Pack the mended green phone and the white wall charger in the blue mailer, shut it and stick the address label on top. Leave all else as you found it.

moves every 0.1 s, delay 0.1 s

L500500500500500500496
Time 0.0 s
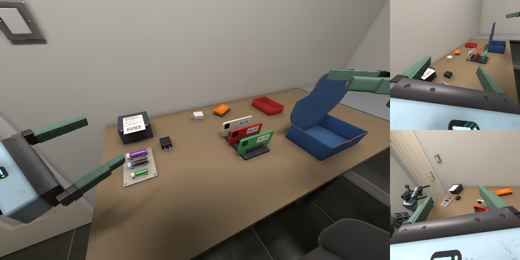C539 R568521319411507545545512588110e627591275 L457545299553508584579531447110e403606219 E480538

R495500500503496499500 L499500499497498503500
R487499501507491497500 L498500499493496508494
R483499502509487496500 L497499498490494512500
R482500502510486496500 L496499498488494513496
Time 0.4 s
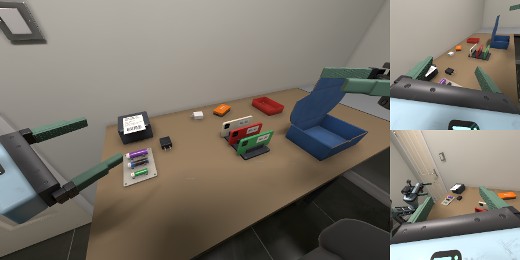C539 R564520319407507537537505593110e627591277 L456545299549518585579534448102e401603222 E480538

R482500501510486496500 L496500497488494512500
R482500501510486496497 L495500497488493512495
R483501501510486496500 L495500496488493512500
R484501501510486495500 L495500496488494512495e492462520
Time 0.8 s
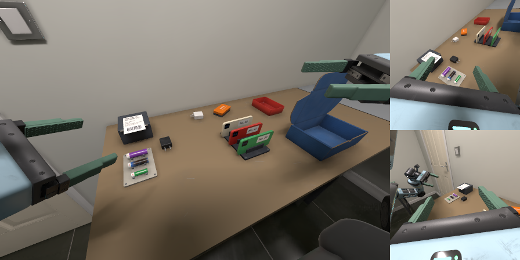C539 R557521319402508518517489598107e625588282 L454545297535541584577539450093e395588233 E480538

R484501501510486495500 L495501495488495512500e490458515
R484502500510487496500 L494501495488494512494e489456512
R484503500510487496500 L494501495488494512500e491456510
R485502500510486495497 L494501495487495512493e493456508
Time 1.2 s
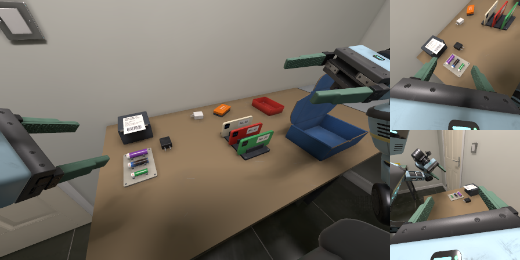C539 R549521319401514499495473596107e623583289 L452545295518561577575542449082e391570240 E480538

R486502501511487495500 L494502494487495511500e497460507
R486503501511487495500 L493503493487495510490e499464505
R486503500510487495500 L493504492486495510500e499465503
R487503500510487494500 L492505491486495510485e500468502
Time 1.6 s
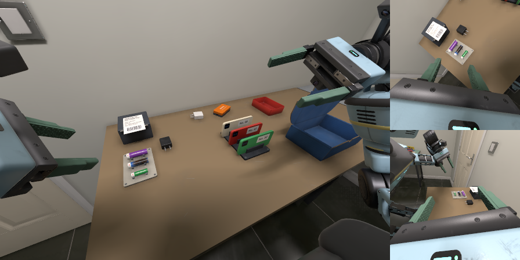C539 R543523319404523481473459587104e618578296 L449546292502577564572543446065e389553243 E480538

R488504500511487494500 L491509489485495508500e498476499
R488505500511487495497 L489515487484496505487e496485495
R488505501510487495500 L489521487486499499500e488493485
R489505500510488494500 L490527488489501491500e477504472
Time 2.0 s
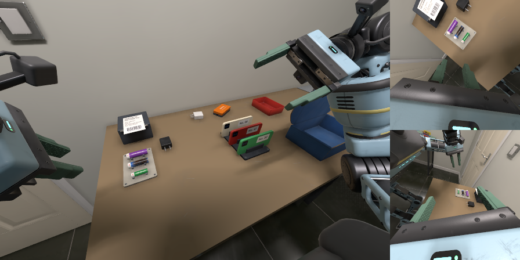C539 R538525319412534467454449572101e610573304 L445551287491589544572537441038e388542242 E480538

R490505500511488494500e487485513 L493529489493503485500e473511463
R490505500512488494497e493482510 L496527491497504483500e474515459
R492507500511488494500e495481508 L498523494501505483500e477519459
R493508500511488494500e496481507 L498520496502505483500e482523461
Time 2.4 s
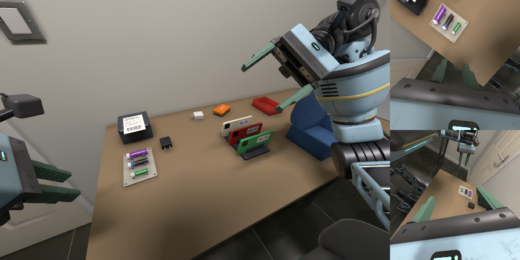C539 R533527319424549458435443550098e603565311 L442564283516591538575514435038e376548223 E480538

R494508500512488494500e497481506 L499519497503504483500
R495508500512489493500e496482506 L499519497504504482500
R496509499512489493500e496483505 L499513498504503487500
R497509499512489493500e498484503
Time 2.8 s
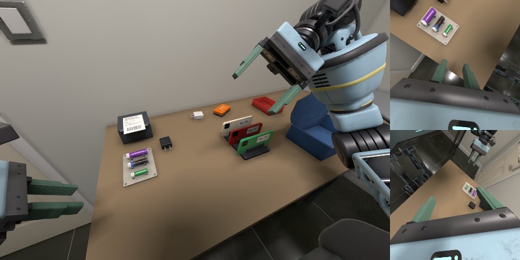C539 R531530319435562456424442530098e602559313 L442571281537583541573501432038e372556210 E480538

R499510499512490493500e500484502 L501500500500500499500
R501512499513491493500e503486500
R501509499510493495500e504490499
hold
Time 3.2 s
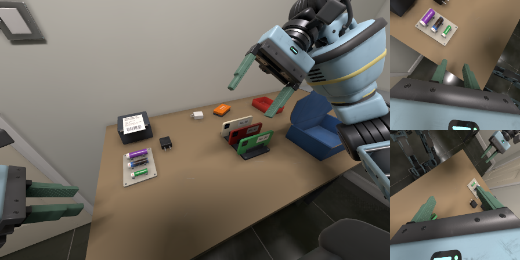C539 R531535319448576460416447508098e602552314 L442572281539582542573500431038e371557207 E480538

hold
hold
R500500500
B501497498
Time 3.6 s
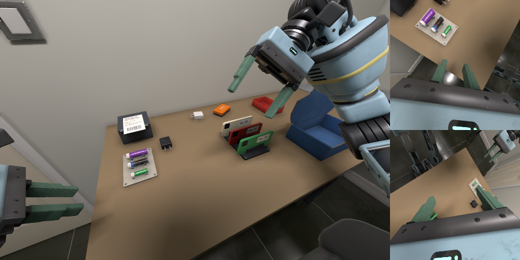C539 R531535319450577461415447505098e602551313 L442572281539582542573500431038e371557207 E480538

B502493494
B504488490
B505484487
B506480484
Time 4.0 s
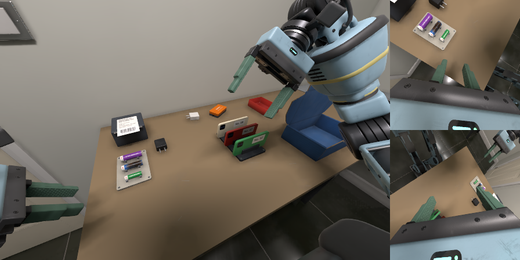C539 R531535319450577461415447505098e601551313 L442572281539582542573500431038e371557206 E480538

B507476481
B508472478
B509469476
B510467473
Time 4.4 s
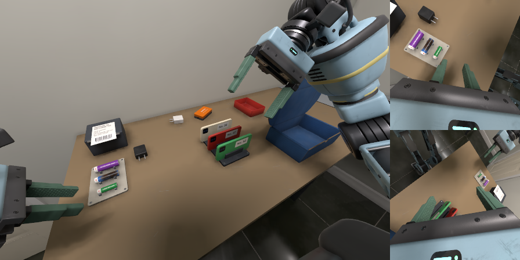C539 R531535319450577461415447506098e602551313 L442572281539582542573500431038e372557207 E480538

B511465472
B511464471
B511463470
B511462469
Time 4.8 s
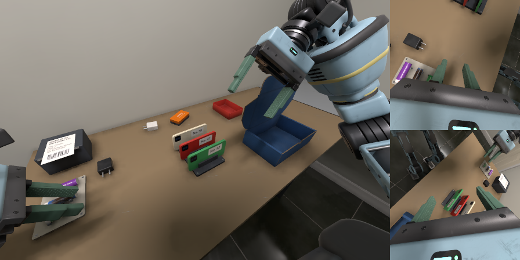C539 R531535319450577461415447506098e599551313 L442572281539582542573500431038e370557204 E480538

B511462470
B510464471
B510465472
B510467474
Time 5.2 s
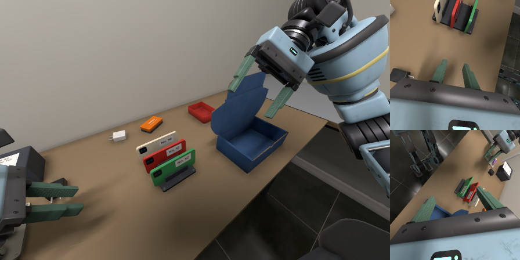C539 R531535319449577460415447506098e599551313 L442572281539582542573500431038e370557204 E480538

B509470476
B508473478
L499500499 B507476480
B506480484
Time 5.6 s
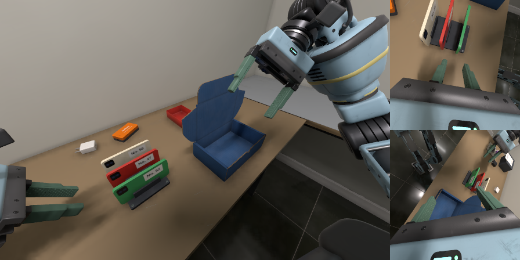C539 R531535319449577461415447506098e600551313 L442572281539582542573500431038e370557205 E480538

B505484487
B504488491
B502493494
hold
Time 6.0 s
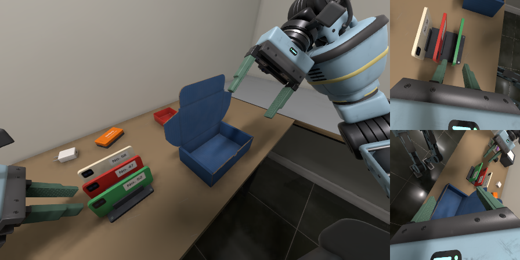C539 R531535319449577460415447506098e602551313 L442572281539582542573500431038e371557207 E480538

hold
hold
hold
hold
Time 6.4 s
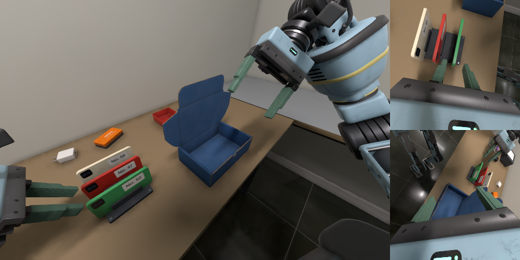C539 R531535319450577461415447506098e602551313 L442572281539582542573500431038e371557207 E480538

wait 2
E503500
E518499
E540497
E554496
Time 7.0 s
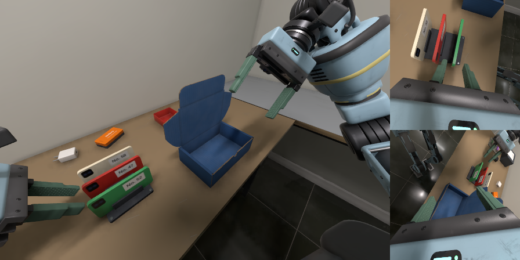C539 R533535318449577461415447507098e604551311 L443572282540582541571500430038e371557209 E481538

E549497
hold
hold
hold
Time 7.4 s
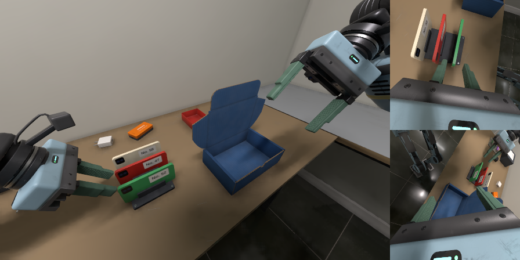C538 R550536310442577472419447524098e618551290 L455572294547582532556500417038e370557236 E492537

hold
hold
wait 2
L509513506
L518525511
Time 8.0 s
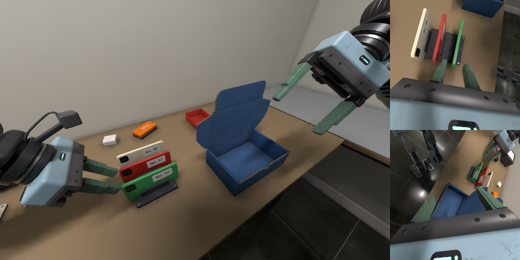C538 R551536310442577473419447525098e619551288 L456573295548582532555500416038e371559240 E493537

L520527512
L517523510500500499495
L511516507
L507510504501500500496
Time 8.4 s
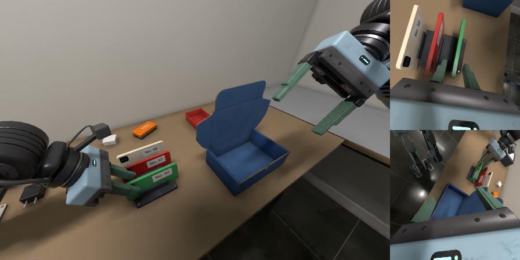C538 R551536310442577473419447525098e619551288 L463583299548582531555500416034e375564244 E493537

L505507503
L504507502500500500500
L502505501
L501502501
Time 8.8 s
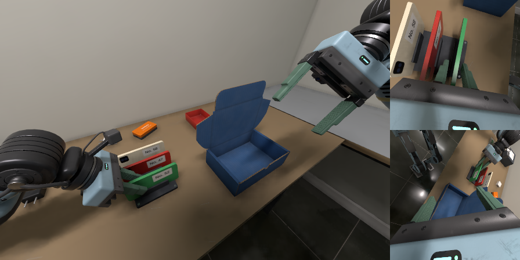C538 R551536310442577473419447525098e619551288 L466587301548582531555500416030e376566246 E493537

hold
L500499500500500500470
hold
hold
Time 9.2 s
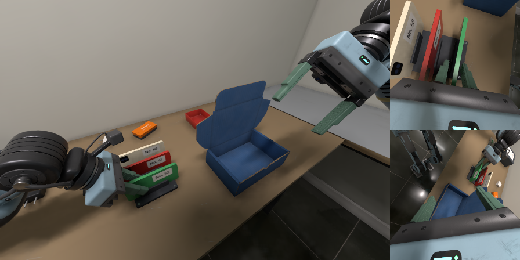C538 R551536310442577473419447525098e619551288 L466587301548582531555500416022e376566246 E493537

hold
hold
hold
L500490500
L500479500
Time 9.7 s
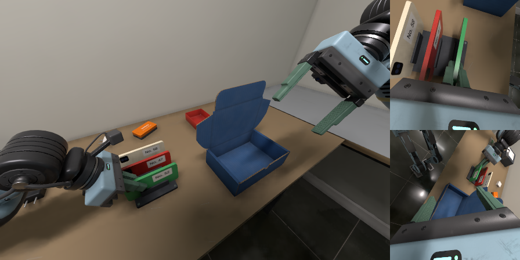C538 R551536310442577473419447525098e619551288 L466587301548582531555500416008e377566246 E493537

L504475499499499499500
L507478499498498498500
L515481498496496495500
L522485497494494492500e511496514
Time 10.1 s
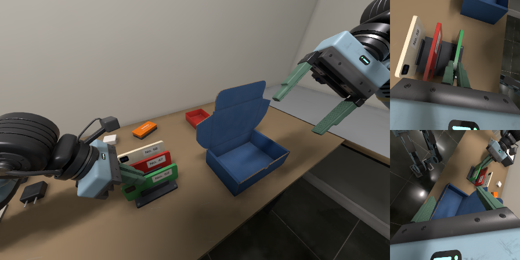C538 R551536310442577473419447525098e619551288 L468577301549581531557497418006e379562251 E493537

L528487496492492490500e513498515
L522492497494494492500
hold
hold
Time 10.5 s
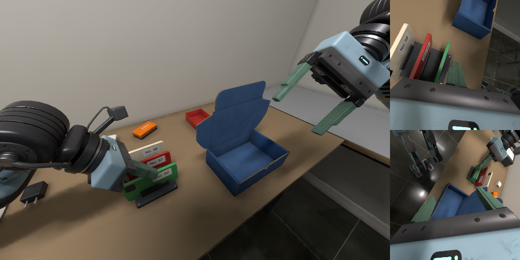C538 R551536310442577473419447525098e619551288 L478573300556577529563483424000e383562256 E493537

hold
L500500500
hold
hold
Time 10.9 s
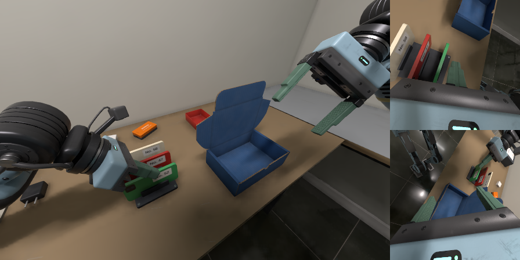C538 R551536310442577473419447525098e619551288 L478573300556577529563483424000e383562256 E493537

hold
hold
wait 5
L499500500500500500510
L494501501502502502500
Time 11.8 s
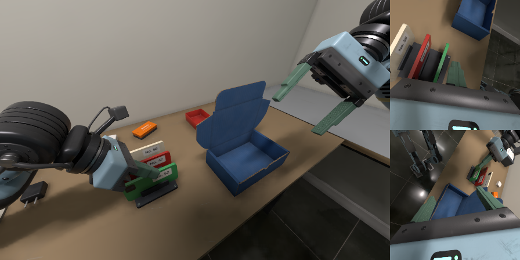C538 R551536310442577473419447525098e619551288 L478573300556577529562483424000e383562256 E493537

L489503502503503505518
L487503503504504506500
L486503504504505505510
L486503504504505505500
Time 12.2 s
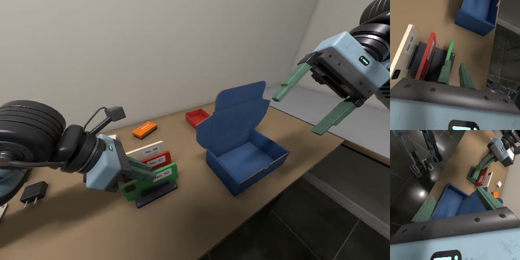C538 R551536310442577473419447525098e619551288 L472574301552580530559492419031e380561253 E493537

L487504503504504505505
L489508502504503505500
L493513501503502503500
L497518501
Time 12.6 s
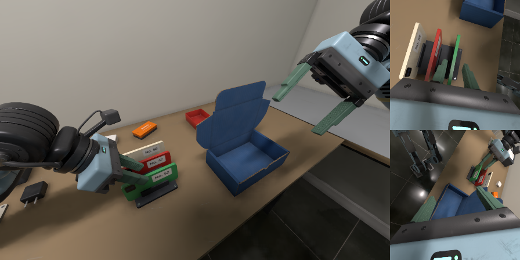C538 R551536310442577473419447525098e619551288 L468576302548582531555499417036e379561251 E493537

L499521501500500500497
L500519500
L500515500500500500497
L500512500
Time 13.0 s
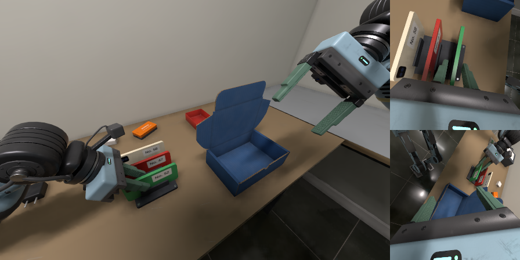C538 R551536310442577473419447525098e620551288 L467585302548582531555500416030e378565249 E493537

L500510500
L500506500
hold
L500500500
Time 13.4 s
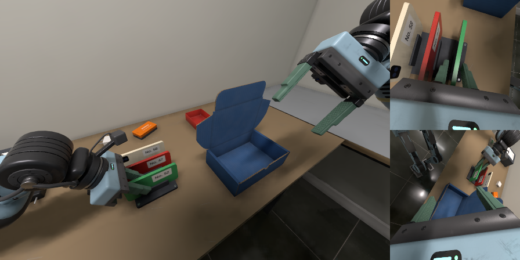C538 R551536310442577473419447525098e620551288 L467588302548582531555500416030e378567247 E493537

L500500500500500500470
hold
hold
hold
hold
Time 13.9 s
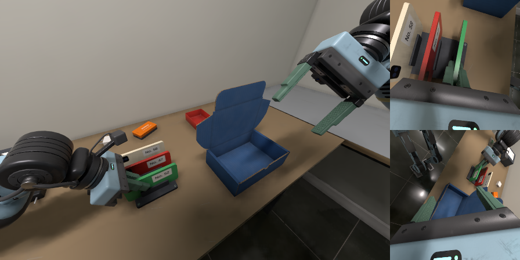C538 R551536310442577473419447525098e619551288 L467588302548582531555500416008e378567247 E493537

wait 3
L500489500
L500479500
L503475500499499499500
L507477499498498498500e504488510
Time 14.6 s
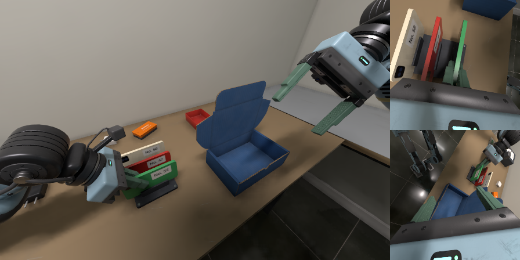C538 R551536310442577473419447525098e620551288 L467582302548582531555500416008e378564250 E493537

L515480498496496495500
L522484497494494492500
L529487496492493490500
L532488496491491488500
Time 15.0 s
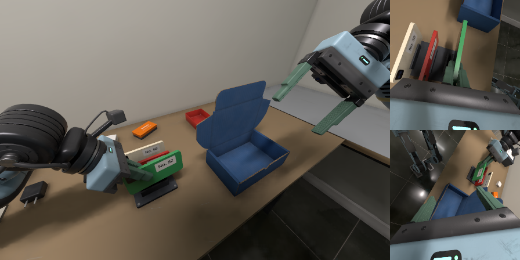C538 R551536310442577473419447525098e619551288 L475574301553579529560489421008e383562256 E493537

L534489496491491488500
L534489496491491488500
L533489496490491488500
L533489496490491487500
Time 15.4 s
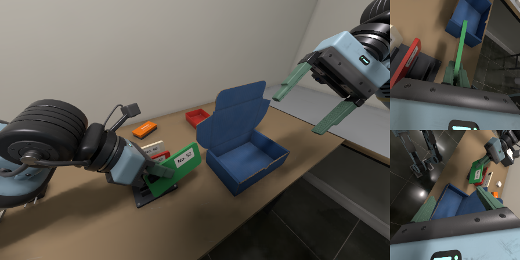C538 R551536310442577473419447525098e619551288 L488570300562574527566470431008e389564262 E493537

L534489496491491487500
L534489496491491488500
R499501500 L533489496491491488500e521504512
R498502499e504497497 L533489496490490488500
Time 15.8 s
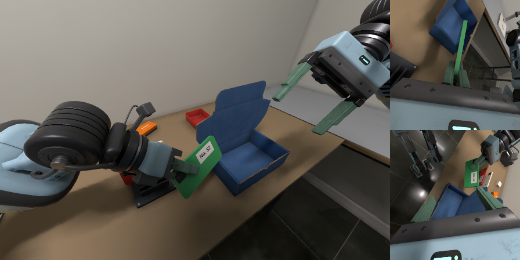C538 R551536310442577473419447525098e619551288 L505565299572564527567446448008e400568269 E493537

R496505498e506496495 L533488496490491488500
R494508496e507498494 L533488496491491488500
R490512495e507499494 L533488497491491488500
R488514494e508498493 L532489497490491488500
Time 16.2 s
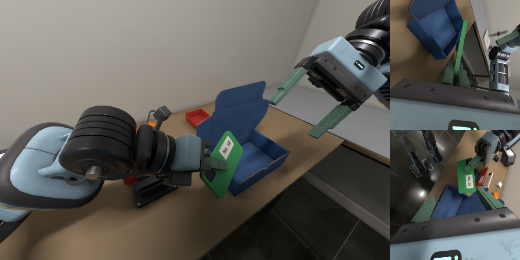C538 R550538309442577473419447525098e621550286 L517561298578555530562431464008e409570273 E493537

R487515493 L532488498490490488500
R488515493 L530489497491491488500
R493510496 L519494498495495492500
hold
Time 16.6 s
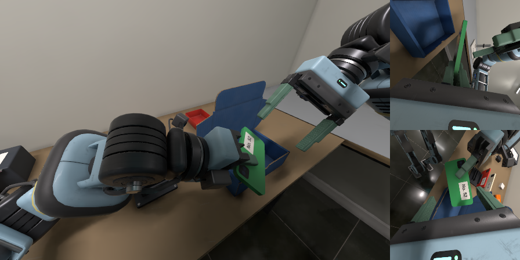C538 R544545306442577473419447525098e624551285 L532556298583545534552417483008e422575277 E493537

hold
hold
R487511493501501500500
R476521487501503499493
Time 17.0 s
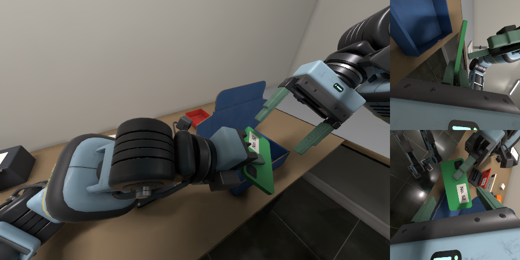C538 R544545305442577473419447525098e624552284 L533556298583543535550415484008e423576277 E493537

R478519489
R487513494500501500493
R492511496 L500499500
R494509497
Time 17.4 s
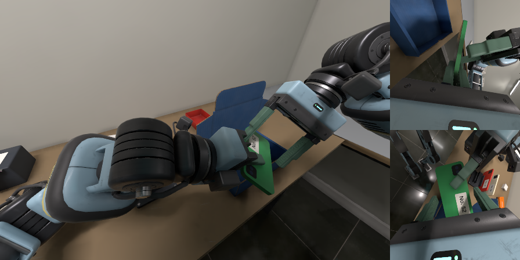C538 R536553301442578476419448527084e623555285 L533556298583543535550415484008e423576277 E493537

R496505498
hold
hold
R500499500500500500460
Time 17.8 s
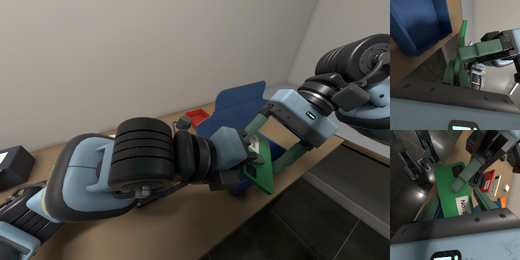C538 R534555300442577476419447527084e623556285 L533556298583543535550415484008e423576277 E493537

R500499500500500500460
R500500500500500500460
R500500500500500500460
R500500500500500500490
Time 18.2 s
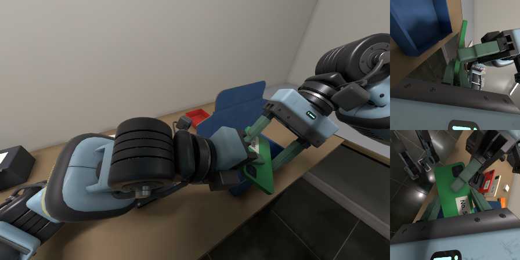C538 R534555300442577476419448527070e623556285 L533556298583543535550415484008e423576277 E493537

R500500500500500500490
R500500500500500500490
hold
hold
hold
hold
L500500500500500500524
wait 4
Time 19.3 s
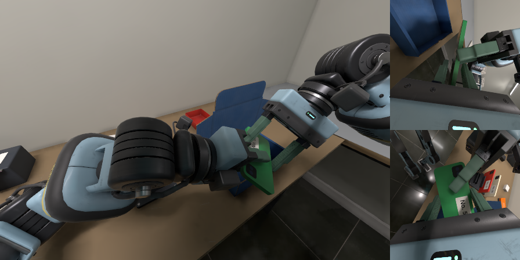C538 R534555300442578476419448527070e622556285 L533556298583543535550415484032e423576277 E493537

hold
L492497497
L479490492
L468488493501501501503
L463492499502502503500
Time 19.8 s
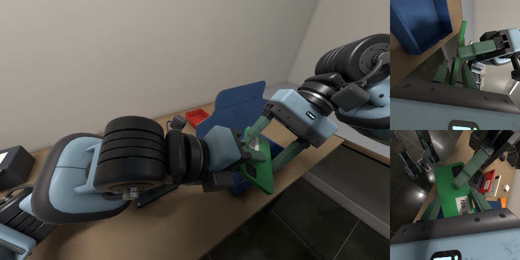C538 R534555300442577476419448527070e622556285 L527553295583543534550415484032e417574275 E493537

R502504506498503498500 L461499508504504505512
R505511515495509494500 L460506517506506508500
R507516521493513491500 L459512525507507509511
R508518523492515490500 L458514528508508509500
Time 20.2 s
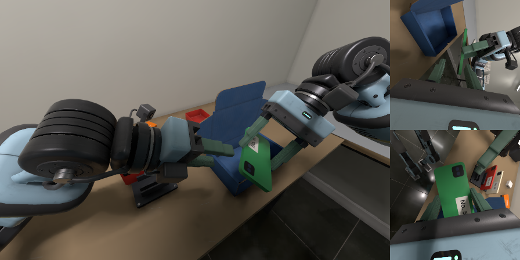C538 R535558303443579477419452534070e622557285 L512553298582548532556420477046e406573271 E493537

R508518523492515491500 L457515529508508510510
R508518523492515491500 L457516529508508510500
R509518523492514490500 L457515529508508510500
R509517523493514490500 L456516530508508510500
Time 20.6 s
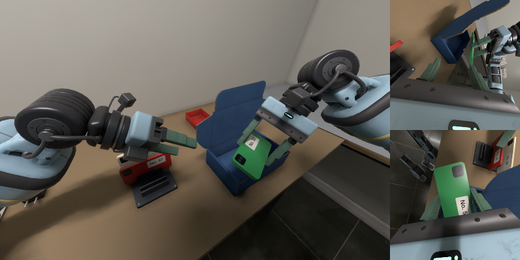C538 R538567315451585479424471559070e620556287 L490560311578557528563434460067e392571262 E493537

R508517522493515491500 L456515529508508510500
R508517522492515491500e493497506 L456516528508508510500
R509517522492514490500e492496507 L456516527509508510500
R508517522493514490500 L455516527509508510500
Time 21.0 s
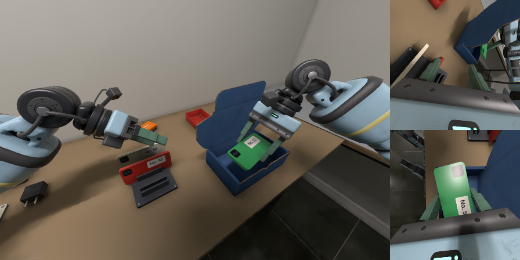C538 R542574325459589479437489577070e616556290 L470567323572565525566449445067e387570258 E493537

R506513517494511493500 L455515526508508510500
R503505508497506497500 L454515525508508510500
L454517524508508511500
L453517523508508511500
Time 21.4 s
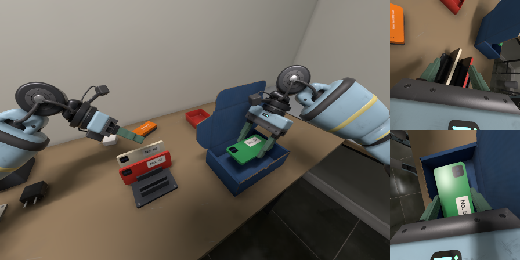C538 R544578330464591477447500585070e614555291 L453573332566571525565463433067e385568257 E493537

L453516523508508510500
L452516523509508510500
L453516523509508510500
L452516524508508510500
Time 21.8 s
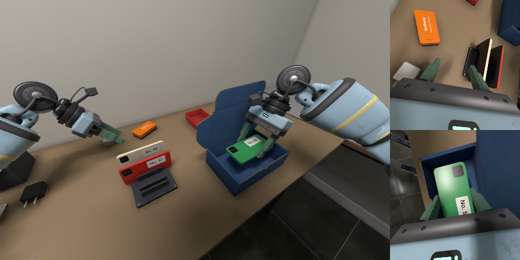C538 R544578330464591478447500585070e614555291 L429581342556579526559484421067e385565257 E493537

L453516524508508510500
L453516524508508511500
L464512518507506508500
L483505508504503504500
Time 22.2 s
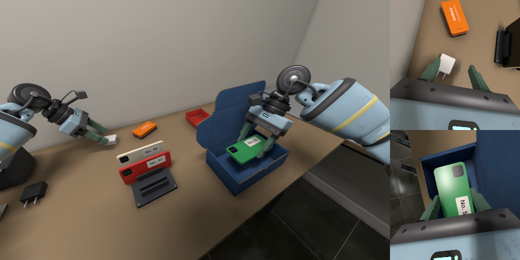C538 R544578330464591478447500585070e614555291 L410587350549583528551499414067e387562261 E493537

L497502502
hold
hold
R500500500
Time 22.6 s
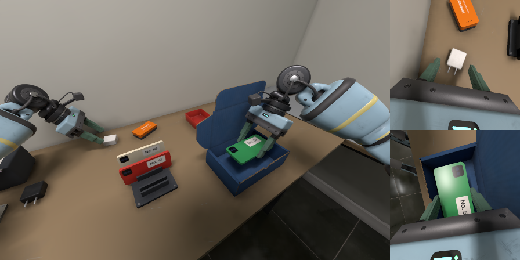C538 R544578330464591478447500585070e614555291 L406588352546584529549504413067e388561261 E493537

R500502500
R501515499 L503504500500501500500
R501528499 L506508501500502500500
R500532499 L507511502500503500500
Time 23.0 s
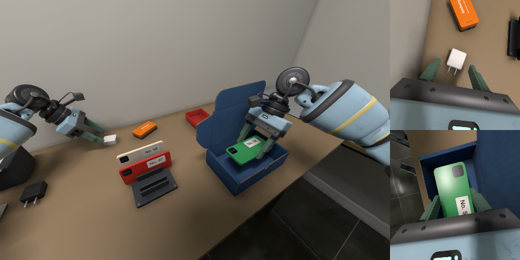C538 R544581330464591478447500585070e615557291 L406589352546584529548504412067e388561262 E493537

R500528500 L506510502500503500494
R500520500 L506510502
R501512500 L506509503500500500492
R501507500 L506510503
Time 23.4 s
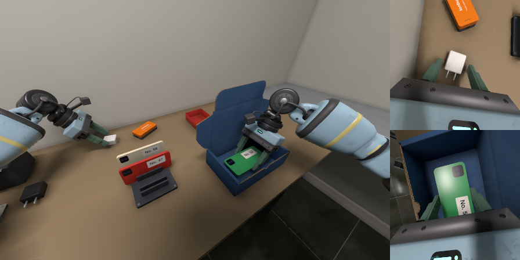C538 R544593330464591478447500585070e616562289 L409594353547584527545504411061e390563263 E493537

R500506500 L505509502
L503505501
L501502501
hold
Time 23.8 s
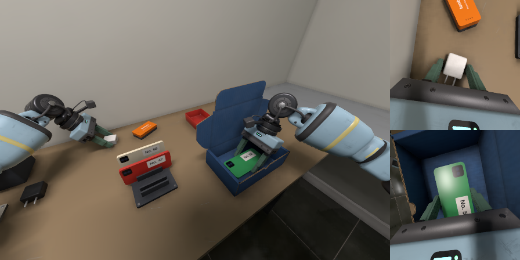C538 R544595330464591478447500585070e616563289 L411597354547584528545504411055e391564263 E493537

R500501500500500500510 L501502501500500500460
L501502501500500500460
L500502501500500500460
L500502501500500500460
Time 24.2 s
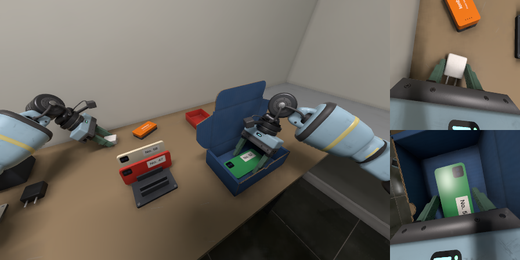C538 R544595330464591478447499585080e616563289 L411597354548584527545503411042e391564264 E493537

L500502500500500500490
L500502500501500500490
R500495500 L500497500501500500490
R500482500 L500490501
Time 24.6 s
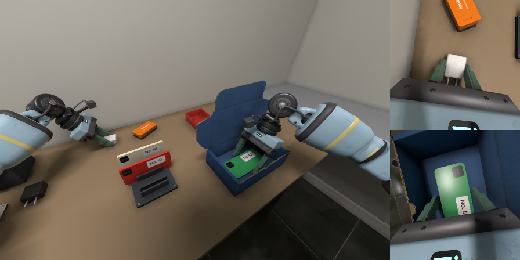C538 R544595330464591478447500585080e616563289 L411597354548584527545504411041e391564264 E493537

R500472500 L500483501
R500469500 L500481500
R500470500 L500481499
R499470500 L499481500
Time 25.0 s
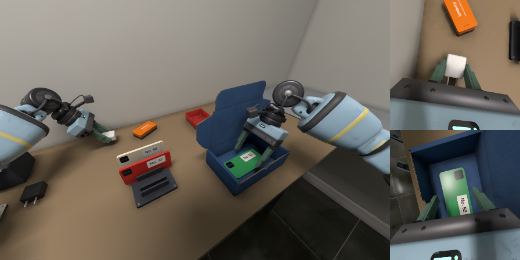C538 R544585330464591478447500585080e615559290 L411591355548584527545504411041e391561264 E493537

R499477500 L499485500
R500489500
hold
L500500500
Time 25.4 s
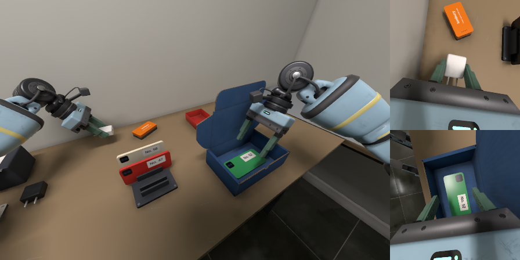C538 R544576330464591478447499585080e614555292 L411585354548584527545504411041e391559265 E493537

hold
R508492503501500499485e502493499 L510495495500499500500
R523477508502500496500e507476497 L527489485500497500500
R533466511503500495472e510463495 L539483477500496500500
R536462511504500494500e510460492 L544483474499497500500
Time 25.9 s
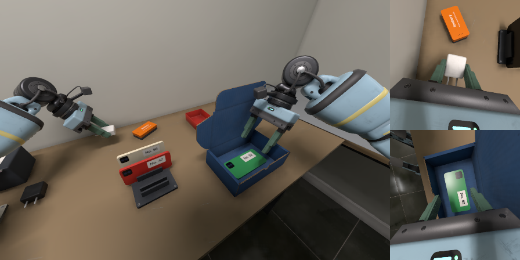C538 R548572332466592479447500585065e615551291 L416583352547584529547504412041e389560262 E493537

R534464513504500494485e505460494 L544481475499497499500
R531468517503500494500e499461495 L543483476499497499500e499502498
R525473521503500494489e492465499 L542483476499497499500e500497500
R518476525504500494500e485469504 L543482476500497499500
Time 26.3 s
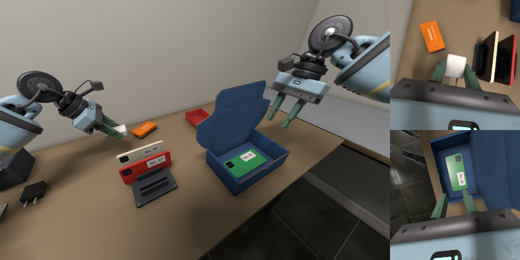C538 R563556338474595484447500585037e617533289 L435575342545584530552503414041e386562260 E493537

R512482530504500494500e477478510 L543483476500496499500
R506487536504500494500e467483517 L543483476499496500500
R499494538503500494500 L540484478499497500500
R494498537503500495500 L536485480499497499500
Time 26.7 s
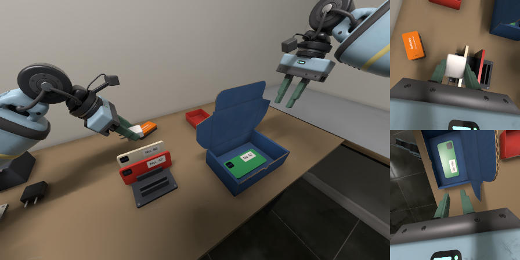C538 R568548351482598489447499585026e607523292 L455568332544584533557503418041e388560262 E493537

R492501535503500495500 L532486481499497499500
R494502524 L535485480500497500500
R496502510 L540484478500497500500
L543482476500497500500
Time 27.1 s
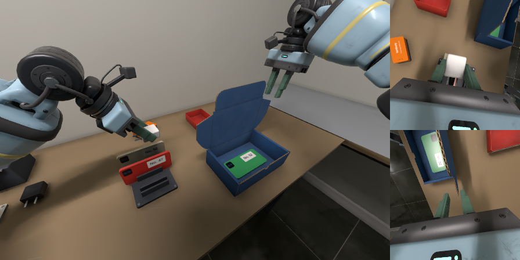C538 R566547364488599492447500585026e589520298 L471561324542584534560502420041e394556268 E493537

R500501500 L543482476500497499500
L542485478499497499500
L541489481499497500500
L541494486500496500500
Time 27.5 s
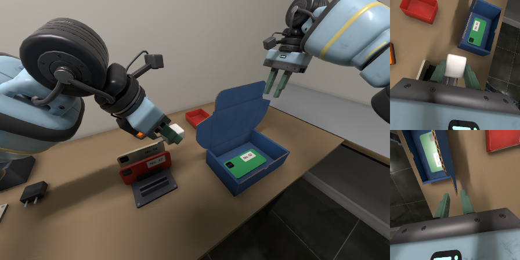C538 R565547365488599493447500585026e588520299 L489554315541584536564502423041e405550276 E493537

L540500492500496499500
L539507498499497499500
L539512503499497499500
L538518508500496499500
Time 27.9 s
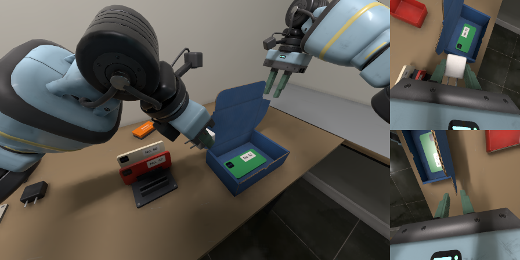C538 R565547365488599493447500585026e588520299 L509555312539584538569501427041e423547283 E493537

L537523513500496500500
L536528517500496500500
L536531519500497499500
L536532520500497499500
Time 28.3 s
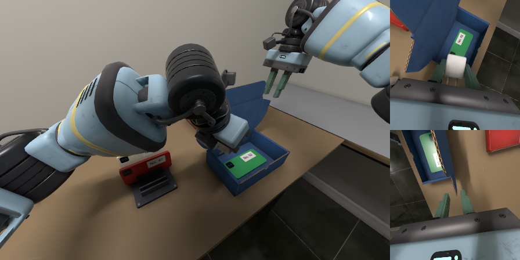C538 R565547365488599493447500585026e588520299 L525566319537584540573500432041e437551285 E493537

L536532520500496499500
L536532520500496500500
L535531520500496500500
L523520514
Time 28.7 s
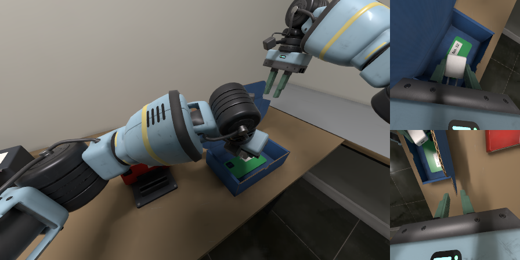C538 R565547365488599493447500585026e588520299 L541579328534584541577500436041e452555285 E493537

L509508505
hold
L499500500
hold
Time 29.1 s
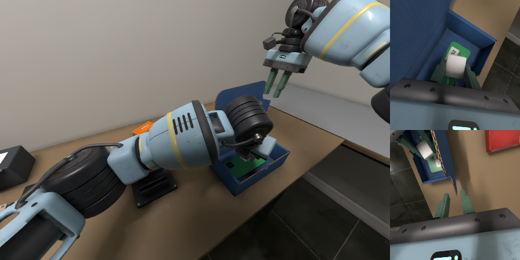C538 R565547365488599493447500585026e588520299 L545583330534584542578500437041e455556284 E493537

hold
L498513501
L497525502
L498522502
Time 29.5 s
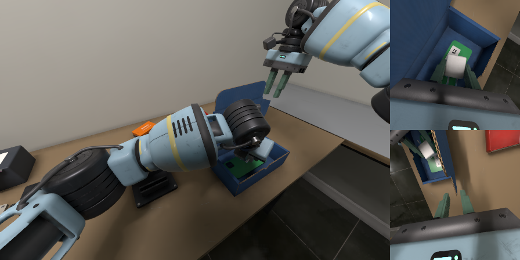C538 R565547365488599493447500585026e588520299 L544587331534584542578500437041e454557284 E493537

L499513501
L500508499
L500507499500499500517
L500504500
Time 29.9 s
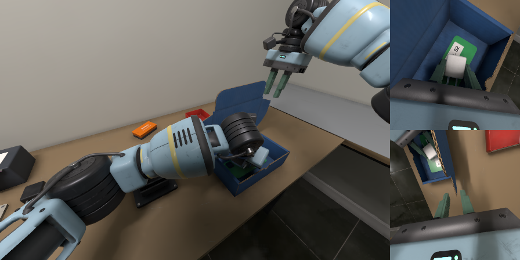C538 R565547365488599493447500585026e588520299 L544593331534584542578500437042e453561284 E493537

hold
hold
L500497500
L498484498
L496470496
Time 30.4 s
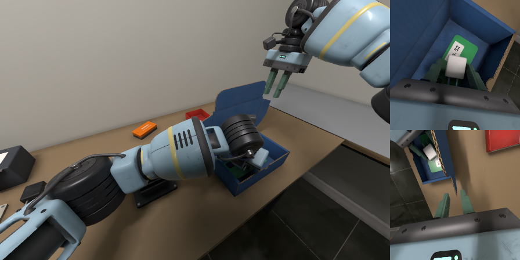C538 R565547365488599493447500585026e588520299 L544593331534584542578500438058e453561284 E493537

L492466494500501500500
L486468491500502500492
L476474488501504500500
L467478485501505500493
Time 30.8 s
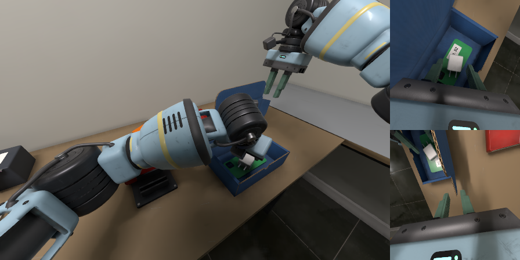C538 R565547365488599493447500585026e588520299 L539578327535584542577500436050e446554285 E493537

L461482482500506500500
L458483481500507500493
L456484481500507500500
L456485481500507499493
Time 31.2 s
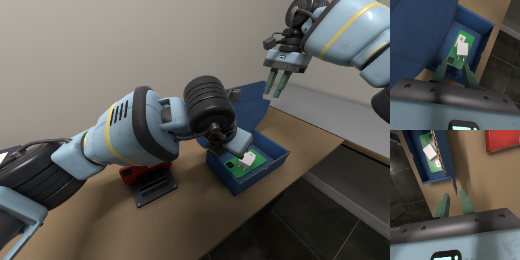C538 R565547365488599493447500585026e588520299 L522570319539583539571501429036e428554284 E493537

L458485484500507499500
L462485490500507500497
L468486501500507500500
L474487512500507500500
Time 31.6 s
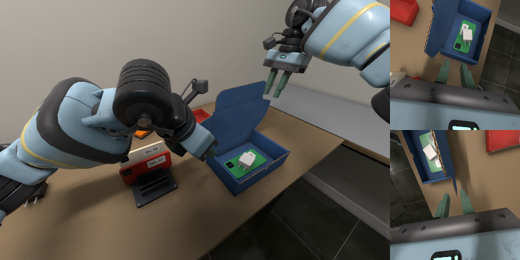C538 R565547365488599493447500585026e588520299 L505563313544582536563500422026e413553279 E493537

L480488524500507500500
L486489530500506500500
L492493521
L498497508501501500500
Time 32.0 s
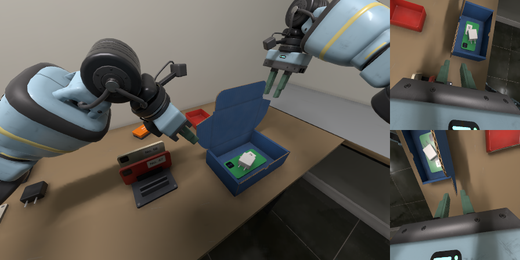C538 R565547365488599493447500585026e588520299 L497559321547582532556500417026e410552278 E493537

hold
L500500499500500500500
hold
hold
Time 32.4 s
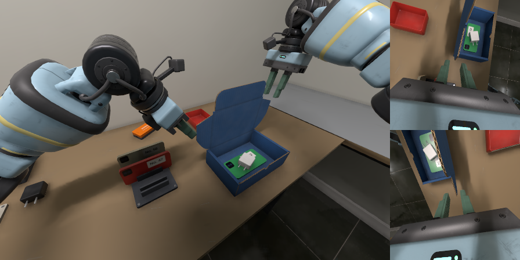C538 R565547365488599493447500585026e588520299 L497558323548582531555500416026e410552278 E493537

hold
B500499501
R499500499 L499500501 B500497502
R499500499 L498500501 B499496502
R499500499500501500500 L498500501500501500500 B499496502
L498500500 B499495503
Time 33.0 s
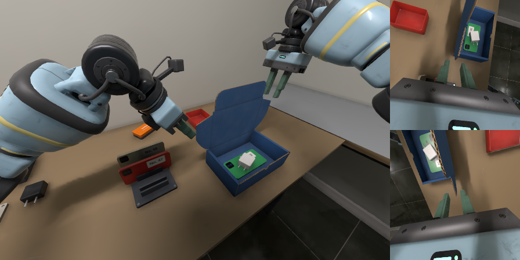C538 R565547365488599493447500585026e588520298 L496558323548582531555500416026e410552278 E493537

R498500499 L497500500 B499494504
R498501499500501500500 L497500501500501500500 B499493504
R498500498 L497500501 B499492504
R498500498500501500500 L496500501500501500500 B499491505
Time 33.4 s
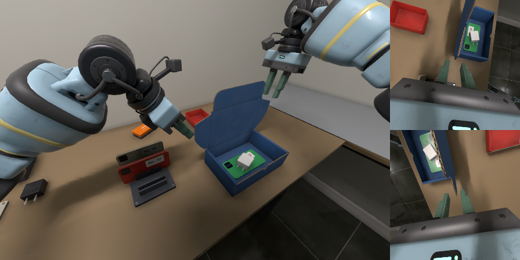C538 R564547364488599493448500585026e589520298 L495558323548582531554500416026e409552277 E493537

R497500498500501500500 L496500501500501500500 B498491506
R497500498 L495500501500501500500 B498490507
R497500498500501500500 L495500501500501500500 B498489507
R497500498500502500500 L495500501500502500500 B498488507
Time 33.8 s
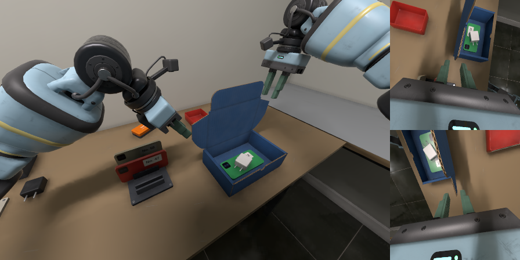C538 R563547363488599493449500586026e591520298 L493558324549582530552500415026e408553276 E493537

R496500498 L495501502 B498487507
R496500497500502500500 L494500502500502500500 B498487508
R496500497 L494500501 B498487508
R496500497500502500500 L493500501500501500500 B498486508
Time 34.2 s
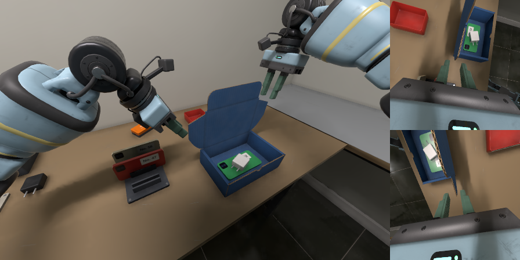C538 R561547362488599494452500587026e591520298 L491558324550582529550500413026e406553276 E493537

R495500497 L493500502500502500500 B498485509
R496500498500502500500 L494500502500502500500 B497485509
R496500498500502500500 L494500502500502500500 B497484509
R495500496500502500500 L493500502500502500500 B497484510
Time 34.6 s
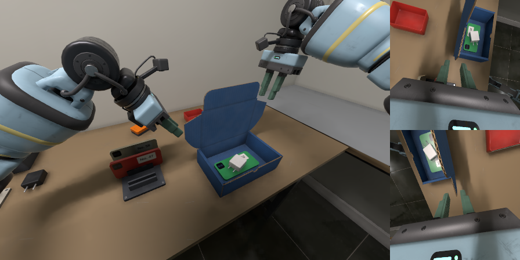C538 R559547361488599494454500589026e592520297 L488558325550582527548500412026e404553275 E493537

R495500497500502500500 L493500502500502500500 B498484510
R495500497500502500500 L492500502500502500500 B498483510
R494500497500502500500 L492500503500502500500 B497483510
R495500497 L493500503500502500500 B497483510
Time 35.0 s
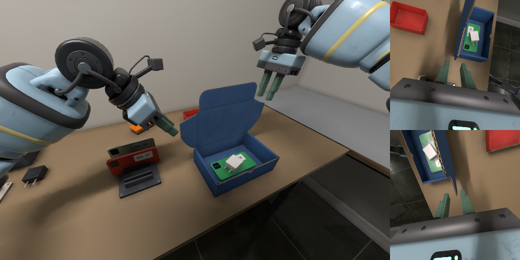C538 R557547359488599495457500590026e594520297 L484558326551582526545500411026e403554273 E493537

R495500497500502501500 L493500502500502500500 B497483510
R494500497500502501500 L492500503500502500500 B497483510
R495500497500502500500 L493500503500502500500 B498483510
R495500497500502500500 L493500502500502500500 B498483510
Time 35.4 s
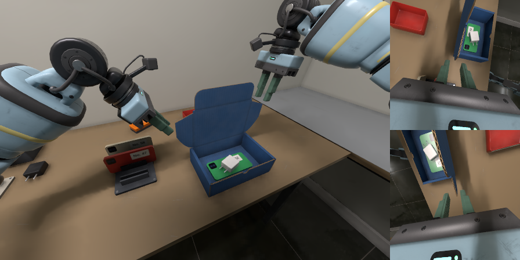C538 R555547358487599495459499591026e594521297 L481558327552582524542500409026e401554273 E493537

R495500498500502500500 L492501503500502500500 B497483511
R495500498500502500500 L492500503500502501500 B497483510
R494499497500502500500 L493499502500502501500 B497484510
R495500497500502500500 L494500503500502500500 B498484510
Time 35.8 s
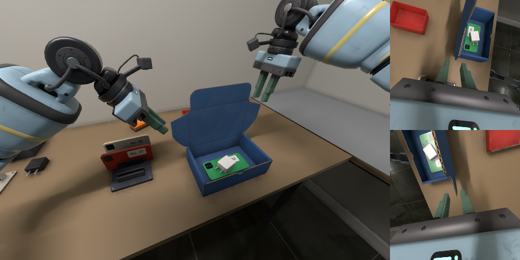C538 R553547357487599495462499593026e595521297 L478558328553582523539500408026e400554272 E493537

R494500498500502500500 L493501503 B498484510
R495500498500502500500 L493501503500501500500 B497485509
R495500498500502500500 L494500502500502500500 B497485509
R495500497 L494499502500502500500 B498485508
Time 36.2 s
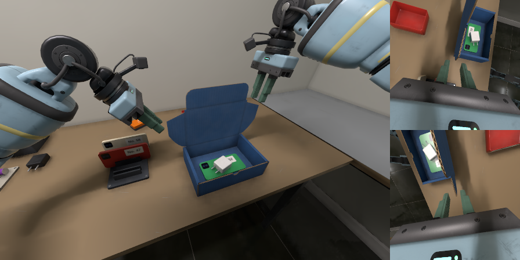C538 R551547356487599496465499594026e595521297 L475558328553582521537500407026e399554271 E493537

R495500498500501500500 L494500503500502500500 B498486508
R496501499500502500500 L494501503 B498487508
R495500498500502500500 L494500502500501500500 B498487508
R496500498 L495499502500502500500 B498488508
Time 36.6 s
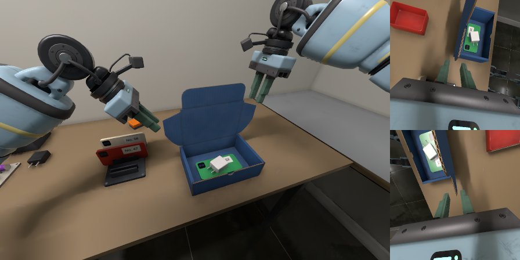C538 R548547355487599496468499595026e595521297 L472558330554582520534500406026e399554271 E493537

R497500499500501500500 L496500503 B498489507
R496500499500501500500 L495500502500501500500 B498489506
R496500498500501500500 L495500502500501500500 B498490506
R497500498500502500500 L497500502 B499491506
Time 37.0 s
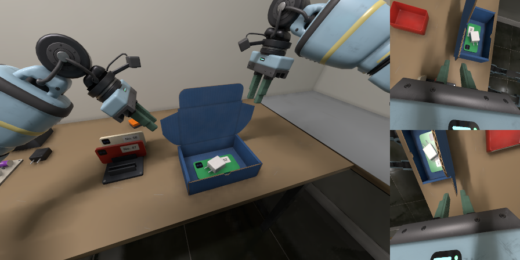C538 R547547354487599496469499595026e595521297 L470558330554582519533500405026e398554271 E493537

R498500499 L497500502500501500500 B499492505
R497500500 L496500502 B499492504
R498500499 L497500501500501500500 B499493504
R498500499500501500500 L498500500 B499494503
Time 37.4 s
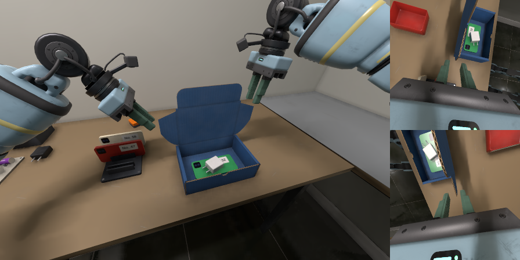C538 R546547354487599497471499596026e594520297 L469558331554582518531500405026e398554271 E493537

L498500501 B499496503
R499500500 L498500501 B499497502
R499500499 L498500501500501500500 B499497502
hold
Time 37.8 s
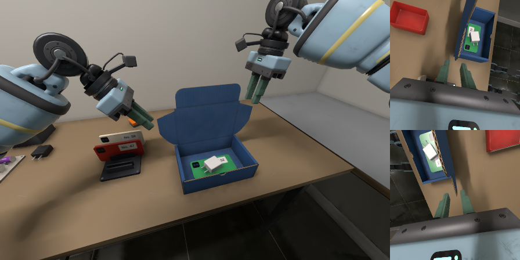C538 R545547353487599497471499596026e594520297 L468558331555582518531500405026e397554270 E493537

R500500500
hold
hold
hold
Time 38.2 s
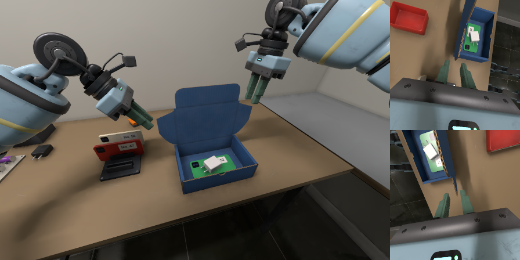C538 R545547353487599497471499596026e594520297 L468558332555582517530500405026e398554271 E493537

hold
E509502
E530508
E552514
E557516
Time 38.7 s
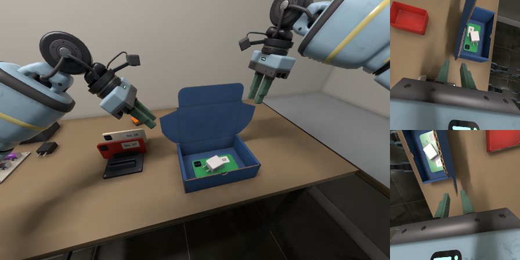C538 R550547352487599497475499597026e597520294 L471558333555582515526500403026e399554275 E495537

E542512
hold
hold
hold
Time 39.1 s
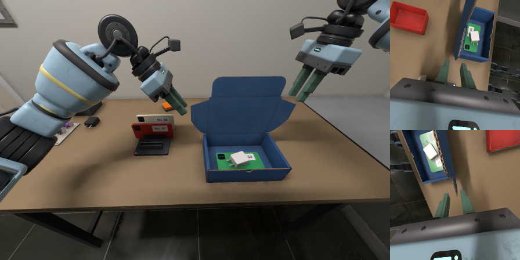C541 R573546341486599500495499600026e608519275 L493556338557582504507500400026e410553295 E507541

hold
hold
hold
R499509500 L506508499
R498518501500500500497 L512515499500500500497
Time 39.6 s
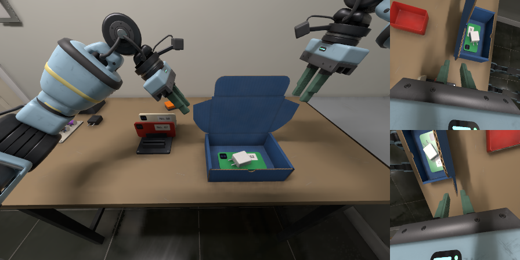C542 R574546340486599500496499600026e608519274 L494557338557582503506500400026e411553296 E507541

R498520501 L513516499499501500500
R498516501500501500495 L510512499499501500496
R498511500 L507510499500500500500
R499509500500500500495 L506508500500500500495
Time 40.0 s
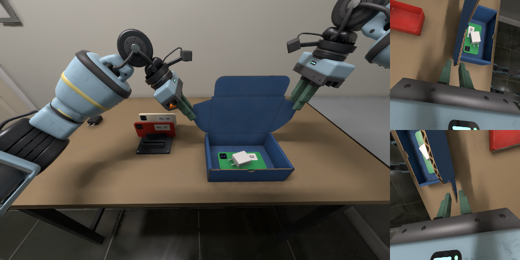C542 R573554340487599500496499600020e610523274 L499563338557582502505499400019e413556296 E507541

R499508500 L505507500500500500500
R499508500500500500495 L504506500500500500495
L502504500500499500500
R500501499500503500497 L501501499500497500497
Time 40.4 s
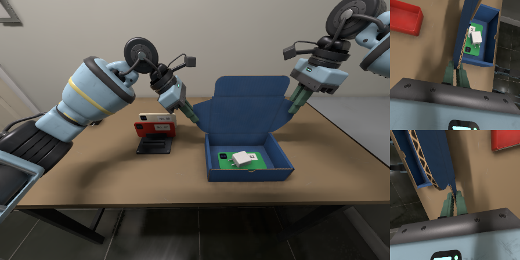C542 R572557340487599500496499600009e611525274 L501566338557582502505499400008e414557296 E507541

R500500497500508500500 L500500497500492500500
R500500496500513500497 L501500494500486500497
R499500494500517500500 L501500493501483500500
R499500493500519501500 L501500492501482500500
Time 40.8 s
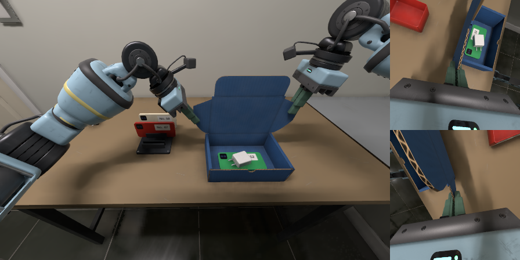C542 R572557339487599503514499599003e614525272 L501566336555582514523500403002e411558295 E507541

R498500493501519501504 L502500492500481500504
R498500494501519500500 L503500492500481500500
R497500494501519501500 L504500493501481500500
R497500494501519501500 L504500493501481500500
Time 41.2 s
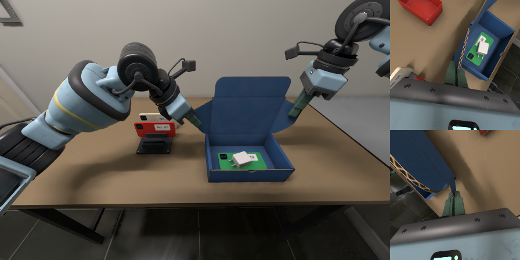C542 R572557336487599508538498592003e617525270 L502566333550582528547501412002e410558295 E507541

R497500493502519501500e507495492 L505500493501481499500
R496500493502519501500 L505500493502481499500
R496501493502519501500 L505501493502482499500
R495501494502519501500 L506501493502482499500
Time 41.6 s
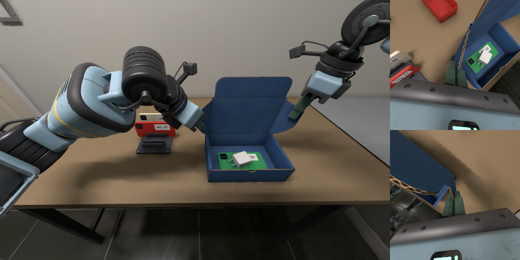C542 R570557333489598515566496575003e620523265 L504566329539580546573504431002e414556296 E507541

R495501494502519501500 L507501494502481499500
R495501494503519501500 L507501494502481499500
R495501495503518502500 L507502494503482498500
R494502495503518502500 L507502494503482498500e521490504
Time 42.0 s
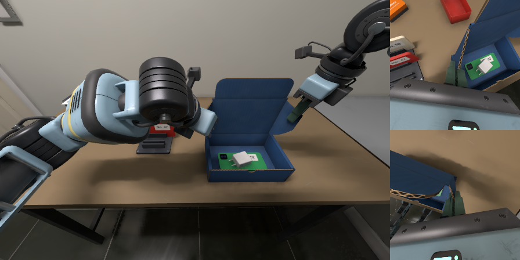C542 R569558330492598520583495556003e622523264 L506567327527578557588505452002e420555298 E507541

R494502495504518502500 L508502495503482498500e517479505
R494502495504518502500 L508503495503482498500e519474504
R494502495504518503500 L509503496503482498500e522473503
R494502496504518503500 L509503496503483497500e521474502
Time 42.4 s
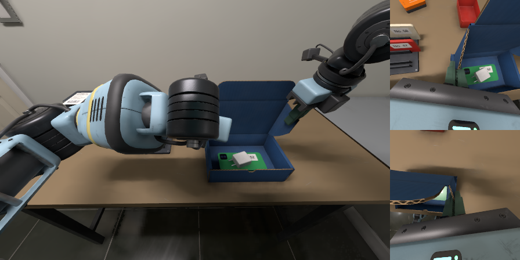C542 R567559328495596528595496531003e624522262 L509568325511573567598504479002e428549300 E507541

R494502496504518503500 L508504496504483497500e524473500
R493502496504518503500 L508504497504483497500e524475499
R494503496505517504500 L508505497504483496500e525475497
R494504496506516504500 L508505497505484496500e527475495
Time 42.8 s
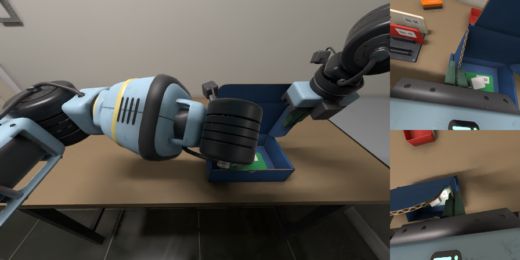C542 R564560326499593536600501501003e625521261 L513568324494567574600499509002e441534301 E507541

R496506493510510502500 L506508495510491498500e521476495
R498509490516503501500 L503511493515498499500e518476493
R500512488518499500500 L501513492517502500500e518477492
R501513489517497499500 L501514492517503502500e524478490
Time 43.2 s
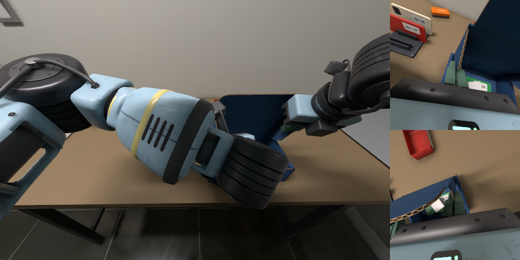C542 R563562323500585553600505492003e628523257 L514571322488552585598495517002e448526299 E507541

R501513491516494497500 L499514493516505503500e525477488
R501512492515493495516 L498514495514506504500e525480487
R501508495509495496500 L499510496508505503500e517488491
hold
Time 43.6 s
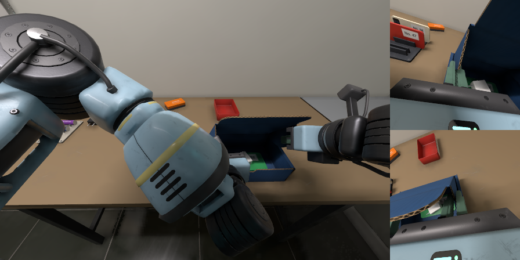C542 R564567319498569572600503501015e635529250 L513575320492529595600497509002e458517294 E507541

hold
R500502498498500500500
R500510488491500500500
R502517479485499500500
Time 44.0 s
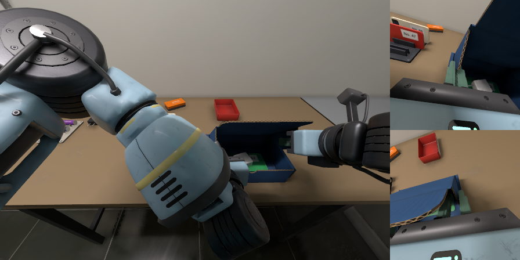C542 R564569318498571571600502501019e636530249 L513576320493528596600497508002e460516293 E507541

R512514479486496498500
R524504483490492497500
R533492490495487496500
R537483496499483495505
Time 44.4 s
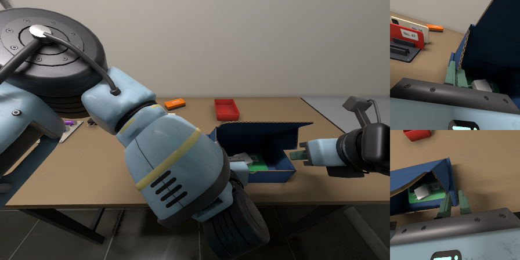C542 R573572310494582557599498513019e641532239 L513576320493528596600497508002e460516293 E507541

R529476501500481495500
R517471504500481495509e504494483
R507467506500482495500
R501465507501482495507
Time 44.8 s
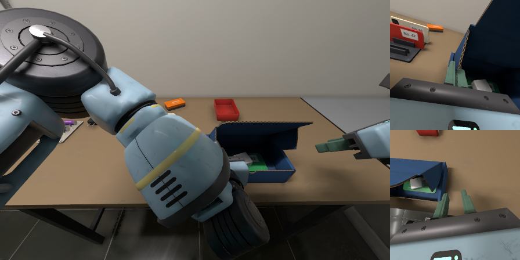C542 R582559311485583554591491539030e644531230 L513576320493528596600497508002e460516293 E507541

R498464508501481495500
R497465508500481495506e494492515
R494467508500482494500
R491471508500482495506
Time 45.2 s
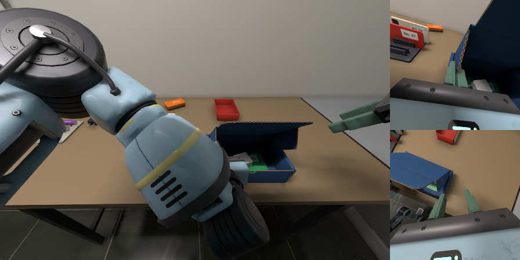C542 R581546314478584550578485560043e643528233 L513576320493528596600497508002e460516293 E507541

R486474507501482495500
R482479507501482495500
R477483508501482495500
R472487508500483495500
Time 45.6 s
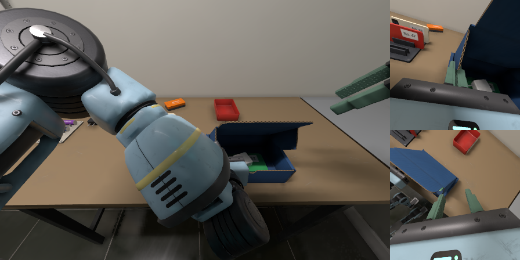C542 R574535317471585544557479579049e638523242 L513576320493528596600497508002e460516293 E507541

R466491507500483495500
R461496507501483496503e480487525
R456500507501483496500
R452503507501484496500
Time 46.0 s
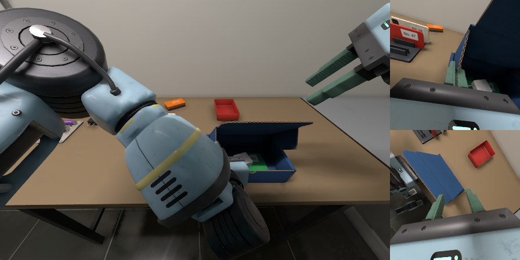C542 R559532319467587537533475591052e630518252 L513576320493528596600497508002e460516293 E507541

R449506507500484496500
R447508507500484496500
R446509506501483495500e464492529
R450508506501484496500e465492525
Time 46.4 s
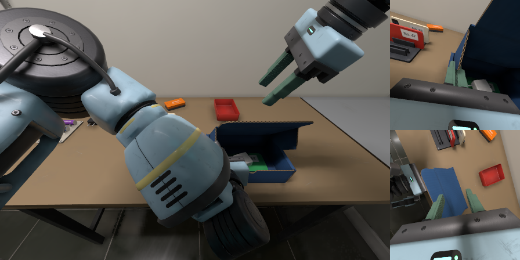C542 R536534321465589528508473596052e617515265 L513576320493528596600497508002e460515293 E507541

R469505504500491498500
hold
hold
hold
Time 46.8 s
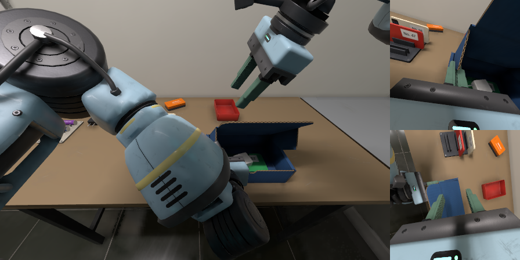C542 R525537322465590525496472596052e606513272 L513576320493528596600497508002e460516293 E507541

R500500500
hold
R501503495
R502508487
R502512481501500500500
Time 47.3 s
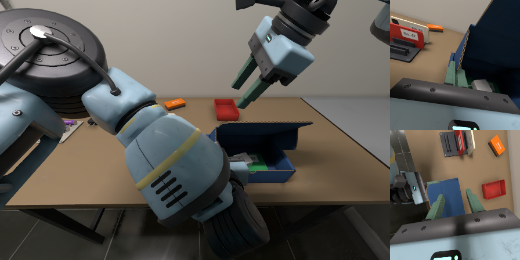C542 R525537321465590525496472596052e608513271 L513576320493528596600497508002e460516293 E507541

R502514480
R501516482
R501518486500500500500
R501521490501500500500
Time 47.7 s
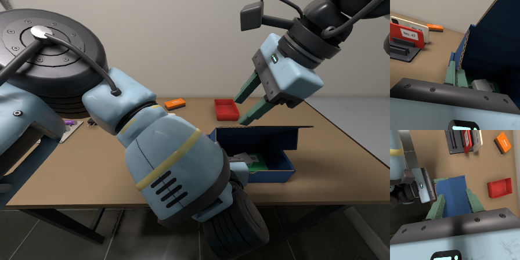C542 R526543313465590526497471596051e613516269 L513577320493528596600498508003e460516293 E507541

R501523494501500500500
R500524499501500500500
R500523504
R500522509498500499500
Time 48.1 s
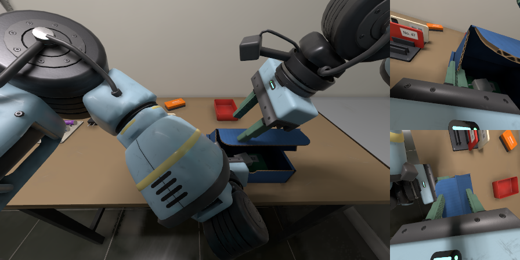C542 R526551311464589528497469595052e616519268 L513577320493529596600498508002e460516294 E507541

R500520512495500499500
R500518515492500500500e491505509
R500516517488500500500e487505512
R500512517485500500500
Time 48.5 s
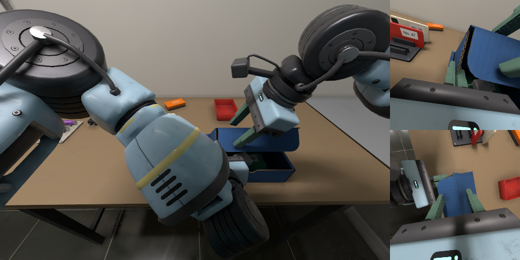C542 R526559315465592519497479598053e612523272 L513576320493530595600498508002e460516294 E507541

R500510516485500500500
R500507510487500500500
R500504499489500500500
R500501495493500500500 L500500499500500500512
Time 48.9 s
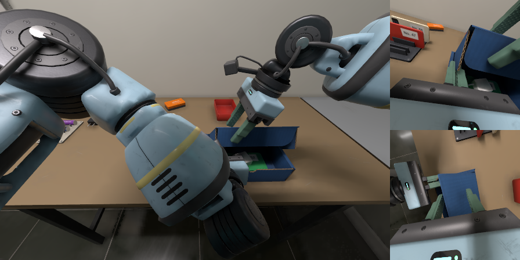C542 R526562320465594500497499600053e607525277 L513576320492530595600498509002e460516294 E507541

R500501497497500500500
R500501500
hold
R500501501500500500497 L500500494
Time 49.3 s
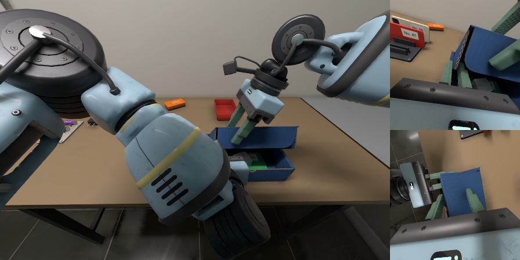C542 R526562318465594494497506600053e606526278 L513576320492530595600498509014e460516294 E507541

R500501501500500500496 L500499481
R500501501500500500509 L496497474e510497495
L487497476e507487492
L474497484e494483495
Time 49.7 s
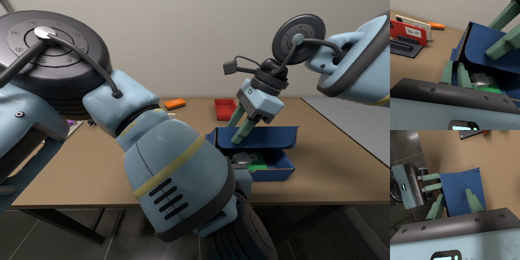C542 R526562318465594494497505600052e606526277 L513576313493530595600498508014e462515293 E507541

L460497492e479487500
L463498497
L482499499
hold
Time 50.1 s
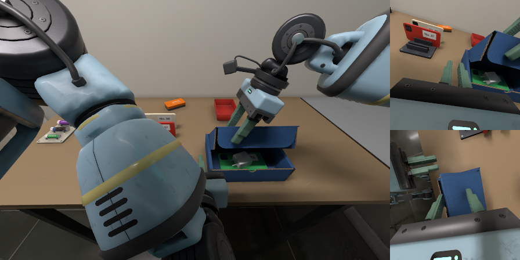C542 R526562318465594494497506600052e606526277 L499574308493530595600498508014e456510292 E507541

L501500500
hold
R501505499504500499500 L496495510499501501505
R501510495511500499500 L490485526497504501500
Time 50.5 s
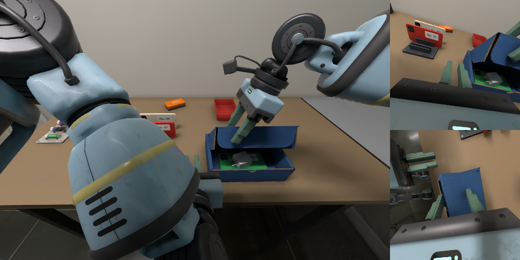C542 R526562318465594493497506600052e606526277 L498574307493530595600498508014e455509292 E507541

R501513492516501500500 L484479536495506502506
R500515492518500500500 L480479538495507503500e430491497
R500515492517500500500 L477481537495507504506e424510499
R500515493516500500500 L473483537495507506500e424522497
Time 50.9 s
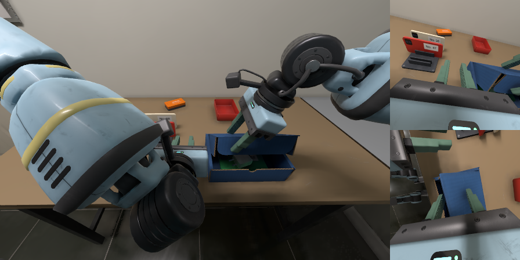C542 R526567315465593514497484599052e613527273 L492567321499535594600501501025e432503290 E507541

R500514494512500499500 L470485536496507507505e429526492
R500512494507500499500 L467487534497508508500e437525486
R500511494501500500503 L464489532497508510506e442525482
R500509494495499500500 L461491530497507511500e450521479
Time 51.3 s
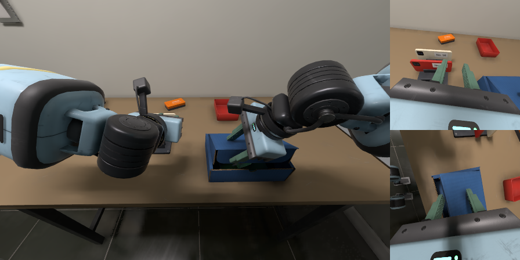C542 R526572313465588531497465594053e618528270 L478560336505543590599511490036e402513285 E507541

R500508495491500500504 L459494528497507512505e458520478
R500507497490500500500 L458496526498508512500e464519477
R500507495489500500517 L457498524498508513504e468514476
R500505492486500500500 L456499523499508514500e473513477
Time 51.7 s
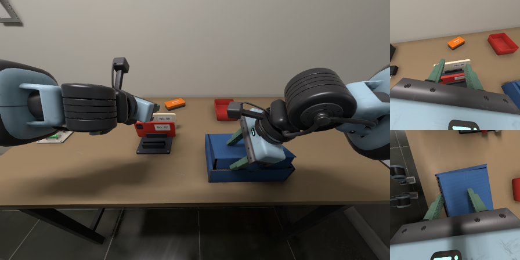C542 R526575310465591522497476597065e617530271 L457557348507549587593528477051e380523272 E507541

R500506491487500500508 L455500521499507514505e475515478
R500509493490500500500 L454503520499507514500e479512479
R500511495494500500500 L454503519500508514504
R500511497 L453504517500508515500e484512481
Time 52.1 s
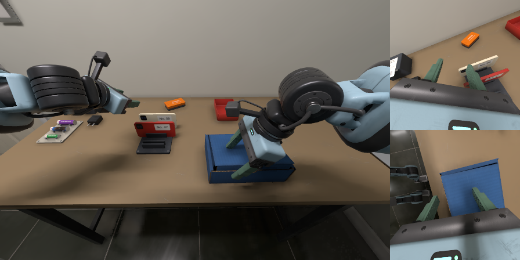C542 R526578307465593508497490599080e616531272 L437558357506553585582546466060e371529263 E507541

R500509499 L453505516500507515500e486513483
R500507499 L452506515500507515500
R500506499 L452507514500507516500
L451508513500507516500
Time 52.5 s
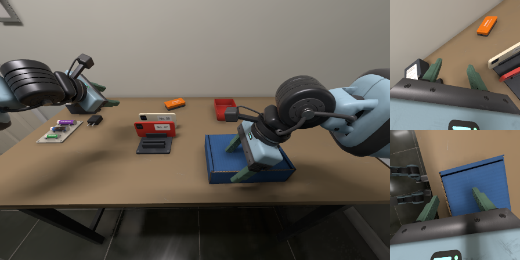C542 R526580307465593508497490599080e616532272 L418559362504555584568560458060e367532257 E507541

L452509513501507516500
L451509512501507516500
L451510511501508516500e495504490
L451510511501508516500e496502492
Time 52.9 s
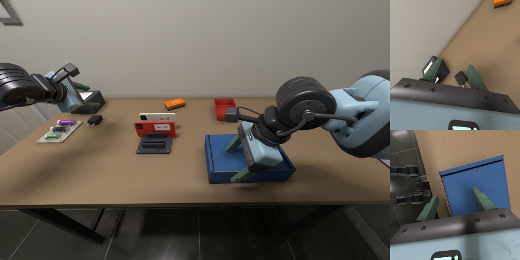C542 R526580307465593509497489599080e616532272 L397563367500556583547573451060e364536252 E507541

L452510510501507516500e497503494
L452511509501507516500e497505494
L451512509502507516500e498505496
L451512508502507516500e499503498
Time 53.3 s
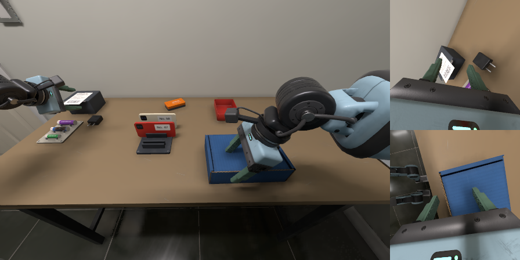C542 R526580307465593509497489599080e616533272 L375568370496555583523582447060e362538248 E507541

L462509506501506513500
L482504503
hold
hold
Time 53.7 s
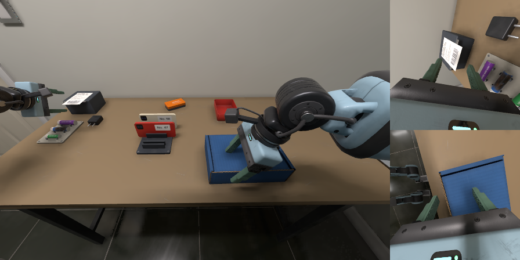C542 R526581307465593509497489599080e616533272 L360572372494553584504585447060e362539248 E507541

hold
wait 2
L501501501
hold
hold
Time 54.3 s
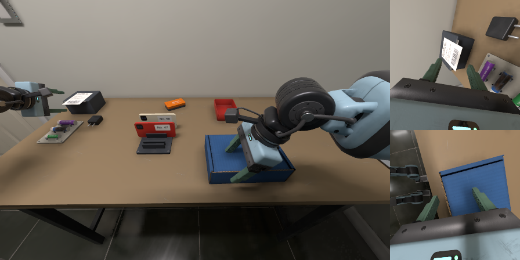C542 R526581307465593509497489599080e616533272 L360572372494553584504585447060e362539248 E507541

hold
R500495499 L499508511500500500487
R500485499 L499515521500500500481
R499478501e496486500 L500514521
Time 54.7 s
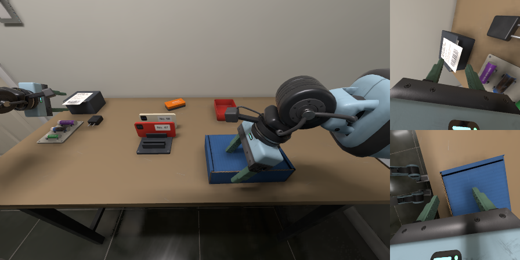C542 R526578307465593508497491600080e616531272 L360575376494553584504585447041e364538253 E507541

R499478501 L499508515500499500494
R500486499 L499503510
R500495500 L500501508500500500484
L500497505
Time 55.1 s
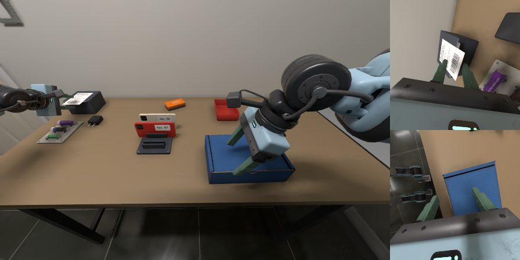C542 R526572307465593507497492600080e615528272 L359577381493553584504585447029e367538258 E507541

L500494501
L499494499
hold
hold
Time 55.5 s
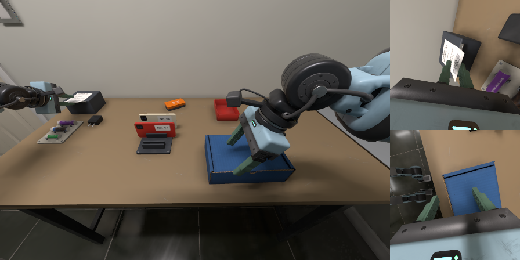C542 R526572307465593507497492600080e615528272 L359575382493553584504585447019e367538259 E507541

L500500501500500500481
hold
hold
hold
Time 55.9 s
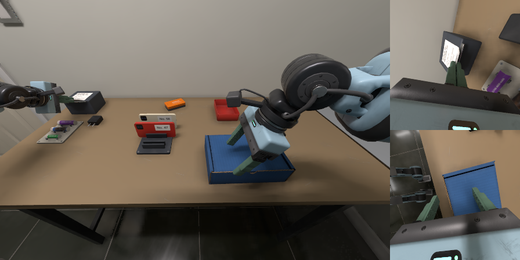C542 R526572307465593507497492600080e615528272 L359575382493553584504585447000e367538259 E507541

R502500500500500500489
R508499503500502501500 L500494500
R515498507499504503484 L500487501
R519498508499506505500 L500480503
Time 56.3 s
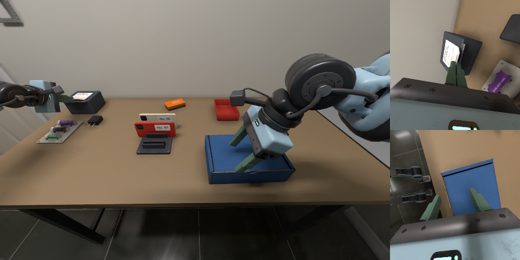C542 R529572308464593507499492600062e616528271 L359574382493553584504585447000e367538259 E507541

R520498508499506505489 L501477504
R520498508500506504500 L505474504501501500500
R519498509500506504488 L510474503501503500500
R519498508499506505500 L524479496501506499500e499491497
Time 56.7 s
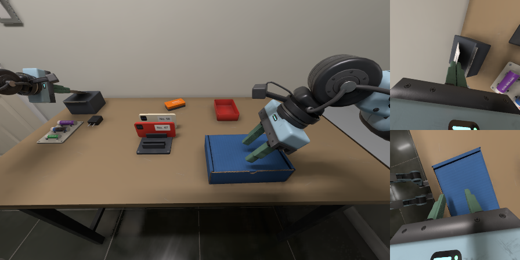C542 R537571312458590510509493599040e623531266 L360564384494553585504585447000e368535260 E507541

R519498508499505505489e512505488 L538485488501510499500
R520498508499505504500e511503488 L547489482501512499500
R519497508500506504489e511502488 L551491481501513499500
R519499509500506504500 L552495480501513499500
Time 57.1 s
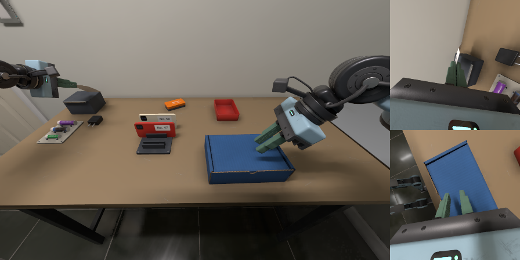C542 R545570316453587512517496598016e628533261 L378557379508551585497586449000e366532256 E507541

R519498509499506505488 L552494480502514498500e494509492
R519498508499506505500 L553494479501514498500
R518498508500505504500 L552496479501514499500
R512498505500503502500 L553497479502514499500
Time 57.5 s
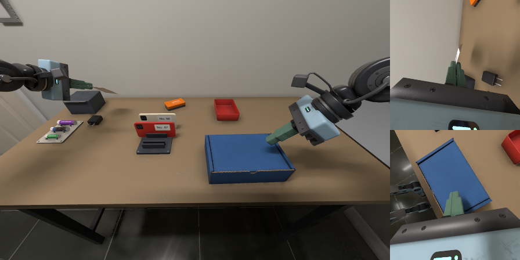C542 R554569319448584515526498596000e632535256 L401554371526549583488587452000e364535252 E507541

L553498479501514498500
L552499478501514498500
L552500478501514499500e503498505
L552500478501514499500e504494506
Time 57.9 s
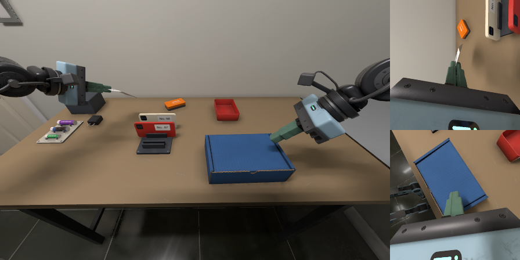C542 R555568320447584516528499596000e633536254 L427553362545547576480588458000e365535253 E507541

L553500478501514498500
L553500478501514498500
L552501478502514499500
L552501478502513499500
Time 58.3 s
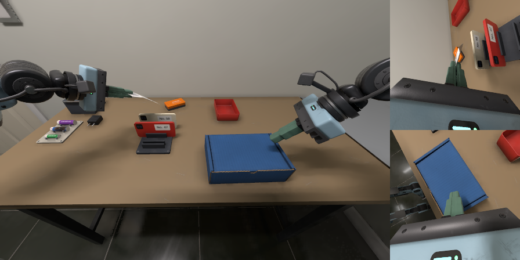C542 R555568320448584516528499596000e633536254 L448553354559544567474590464000e366533256 E507541

L551501478501513498500e512495517
L551502478501514498500e515492519
L551502477501514498500
L551503477502514499500
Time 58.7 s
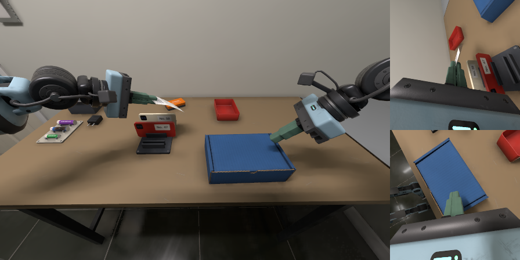C542 R555568320448584516528499596000e633536254 L471554345573542555469591472000e371531264 E507541

L551504477502514499500
L551504477501513498500
L551504477501513498500e525498524
L550505478501514499500e529499525
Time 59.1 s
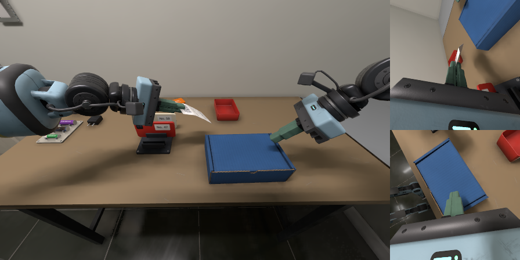C542 R555568320448584516528499596000e633536254 L493555336583539540466592480000e380531274 E507541

L550505478502514499500
L550506477502513498500
L549506477501513498500
L549506477501513499500
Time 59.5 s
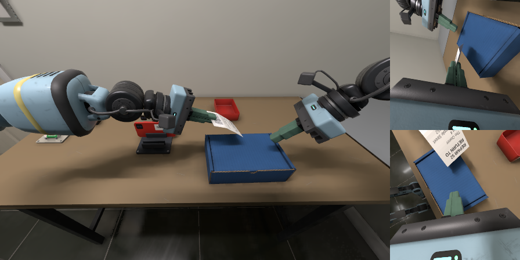C542 R555568320448584516528499596000e633536254 L516558327590537523465593490000e393532286 E507541

L546506479501512499500
L528503487501508499500e523510511
L509501495
hold
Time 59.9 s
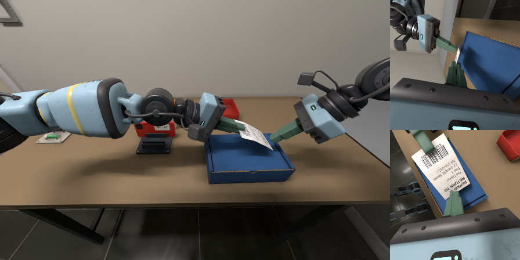C542 R555568320447584516528499596000e633536254 L532560321593535510465594496000e406538294 E507541

R500501500
hold
hold
L499500501
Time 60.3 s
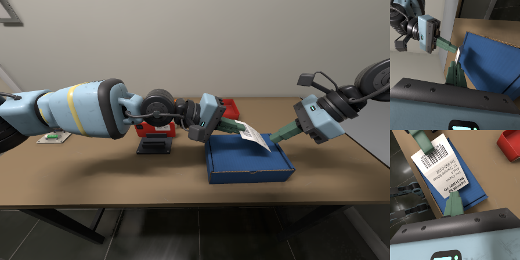C542 R555568320448584516528499596000e633536254 L532560321593535510465594496000e406538294 E507541

L498500501
L499500500
hold
hold
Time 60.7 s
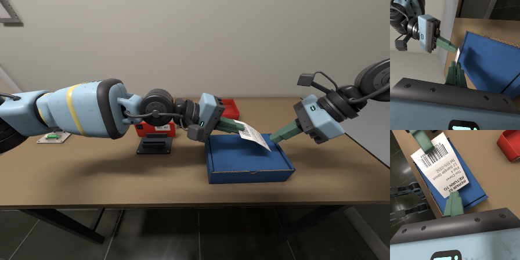C542 R555568320448584516528499596000e633536254 L531560321593535510465594496000e406538294 E507541

hold
R496502500 L500509497
R493504500 L501518494500500499500
R491506500 L500521493
R492506500 L499519494
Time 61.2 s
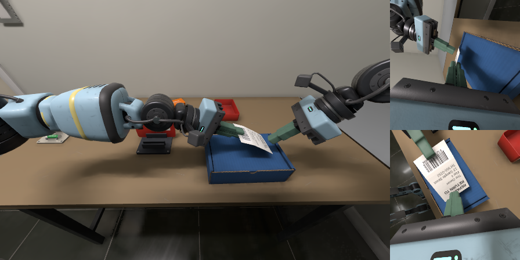C542 R554569320448584516528499596000e633536255 L532564320593535510465594496000e406539294 E507541

R492506499 L497517497
R492507499 L496515499
R493509500 L495513500
R494509500 L495511500
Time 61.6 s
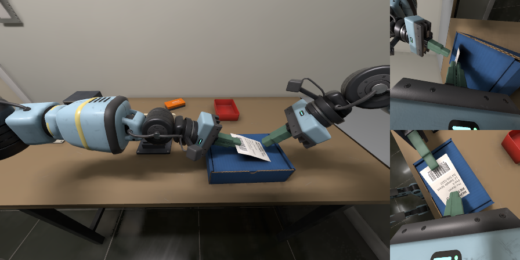C542 R550572320448584516528499596000e632537257 L531572318593534510466594496000e405542294 E507541

R494509500 L496510500
R494510500 L496509500
R496510500 L497506500
R499509500
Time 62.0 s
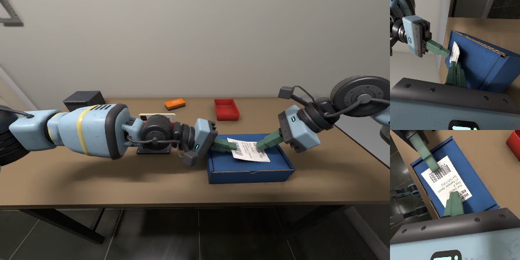C542 R548576320448584516528499596000e631539258 L529576318593535510466594496000e404546293 E507541

R500508500
R500508500
R500507500
L500501500500500500515
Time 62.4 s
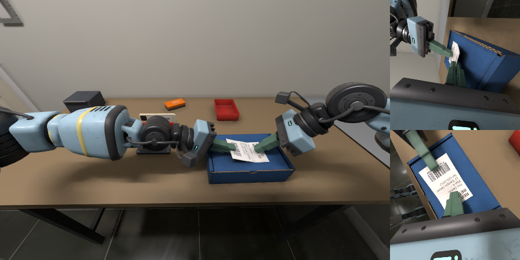C542 R547579320447583517528498596000e631540258 L528577318593535510466594496000e403546293 E507541

hold
hold
hold
R499506500 L498499499
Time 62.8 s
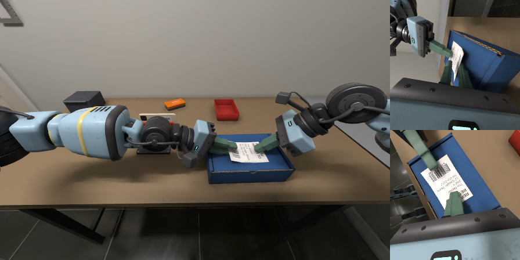C542 R547579320447583517528498596000e631540258 L528577318593535511466594497015e403546293 E507541

R498501500 L488495498
R494497500 L477491498500500500508
R480496499e492492510 L472488496
R470497499 L473485493500500500512
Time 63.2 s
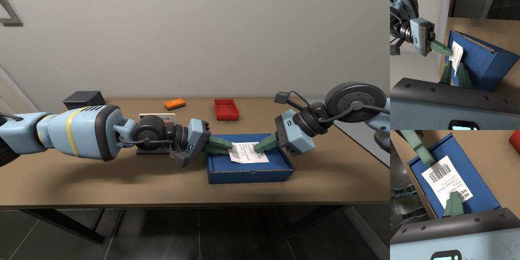C542 R546578320447584516528499596000e630540258 L523575317593535511466594496020e398546290 E507541

R478504499 L474483492e474496484
R492509500 L475483492500500500509e477495484
R499508500 L477483491e479496484
R500506499 L477482491500501500509e478497483
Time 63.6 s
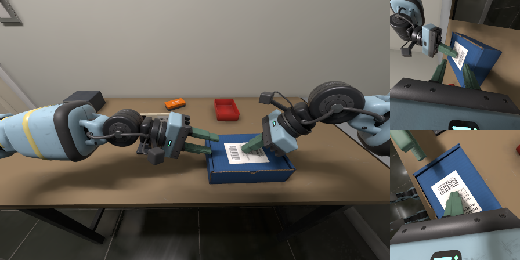C542 R538579320447583517528498596000e627538263 L511567313593535511466594496041e385544281 E507541

R499501499 L476482492
R495497499 L477484492
R481496499 L486490494
R471498499
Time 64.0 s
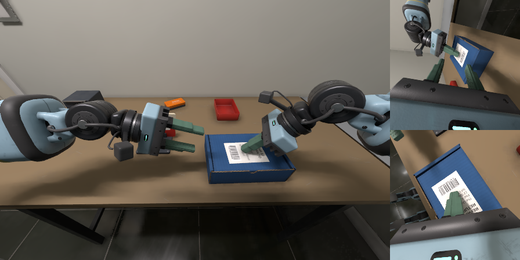C542 R537578319447583516528499596000e626537263 L502559309593534510466594497050e379543275 E507541

R478504500
R492509500
R499507500
hold
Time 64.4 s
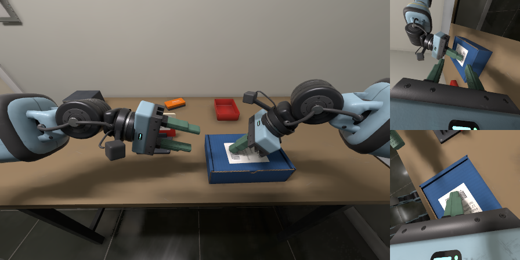C542 R528578319447583517528498596000e621537268 L501559308593534510466594497050e378543274 E507541

hold
R502497499
R506488500499500500511
R518479501e508490490
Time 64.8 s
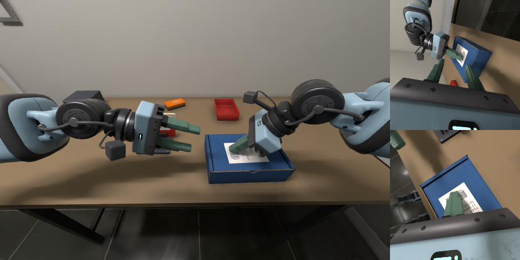C542 R529577318447584516528499596000e622537268 L501559308593534510466594497050e378543274 E507541

R530478501500500500517
R539478501
R543480501500500500512
R544479502
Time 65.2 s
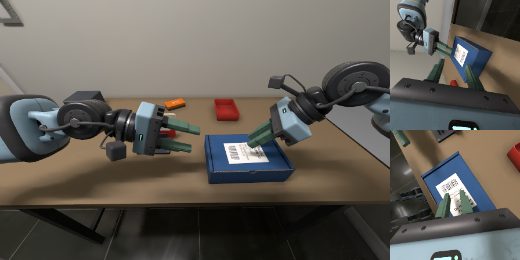C542 R542568320447583516528499596030e627535262 L501559309593534510466594497050e378544274 E507541

R544480502500500500513
R544480501e511495481
R544480501499500499512
R544480501
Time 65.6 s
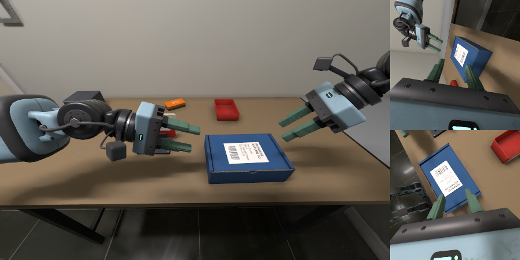C542 R562560321447583516528499596055e634534253 L501559309593534510466594497050e378544274 E507541

R541481501500500500500
R525488501
R508496501
hold
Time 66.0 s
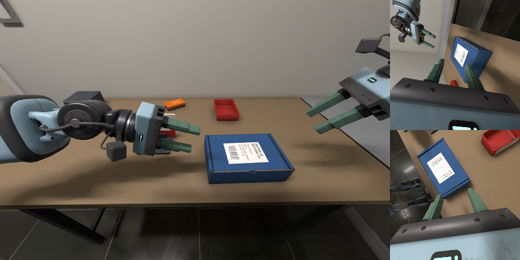C542 R575553322447583516528499596060e637533248 L501559309593534510466594497050e378544274 E507541

hold
hold
hold
hold
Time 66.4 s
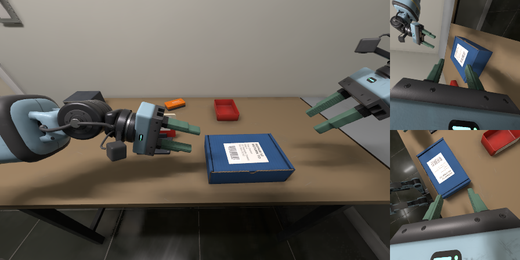C542 R575553322447583516528499596060e637533248 L501559309593534510466594497050e378544274 E507541

R500500500
hold
hold
hold
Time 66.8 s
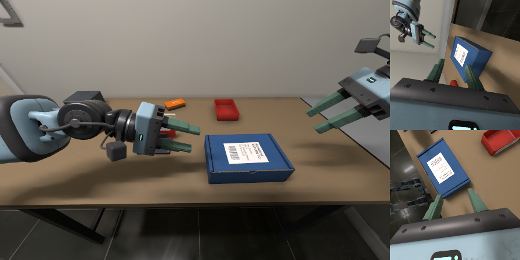C542 R575553322447583516528499596060e637533248 L501559309593534510466594497050e378544274 E507541

done
